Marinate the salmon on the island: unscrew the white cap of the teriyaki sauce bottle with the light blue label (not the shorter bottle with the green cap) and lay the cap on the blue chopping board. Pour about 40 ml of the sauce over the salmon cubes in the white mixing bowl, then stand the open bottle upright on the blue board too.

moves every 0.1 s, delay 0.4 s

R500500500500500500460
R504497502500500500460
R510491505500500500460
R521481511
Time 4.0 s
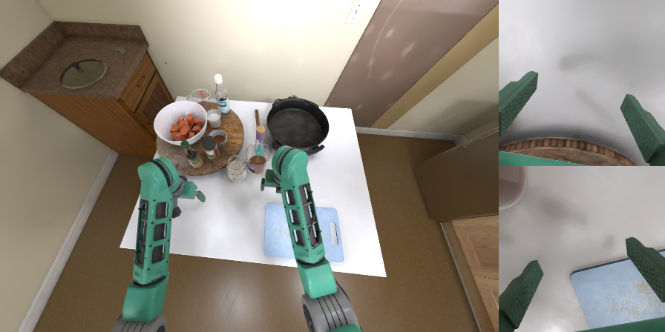C566 R529666300500600500599500490104e548628210 L441666291500600500400500510104e438626199

R533472516
R542464520500500500460
R547461522
R547460524
R548460523
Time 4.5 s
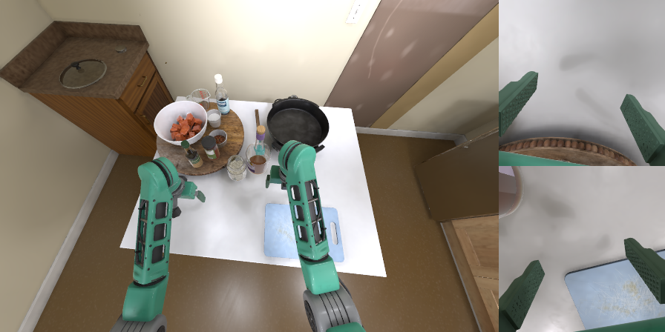C566 R537660303500600500599500490092e550626214 L441666291500600500400500510104e438626199

R548460523500502500500
R548461522500504500500
R548463523500509499500
R547467523500516499500
R546470522500522500500
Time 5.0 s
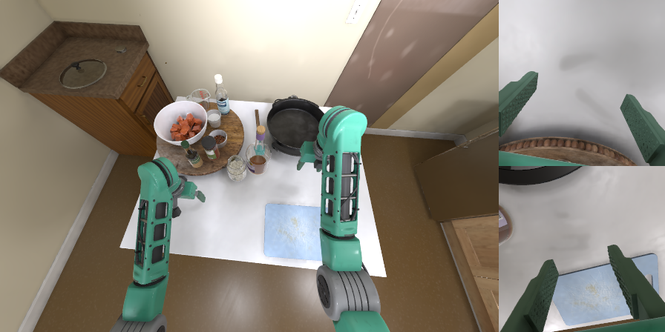C566 R561640315500600500599500489060e557613227 L441666291500600500400500510104e438626199

R546472522501525500500
R547471522501526499500
R547472522500527499500
R545472522500526499500
R544474521501525500500
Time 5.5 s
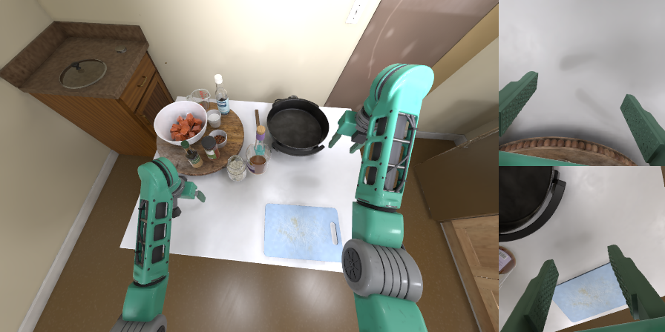C566 R585623326499600500592500461060e567596241 L441666291500600500400500510104e438626199

R536478517501521500500
R526485512501515499500
R513492507501508499500
Re500479498
R501500501
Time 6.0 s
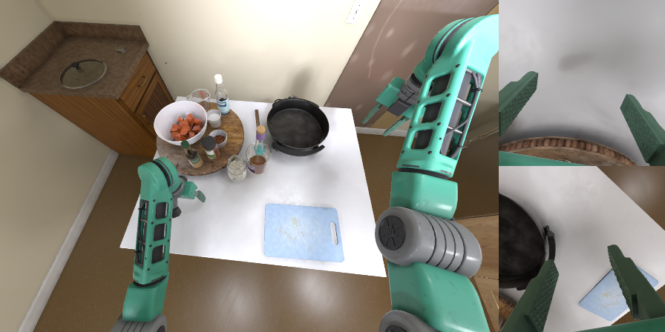C566 R607610336499600499567500426060e579579252 L441666291500600500400500510104e438626199

hold
hold
B501501501
B504505509
B511513522
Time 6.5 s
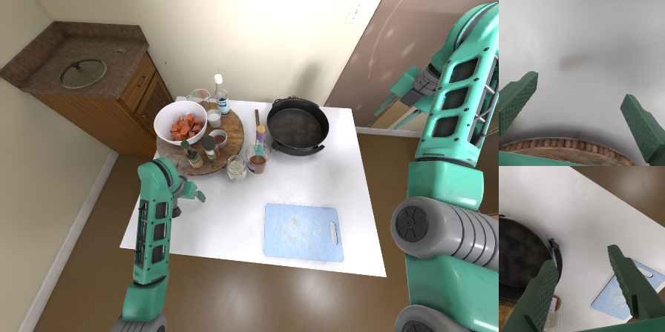C566 R610607338500600500562500421060e581575253 L441666291500600500400500510104e438626199

B518523537
B525531550
B530539562
B534544571
B536547576
B536547576
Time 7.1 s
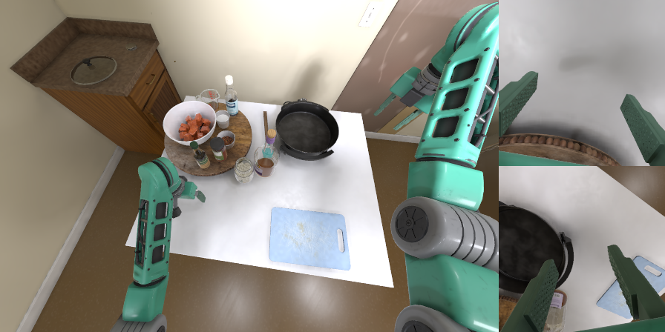C565 R602603337500600500563500422060e574570252 L434662287500600500400500508104e431622196

B535546574
B533543569
B529538562
B525532552
B518523538
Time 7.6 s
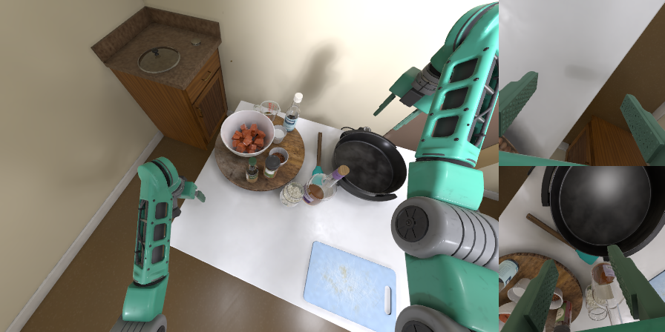C565 R595603351500600500566500425060e567571269 L429662294500600500400500504104e429622202

B512514524
hold
hold
hold
hold
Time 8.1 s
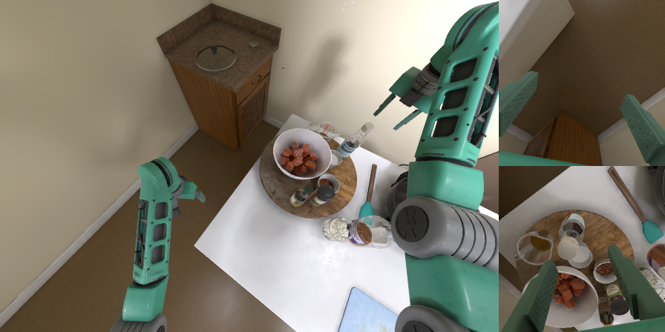C565 R605607343500600500564500423060e577574258 L438665292500600500400500507104e436626200

hold
hold
hold
R500506500500499500490
R501512499
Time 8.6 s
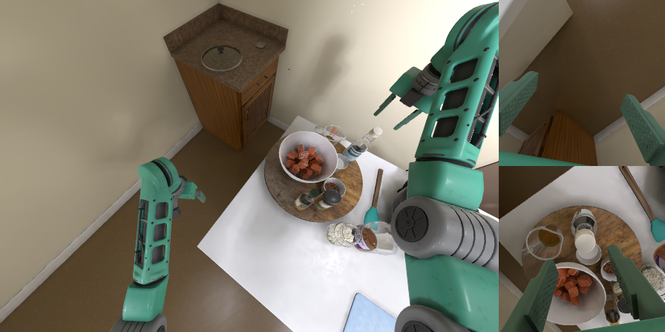C565 R610606339500600500562500421060e580574254 L441665291500600500400500510104e437625200

R502520498500498500500
R502523499500497500500
R502526499500497500500
R502525499500497500500
R502521498
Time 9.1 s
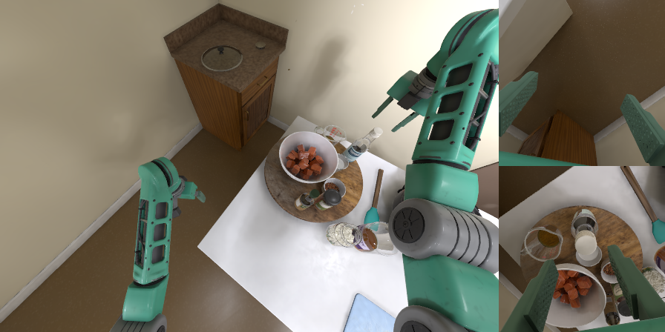C565 R610610338500600500563500422060e580576253 L441665291500600500400500510104e437625200

R501516499500498500500
R501509500
hold
hold
R500500500500500500460
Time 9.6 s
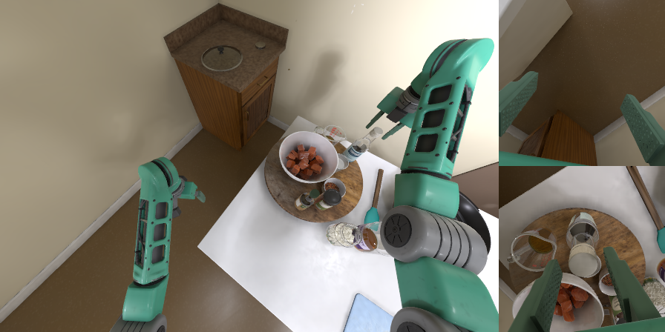C565 R611621338500600500566500425050e580582252 L441665291500600500400500510104e437625200

R499500500500500500460
R499500500500500500460
hold
R500500500500500500460
R500500500500500500462
hold
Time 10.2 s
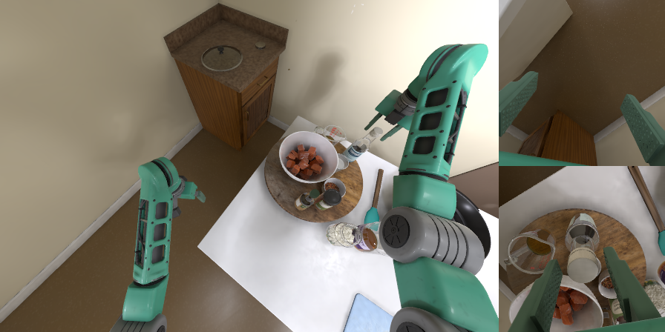C565 R611623338500600500567500426049e580583251 L441665291500600500400500510104e437625200

hold
hold
hold
hold
hold
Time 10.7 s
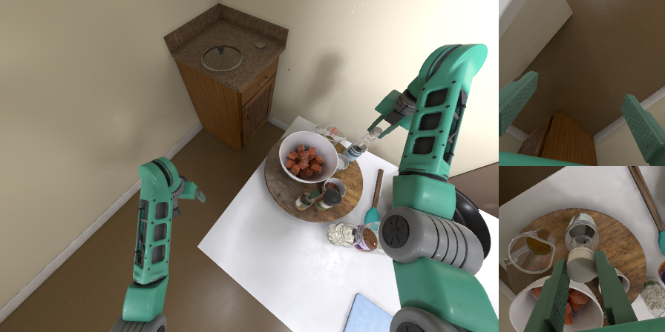C565 R611623338500600500567500426030e580583251 L441665291500600500400500510104e437625200

R500499500
R501497500
R501493500
R501484500
R500476501
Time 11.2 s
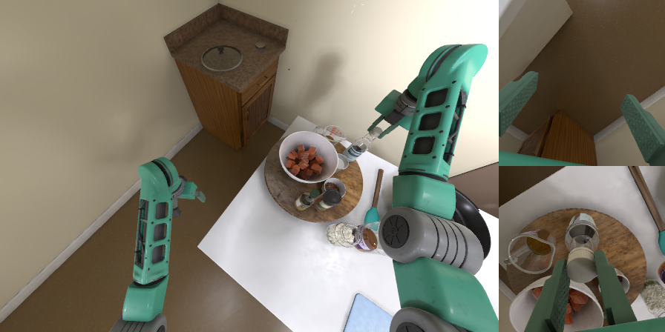C565 R611623338500600500567500426029e580583251 L441665291500600500400500510104e437625200

R500468501
R500465500
R500464500
R500466500
R500473500
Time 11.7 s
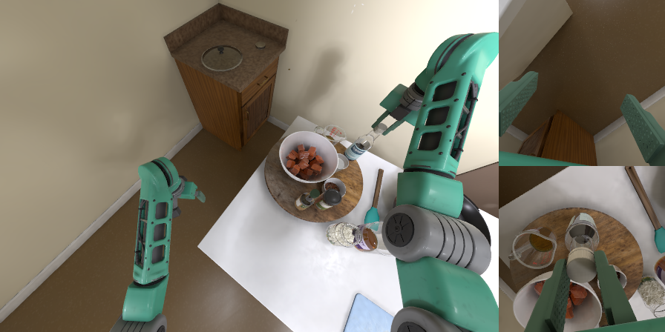C565 R611615338500600500567500426029e580579252 L441665291500600500400500510104e437625200

R500481501
R500491500
R500496500
hold
hold
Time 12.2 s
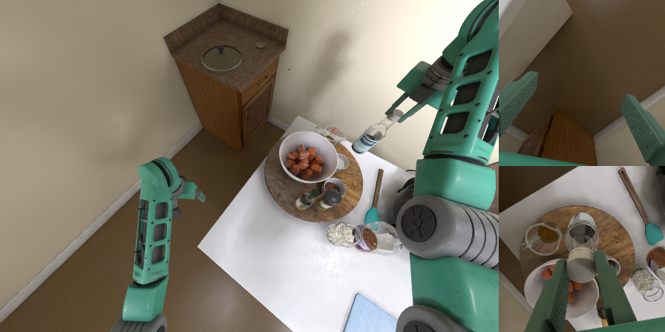C565 R611600337500600500567500426029e581570254 L441665291500600500400500510104e437625200

hold
hold
hold
R501499500
hold
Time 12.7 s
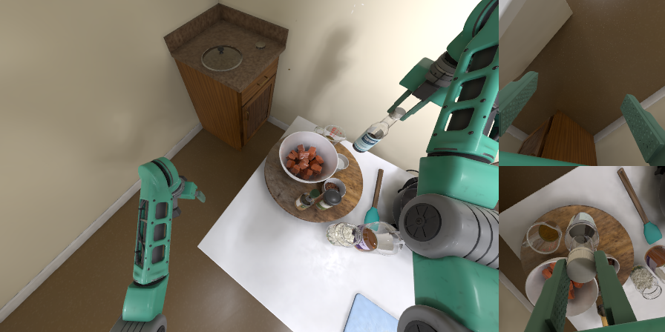C565 R611600337500600500567500426029e581570254 L441665291500600500400500510104e437625200

hold
hold
B499500499
B496499493
B489499482
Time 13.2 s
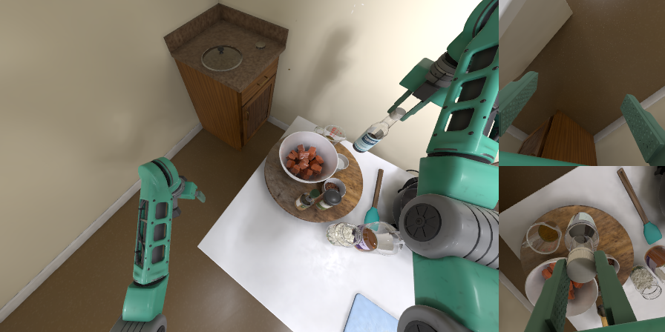C565 R611600337500600500567500426029e581570254 L441665291500600500400500510104e437625200

B482499468
B474499455
B467499444
B462499436
B458499428
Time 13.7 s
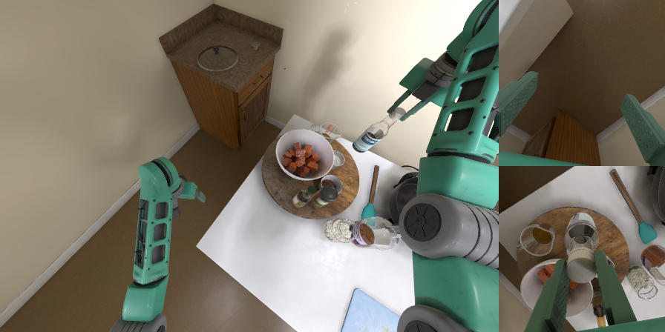C565 R613601336500600500566500425029e581571255 L442667293500600500401500511104e437627202

B455499422
B453499419
B454499421
B456499423
B458499428
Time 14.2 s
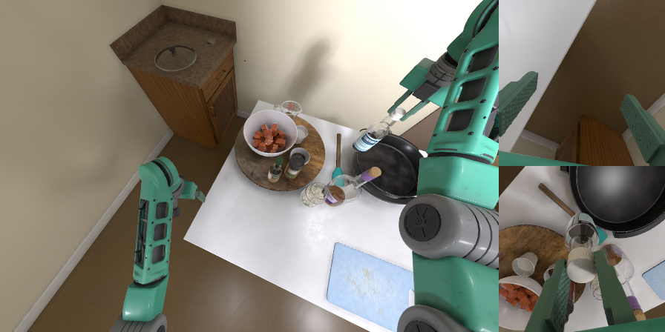C565 R614602334500600500565500424029e581572256 L443667291500600500401500512104e437627200

B463499436
B468499445
B475499456
R500498502 B482499469
B490500482
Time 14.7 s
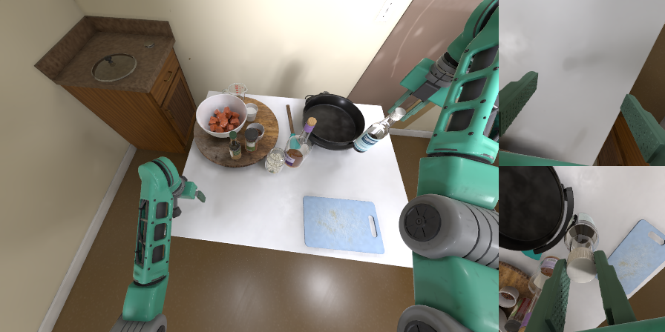C566 R618602329500600500565500424029e586572246 L446668287500600500401500512104e440627196

hold
hold
hold
hold
hold
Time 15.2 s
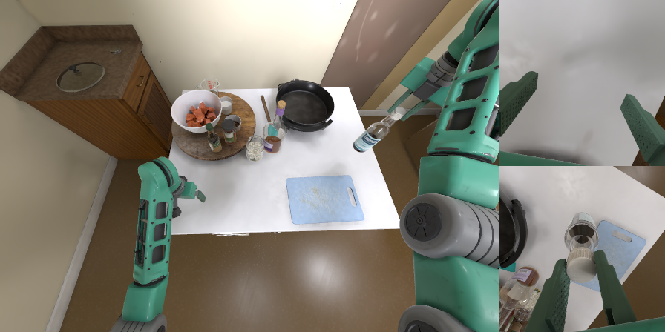C566 R609598338500600500568500426029e580568255 L439664290500600500400500509104e436624199

hold
R496500500 L504499501500504503480
R492503499 L509498501499510507500
R484507498 L516496501498517513500
R478509497500499500500e488514494 L521495503498524517500e504497504
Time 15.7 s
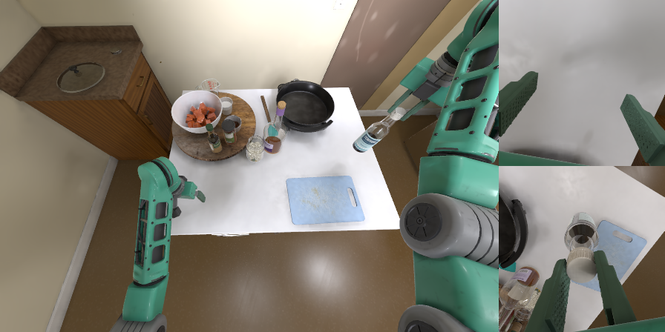C566 R609599338500600500568500426029e580568255 L439664290500600500400500508104e437624198

R471513496 L525494504498528520500
R468514495500499500500 L526493505497529521500
R466516494500499500500 L527492505497529521500
R466515495 L527491505497529521500
R465516495499498500500 L528491506498530521500
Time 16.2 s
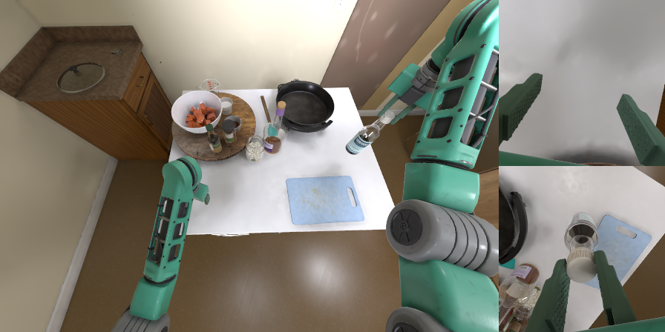C566 R601602337500600500568500427029e577573253 L446663291481598500408482535089e438623200

R465516495 L529491508498530521500
R465514494 L530491508497530521500
R465514493500499501500 L531490508497530522500
R466511491 L531490508498530522500
R465510489500499500500 L532491508498530521500
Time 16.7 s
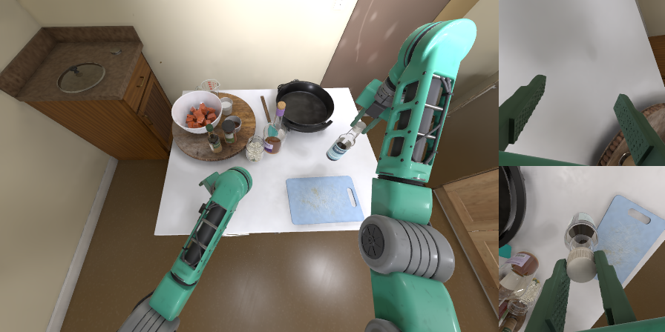C565 R586613331501600500568499427029e568586246 L460661293449585515451457576084e443622204

R465508486500499500500 L532490509498529521500
R464507485500498500500 L535490509498530521500
R466506485 L539491507498528520500
R465506485 L545493505499527520500
R466506485499499501500 L553494503500523519500
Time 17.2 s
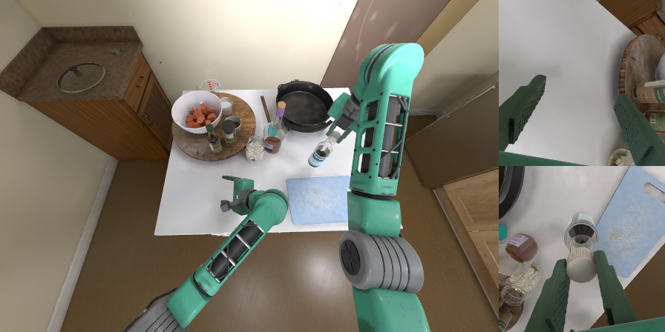C565 R566620326501600500570500428029e558593239 L478656297436561546520455587084e449622204

R466505485 L561496500501521518500
R469505487500499500500 L568496498503519518500
R473504489500499500500 L569497497503519517500
R480503492500499500500 L571498497503519517500
R488502495 L569497498503518516500
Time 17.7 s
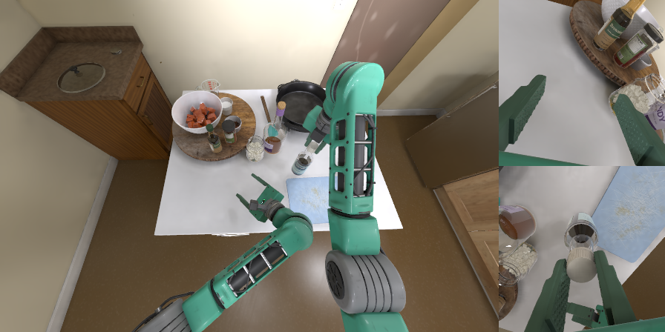C565 R548624318500600500571500430029e551596231 L502652299444540572568472568084e457621204

R495500498 L560498503502516515500
L546498511502514512500
L522500525501509507500
L502501536500505503500
L489500543
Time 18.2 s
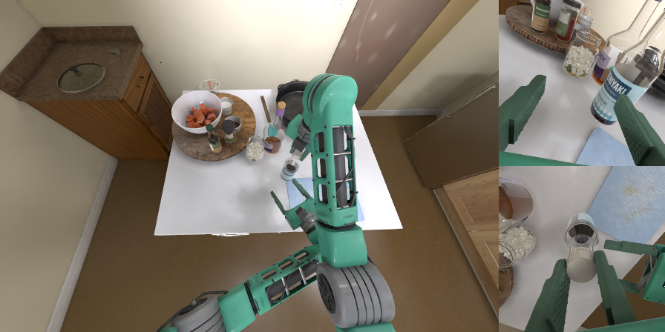C565 R539626314500600500572500431029e547599227 L536651298460521589590494542084e476616207

L485500541
R500499500 L486500535
L488501528500500500500
L493500520
L495501514
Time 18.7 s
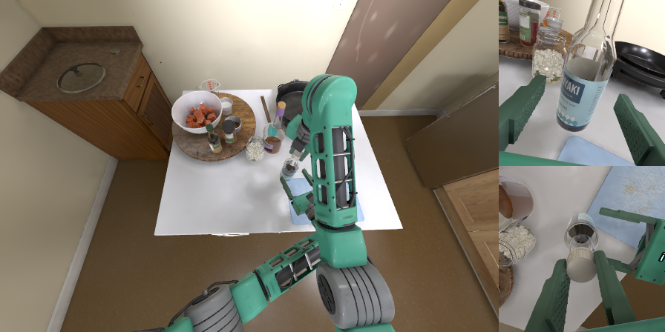C565 R539626314500600500572500431029e547599227 L539650314466517593594500534084e480613213

hold
L498500502
L499500500
hold
hold
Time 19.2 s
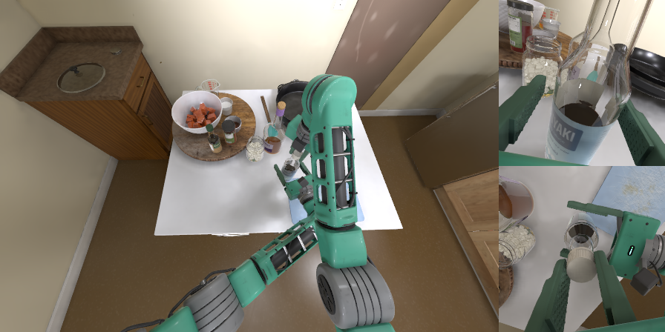C565 R539626314500600500572500431029e547599227 L536651323466517593594500534084e480612217

hold
hold
R499499501
hold
hold
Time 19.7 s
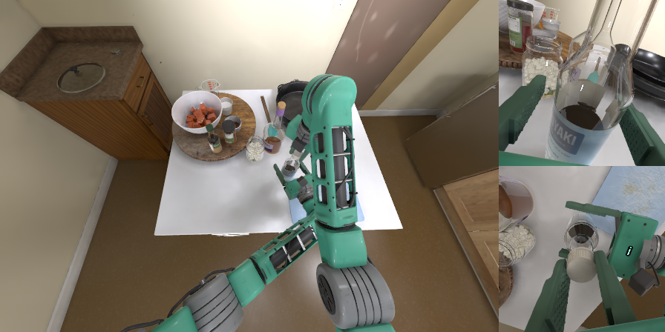C565 R539626314500600500572500431029e547599227 L536651323467517593594500534084e480612217

hold
L500500501500500500460
L500500501500500500460
L500500500500500500460
hold
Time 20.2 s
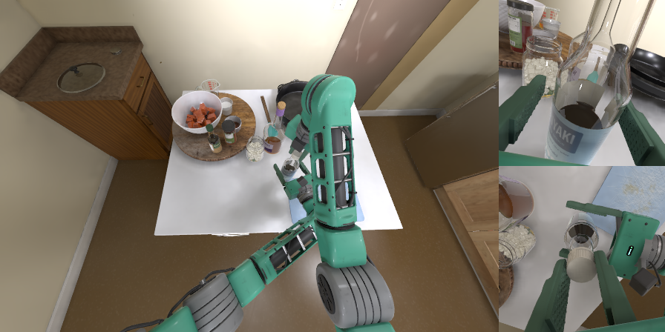C565 R539626314500600500572500431029e547599228 L536651323466517593594500534084e480612217

L500500500500500500460
L500499501500500500460
L500499501500500500460
R501499501 L500500500500500500490
L500500500500500500490
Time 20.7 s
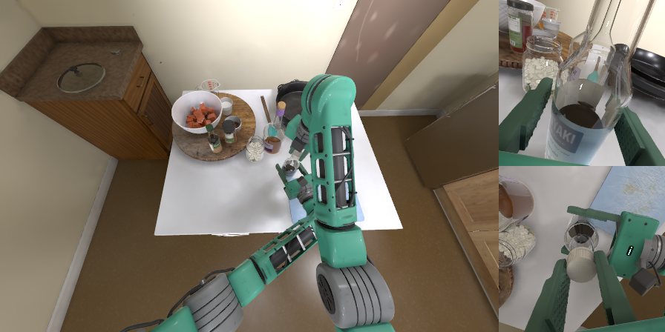C565 R539626314500600500572500431029e547599228 L536651323467517593594500534059e480612217

L500500500500500500490
hold
hold
R500499501500497499500
R500499501500483499500 L501500500500502500500
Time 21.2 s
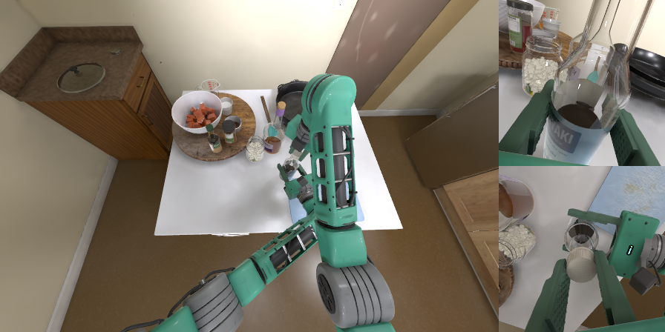C565 R539626314500600500572500431029e547598228 L536651324466517593594500534056e480612218

R501499501501466500500 L502499501501505500500
R501499500501451500500 L503499501501508500500
R501499500501444499500 L503500500501510500500
R500499500501441499500 L503500501500510499500
R500499501500442500500 L503500501500508500500
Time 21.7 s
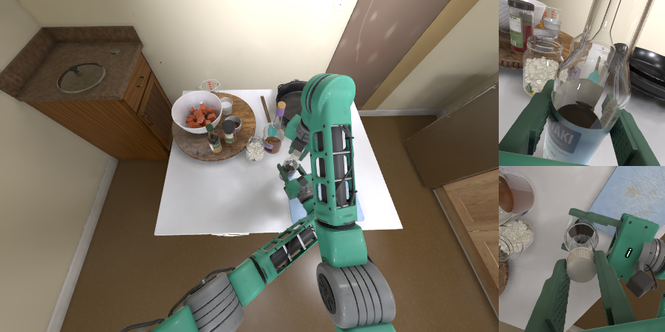C565 R539626315499600500585500447029e547597227 L536651324467518593594500533056e479612217

R500498501500442499500 L503499501500508500500
R500498501501442500500 L503499500500508500500
R499499500501442500500 L502499500501508500500
R500499500500443500500 L503500500501508500500
R500498501500443500500 L504499501500507500500
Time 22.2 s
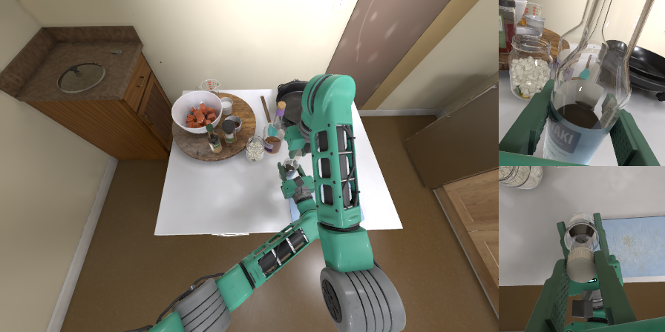C565 R539626315500600500591500542029e548593226 L537651324481518597598500519056e472617213

R499498501500442500500 L503499500500507500500
R499499500500442500500 L503500500500508500500
R499499500500442500500 L503499500500508500500
R499499500500443501500 L503500500500508500500
R500499500500443501500e501495499 L503499500500507500500
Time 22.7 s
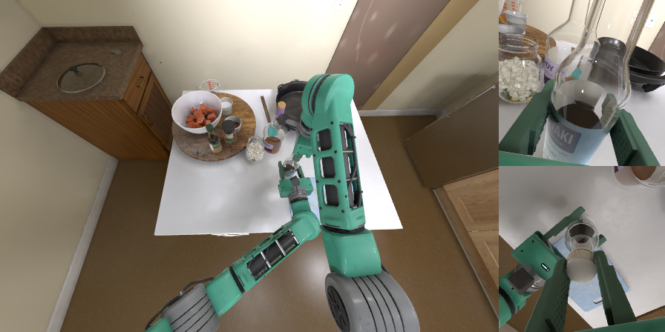C565 R539625315501600500522500597029e548589224 L538651324493518598600500507056e466620211

R499498500500443501500 L503499500500507500500
R499499500500442500500e500500500 L503500500500508500500
R499499500500442500500e500502500 L503500500500508500500
R499499500500443501500 L502500500500508500500
R500498500500442501500e501500500 L503499501500507500500
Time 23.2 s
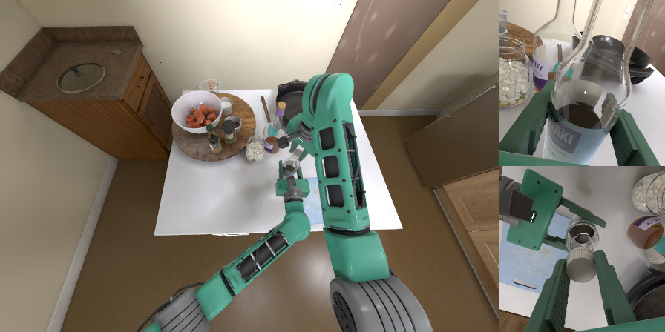C565 R539625315501600500423501563029e548584223 L540651324507517598600500493056e459623207

R500499500499442501500e501502501 L503500501500507500500
R500499500499442500500 L503500500500508500500
R499498500499443500500 L502499500500508500500
R499499500499442500500 L502500500500508500500
R500500499499442500500 L503500499500507500500
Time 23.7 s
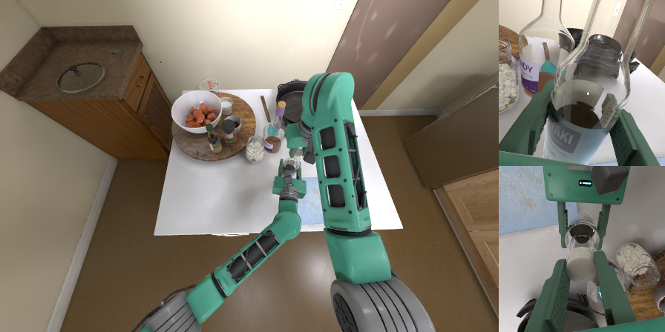C566 R538622317501600501403501475029e548581225 L540648326517517597599500483056e456622206

R500499499499443500500 L503499500500507500500
R500498500499443500500 L502499500501507500500
R500499500499447500500 L502499500501507500500
R500499500499456500500e500521506 L502499499500506500500e497488499
R501497500499473500500
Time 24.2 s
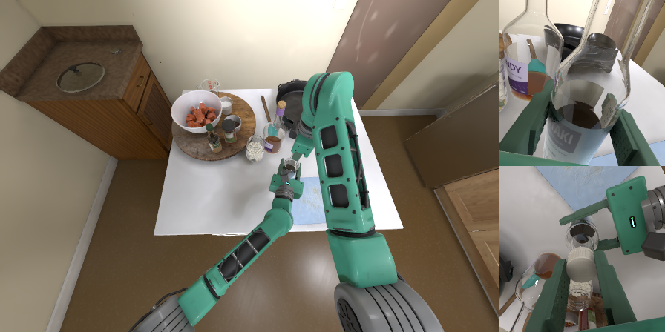C566 R538622317501600501478501402029e549577224 L541647326531518593595500469056e452622204

R500496500
hold
hold
R500500500500500500500
hold
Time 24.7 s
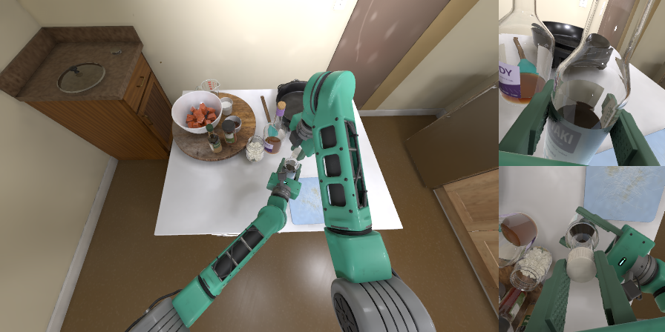C565 R539624315500600500538500407029e548584223 L543651323540518590591500459056e449622203

hold
hold
hold
L500500501
hold
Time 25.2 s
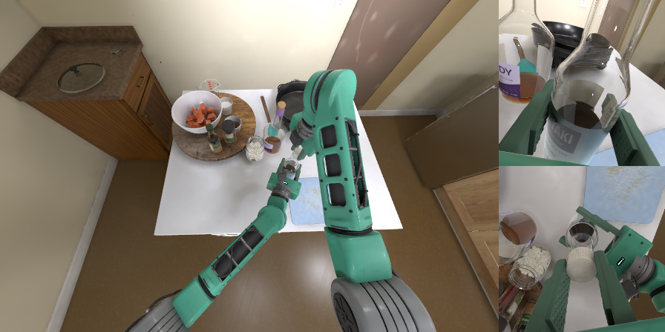C565 R539623314500600500538500407029e548583223 L543650323540518590591500459056e449622203

L500499501
hold
hold
hold
R500496500
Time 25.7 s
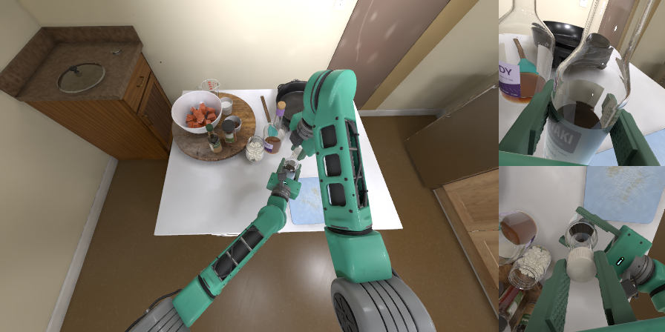C565 R539623314500600500538500407029e548583223 L543651323540518590591500459056e449622203

R501491500500502500500
R504485499500506500500
R510482496500510500500
R521487489500514500500e507503493
R531498483500518500500 L499499500e499498500
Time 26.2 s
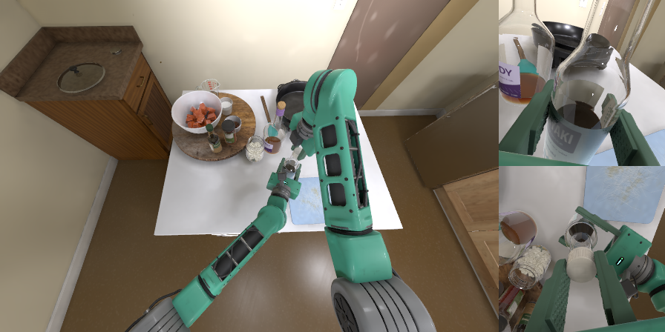C565 R539622314500600500537500407029e548583223 L543650323540518590591500459056e449622203

R534520481499520500500 L494498500500500501500
R531536484500521500500 L487495500501499502500
R527552486499521500500 L474493502501498504500
R526556486500521499500 L462490502501496506500
R527556486500519499500 L452486504501495507500
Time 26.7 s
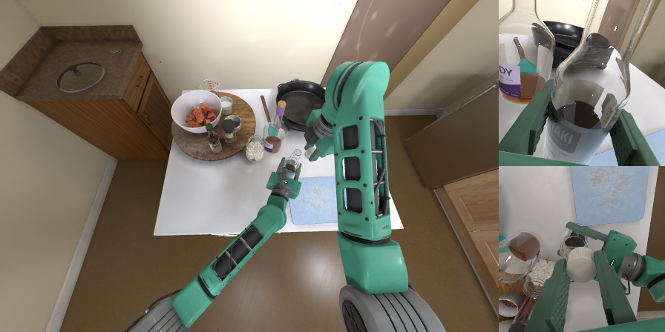C566 R549616311500600501514501401029e552582221 L541647326538518591592500461056e450619203

R531556484500517500500 L446485504501495509500
R534552483500515500500 L444485503501495509500
R536551482500513500500 L443483503502494509500
R534547482501510500500 L443484503502494509500
R531545484501508500500 L442483504501494510500
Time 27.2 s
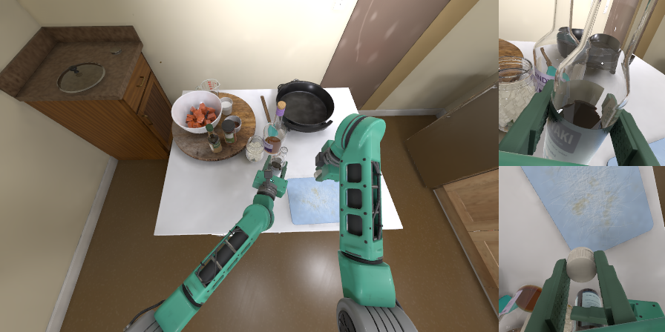C566 R564644304500600500479500402029e556599212 L521643327531521593594511467056e441616196

R523539488501505499500 L442484504501494510500
R517533492 L443483504501494509500
R511525495e500505496 L442485505502493510500e494499483
R507519497500500500500e501507499 L443485507502493511500
R503512499 L443488511502492513500
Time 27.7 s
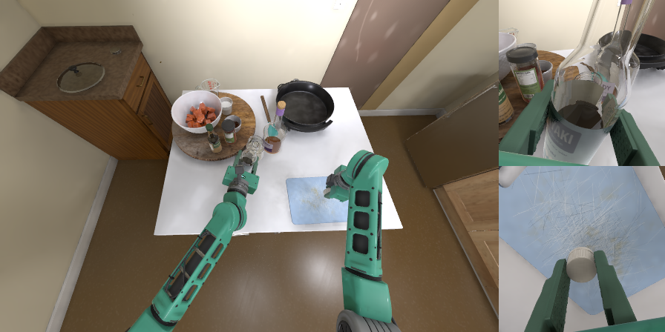C566 R579668296500600500463500407029e559610203 L492635328518523596593527476056e434609186

R501508500500500500513 L442487514502492514500
R500504501 L442490516501491515500
L441491517501490516500
L442490517502490516500
L443490517502490516500
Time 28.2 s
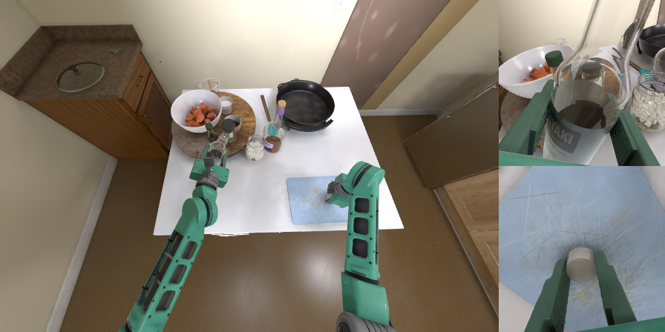C566 R583675294500600500462500407029e560611202 L466628331504523597589544486056e433606180

L443489517502490516500
R499499501 L443490517502490516500
R499494500 L447491519501491516500
R500488500 L451492522500491516500
R503479500 L459493528499492516500
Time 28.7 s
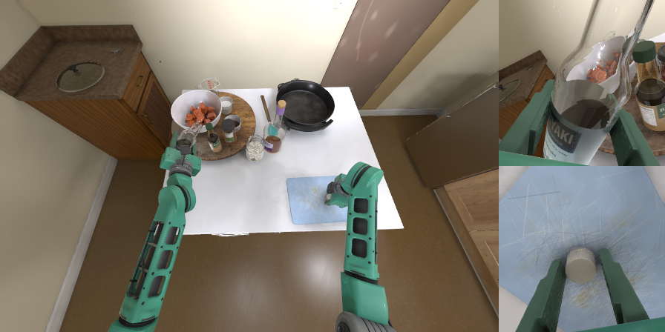C566 R583676294500600500462500407042e560612202 L434622340480517596573569503056e436606185

R507472500500501500518 L466497533498492516500
R519467497500504500500 L474499538497493516500
R531466495500508500500 L479501541496494515500
R543465493499510500500 L481501543496494515500
R547466493499511500500 L482501543496494515500
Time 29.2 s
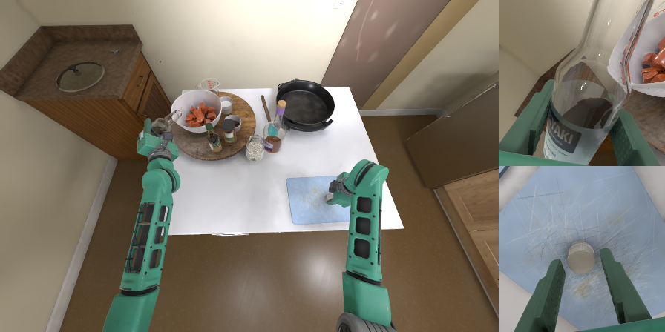C566 R584669294500600500462500408042e560610202 L411619352463510592550586511056e436608199

R548467492499511500500 L484501540496494514500
R546469492500511500500 L487500534496495513500
R537475493500508500500 L491501525497496509500
R525483495500506500500 L495500516498498506500
R512492498 L498499508
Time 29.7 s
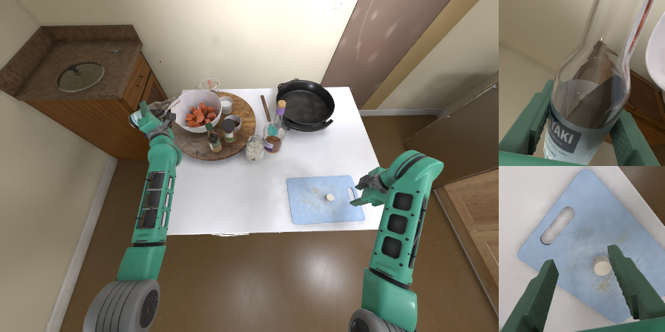C566 R604651291500600500447500415060e565604205 L400620372451505587524597509056e435608223

hold
R500500500
hold
hold
hold
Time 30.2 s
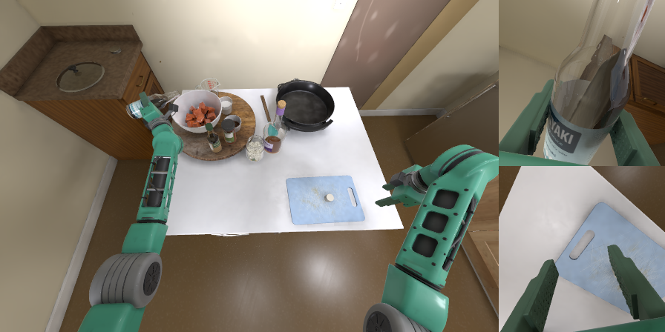C566 R615644289500600500440500420060e570600208 L397620379447503585515599506056e434606232

hold
hold
hold
hold
hold
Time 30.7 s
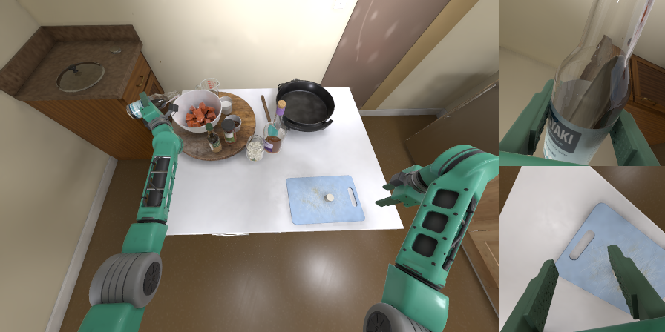C566 R615644288500600500440500420060e570600208 L397620379448503585515599506056e434606232

hold
L500500501499500502500
L500500501499499504500
L500499500498499506500
L500498500497500508500
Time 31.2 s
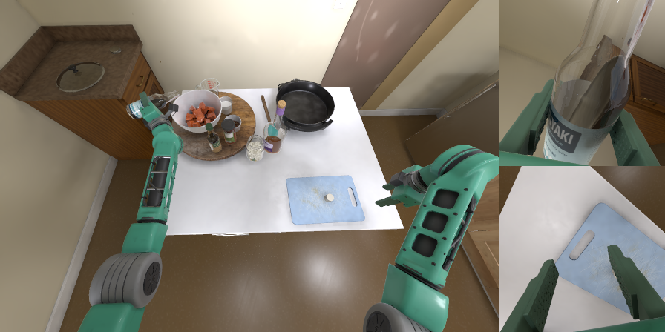C566 R615644288500600500440500420060e570600208 L397620379448503585515599506056e434606232

L499498500496500510500
L499499500496500510500
L500498500497500507500
L500499501498500505500
L500499501
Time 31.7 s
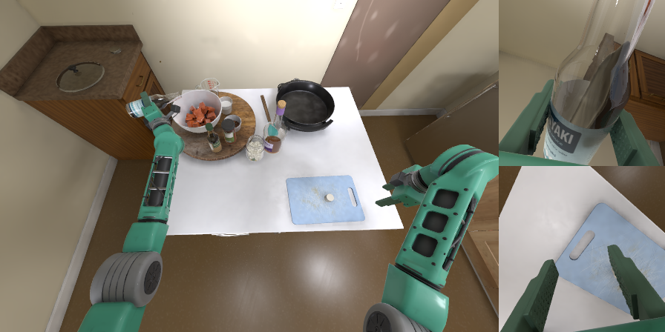C566 R615644288500600500440500420060e570600208 L397620379447501585505600502056e435606232

hold
hold
hold
hold
hold
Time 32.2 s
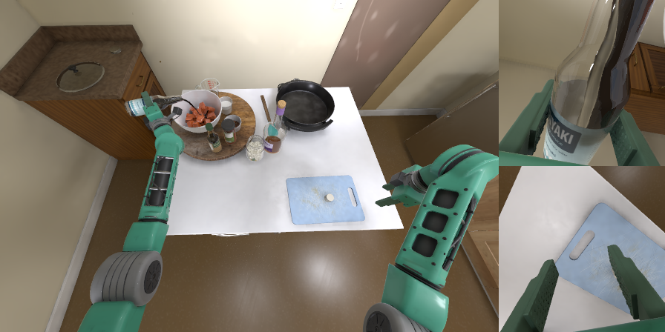C566 R615644288500600500440500420060e570600208 L397620379447499585495600498056e435606232

hold
hold
hold
hold
hold
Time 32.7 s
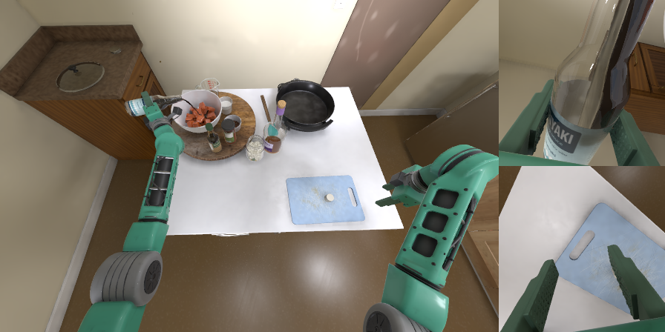C566 R615644288500600500440500420060e570600208 L397620379447499585496600498056e435606232

hold
L500499500501500499500
L500499500501500497500
L500500500503500493500
L500500500504500490500
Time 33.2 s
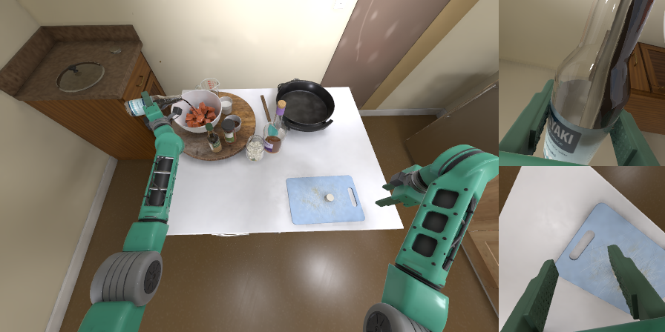C566 R615644288500600500440500420060e570600208 L397620379447499585496600498056e435606232

L501499497504501488500
L503498493505501487500
L505497488506501484500
L507498485507501481500
L507496483508501479500
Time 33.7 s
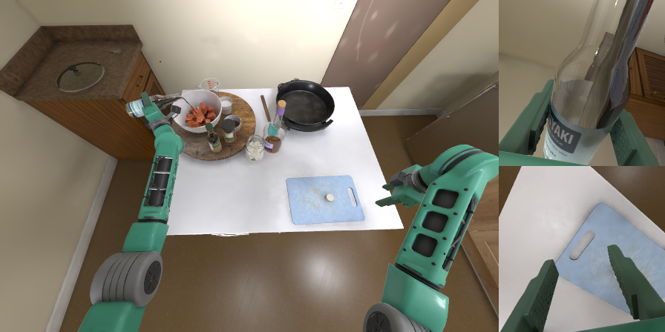C566 R615644288500600500440500420060e570600208 L397620379447501585506600503056e435607232

L508497483508502479500
L511498482508502479500
L515500480508502479500
L525505476507502478500
L533509472507502478500
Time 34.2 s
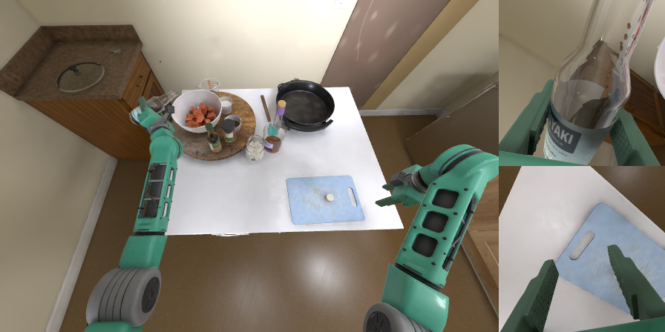C566 R615644288500600500440500420060e570600208 L401619371451508587541590515056e435608222

L539510469506502478500
L540511468506503478500
L540511469507503478500
L540512469507503478500
L541511469507503478500
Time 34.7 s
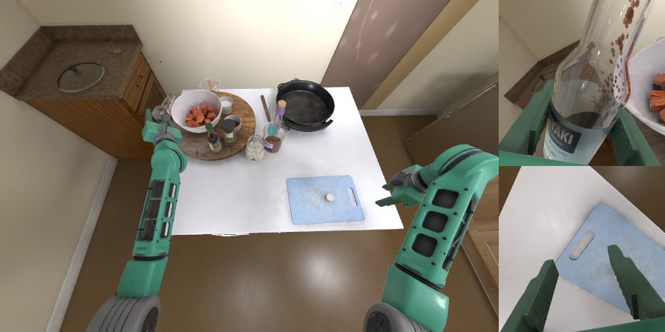C566 R615644289500600500440500420060e570600208 L414622358458514590572565523056e437611207

L540511469506503478500
L540510470506503478500
L539510470506503479500
L533509474506502482500
L525507481504502486500
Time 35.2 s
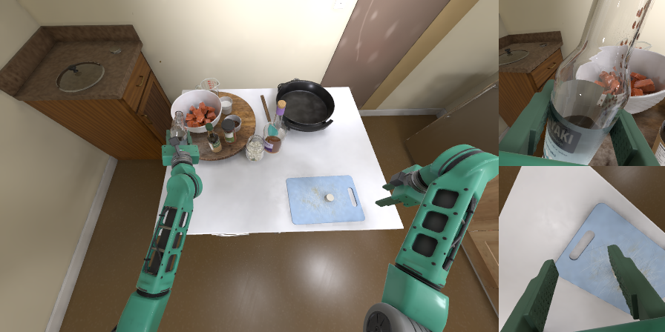C566 R615644288500600500440500420060e570600208 L435628342469518594592529525056e436615190

L514503490502501492500
hold
hold
hold
hold
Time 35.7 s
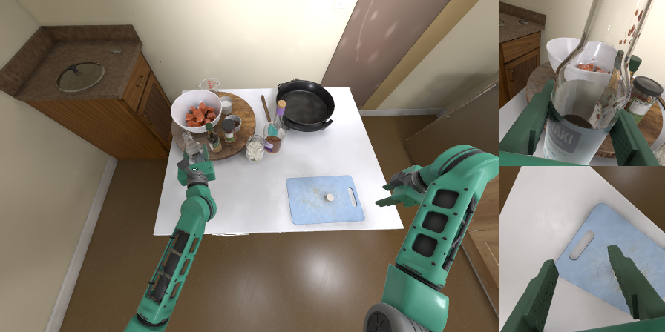C566 R615644289500600500440500420060e570600208 L449632331478518596597500523056e433617181

hold
hold
hold
hold
hold
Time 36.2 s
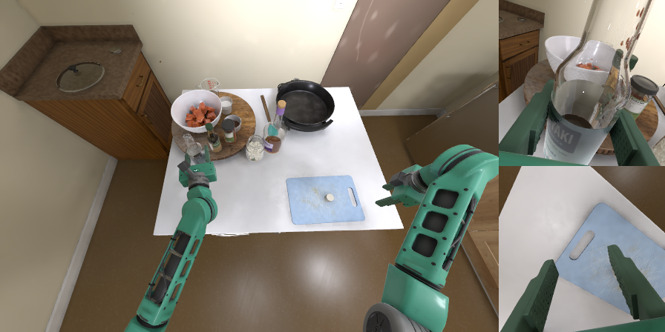C566 R615644288500600500440500420060e570600208 L450632331478518596597500523056e433617181

hold
hold
hold
hold
hold
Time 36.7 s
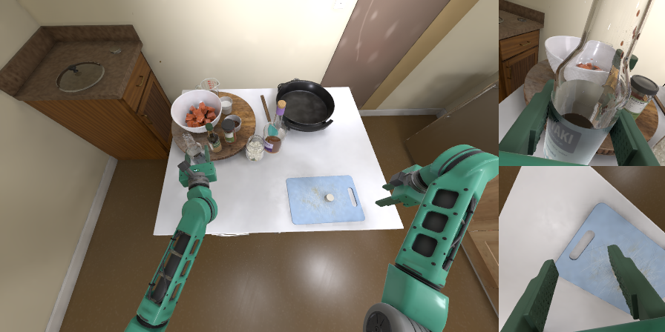C566 R615644288500600500440500420060e570600208 L450632331478518596597500523056e433617181

hold
hold
hold
hold
hold
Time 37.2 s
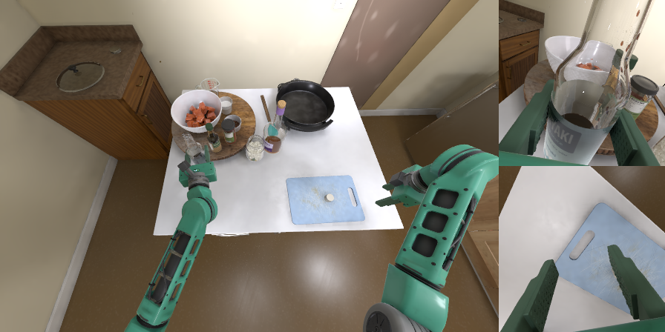C566 R615644288500600500440500420060e570600208 L450632331478518596597500523056e433617181

hold
hold
hold
hold
hold
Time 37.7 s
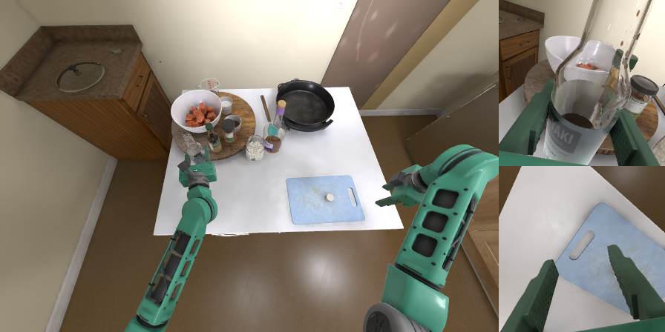C566 R615644288500600500440500420060e570600208 L450632331478518596597500523056e433617181

hold
hold
hold
hold
hold
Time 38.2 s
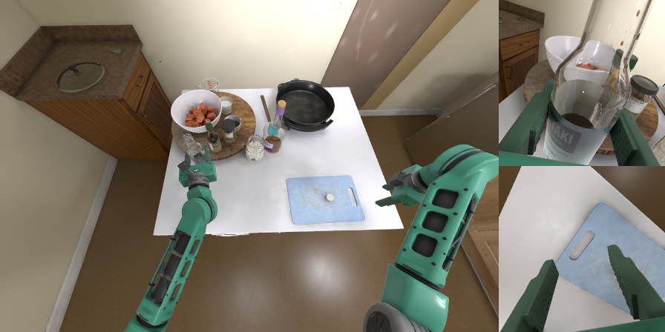C566 R615644288500600500440500420060e570600208 L450632331478518596597500523056e433617181

hold
hold
hold
hold
hold
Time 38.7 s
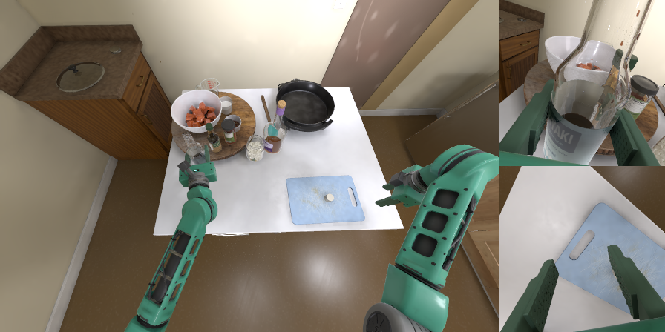C566 R615644288500600500440500420060e570600208 L450632331478518596597500523056e433617181

hold
hold
hold
hold
hold
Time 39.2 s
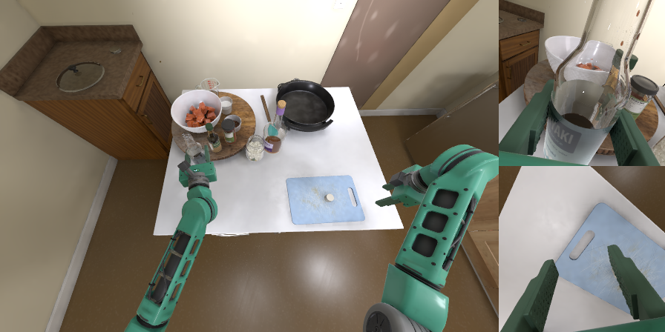C566 R615644288500600500440500420060e570600208 L450632331478518596597500523056e433617181

hold
hold
hold
L507500498501501500500
L517501496501502500500
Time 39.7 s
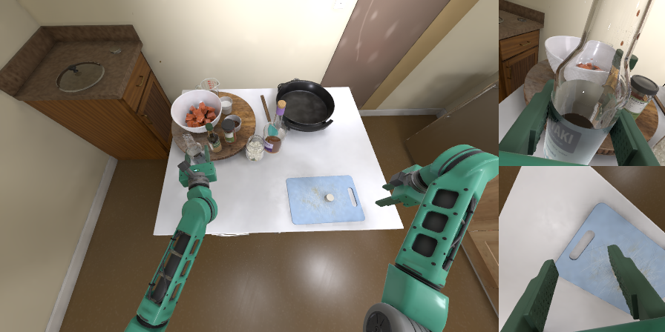C566 R615644288500600500440500420060e570600208 L450632331478518596597500523056e433617181

L533504491500503500500
L546505488500505500500
L557507485500506500500
L561507484500507500500
L565506483500507500500
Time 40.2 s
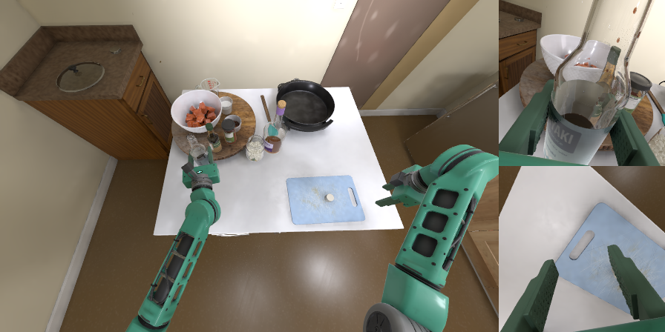C566 R615644288500600500440500420060e570600208 L456632329480517596598500520056e433617181

L564508482500507500500
L564508482500507500500e510501515
L564508483500507500500e513500516
L564507483499507500500e517500516
L565508482499507500500e520501516
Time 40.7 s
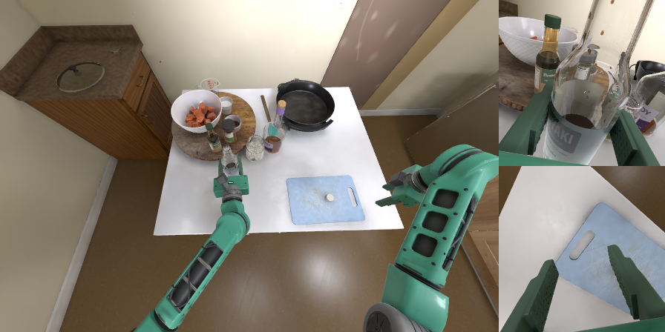C566 R615644288500600500440500420060e570600208 L487636321491517598600500510056e433620186

L565507482500507500500
L565508482500508500500
L564507482500508500500
L561509483499507500500
L556511484500506500500
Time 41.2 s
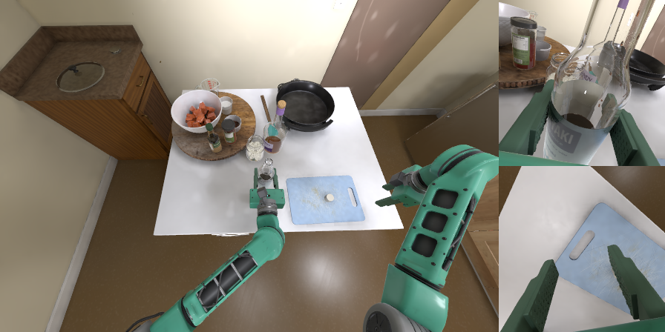C566 R615644288500600500440500420060e570600208 L520641312502517599600500498056e442620194

L549514486500504499500
L536519489500503500500
L527521493499502500500
L516521496
L509516498
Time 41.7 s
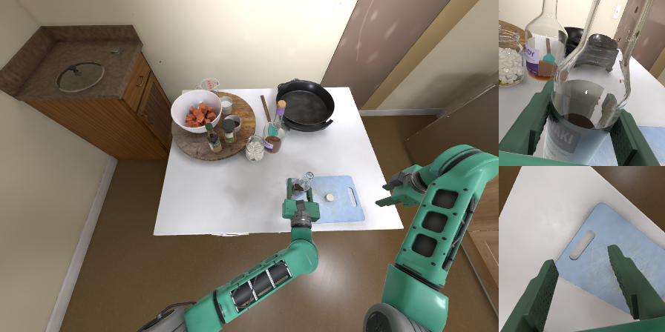C566 R615644289500600500440500420060e570600208 L549646304512517598599500488056e458619201

L503511499
L501505500
L500502500
hold
hold
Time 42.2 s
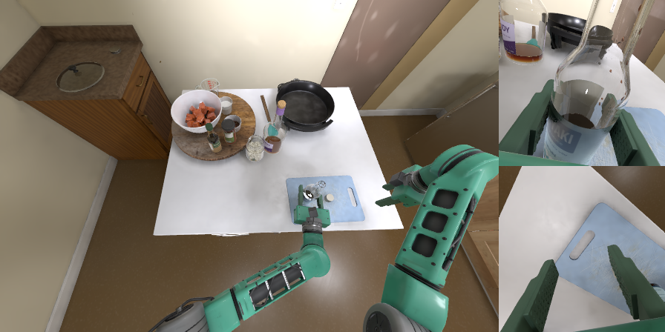C566 R615644288500600500440500420060e570600208 L558655302514517598599500486056e465619203

hold
hold
hold
hold
hold
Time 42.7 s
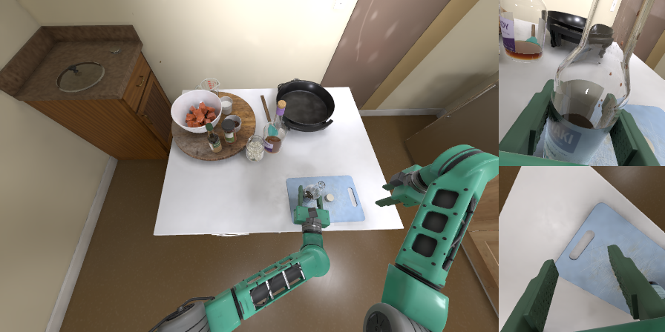C566 R615644289500600500440500420060e570600208 L558656302514517597599500486056e466619203

hold
hold
hold
hold
hold
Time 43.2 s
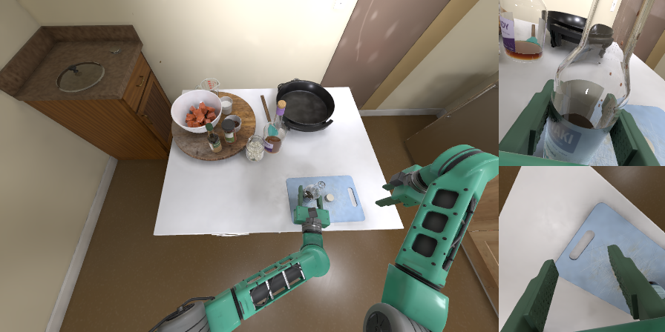C566 R615644288500600500440500420060e570600208 L558656302514517597599500486056e466619203

hold
hold
L500500500500500500526
hold
hold
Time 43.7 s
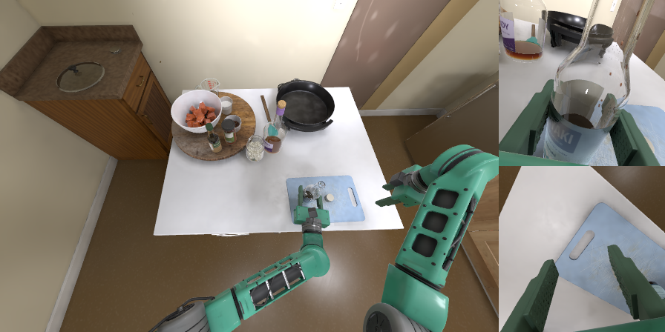C566 R615644288500600500440500420060e570600208 L558656302514517597599500486056e466619203

hold
hold
hold
hold
hold
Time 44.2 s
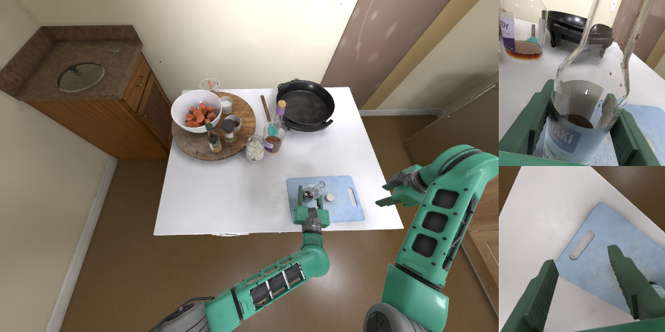C566 R615644289500600500440500420060e570600208 L558655302514517598599500486063e466619203

L500501500500500500522
L499500496
L499498490
L497496480
L496495471
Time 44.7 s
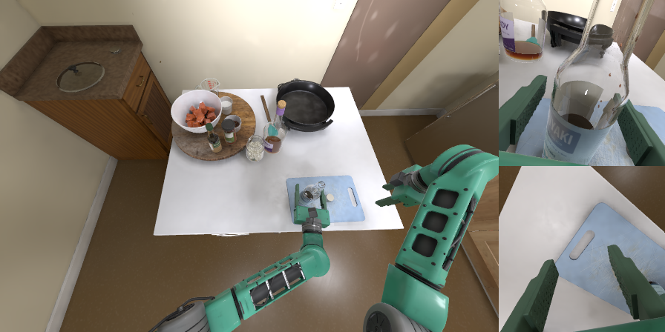C566 R615644289500600500440500420060e570600208 L558655302514517597599500486082e466619203

L494493464
L494490462
L494484462
L494478462
L495477468
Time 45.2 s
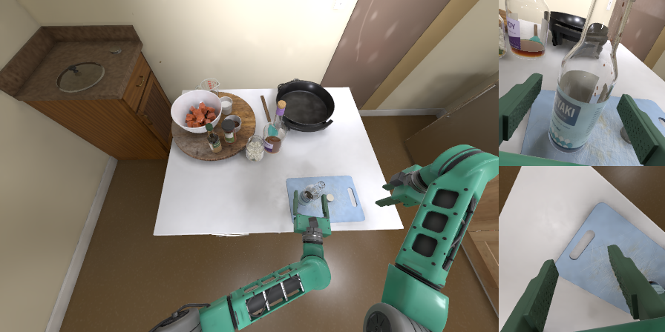C566 R615644288500600500440500420060e570600208 L556654291514518597599500486102e460620198

L496481476
L498489487
L500495494
hold
hold
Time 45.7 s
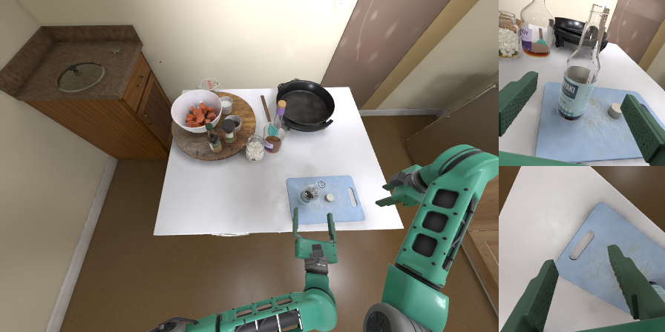C566 R615644288500600500440500420060e570600208 L553644274514518597599500486104e453620193

hold
hold
hold
hold
hold
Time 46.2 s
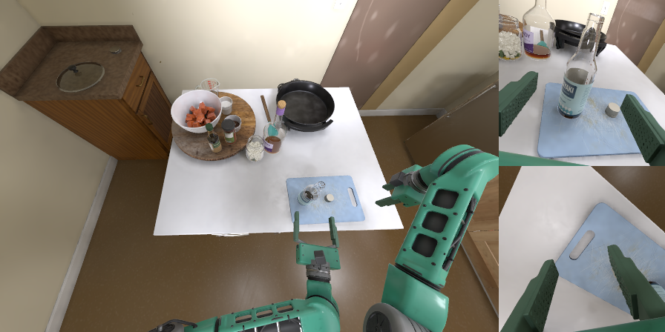C566 R615644289500600500440500420060e570600208 L553643272514517597599500486104e452620193

hold
hold
hold
hold
hold
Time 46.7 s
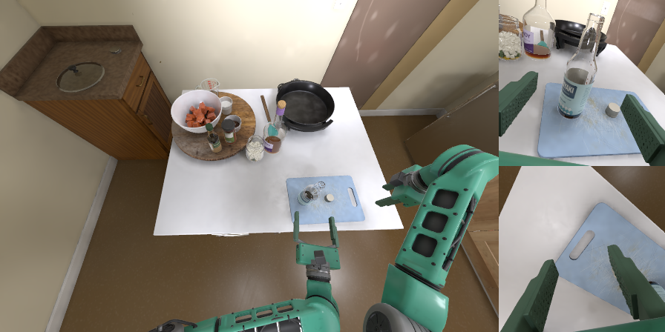C566 R615644289500600500440500420060e570600208 L553643272514517597599500486104e452620193

hold
hold
hold
hold
hold
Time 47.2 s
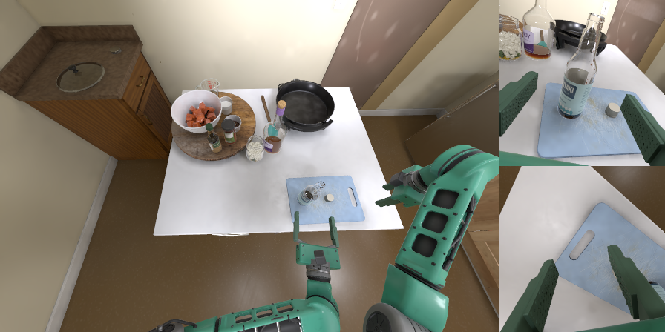C566 R615644289500600500440500420060e570600208 L553643272514517597599500486104e452620193

hold
hold
hold
hold
hold
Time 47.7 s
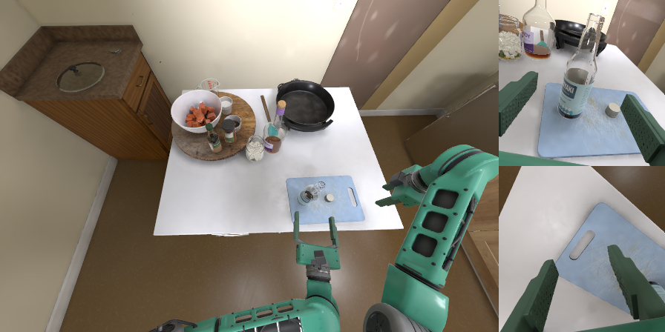C566 R615644289500600500440500420060e570600208 L553643272514517597599500486104e452620193

hold
hold
hold
hold
hold
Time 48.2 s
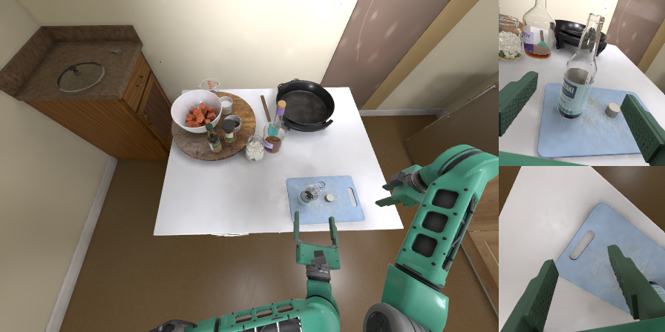C566 R615644289500600500440500420060e570600208 L553643272514517597599500486104e452620193

hold
hold
hold
hold
hold
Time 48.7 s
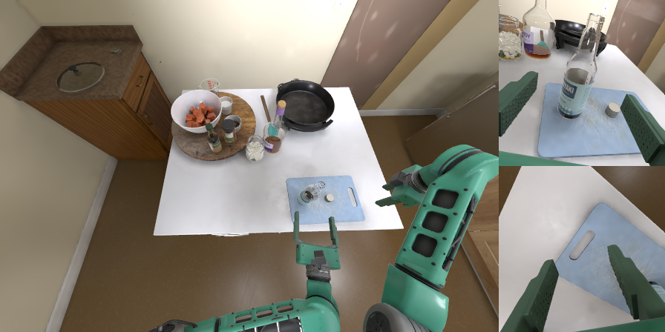C566 R615644289500600500440500420060e570600208 L553643272514517597599500486104e452620193

hold
hold
hold
hold
hold
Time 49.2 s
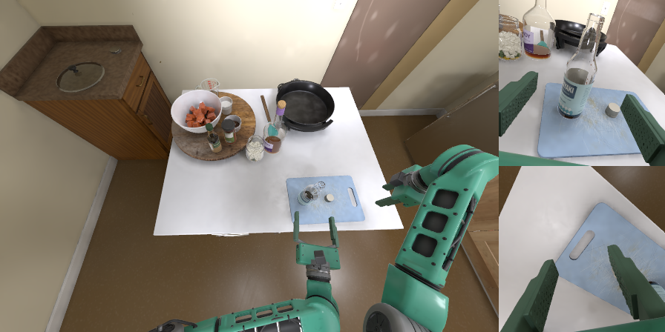C566 R615644289500600500440500420060e570600208 L553643272514517597599500486104e452620193

hold
hold
hold
hold
hold
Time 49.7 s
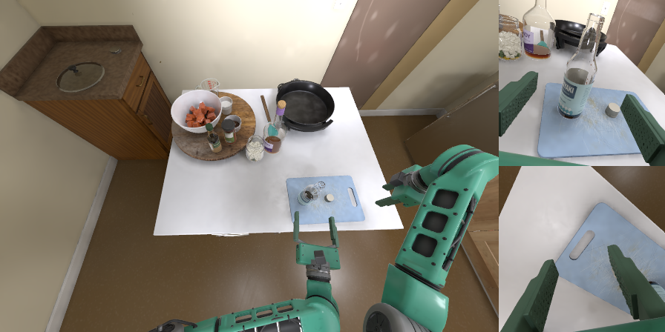C566 R615644289500600500440500420060e570600208 L553643272514517597599500486104e452620193

done
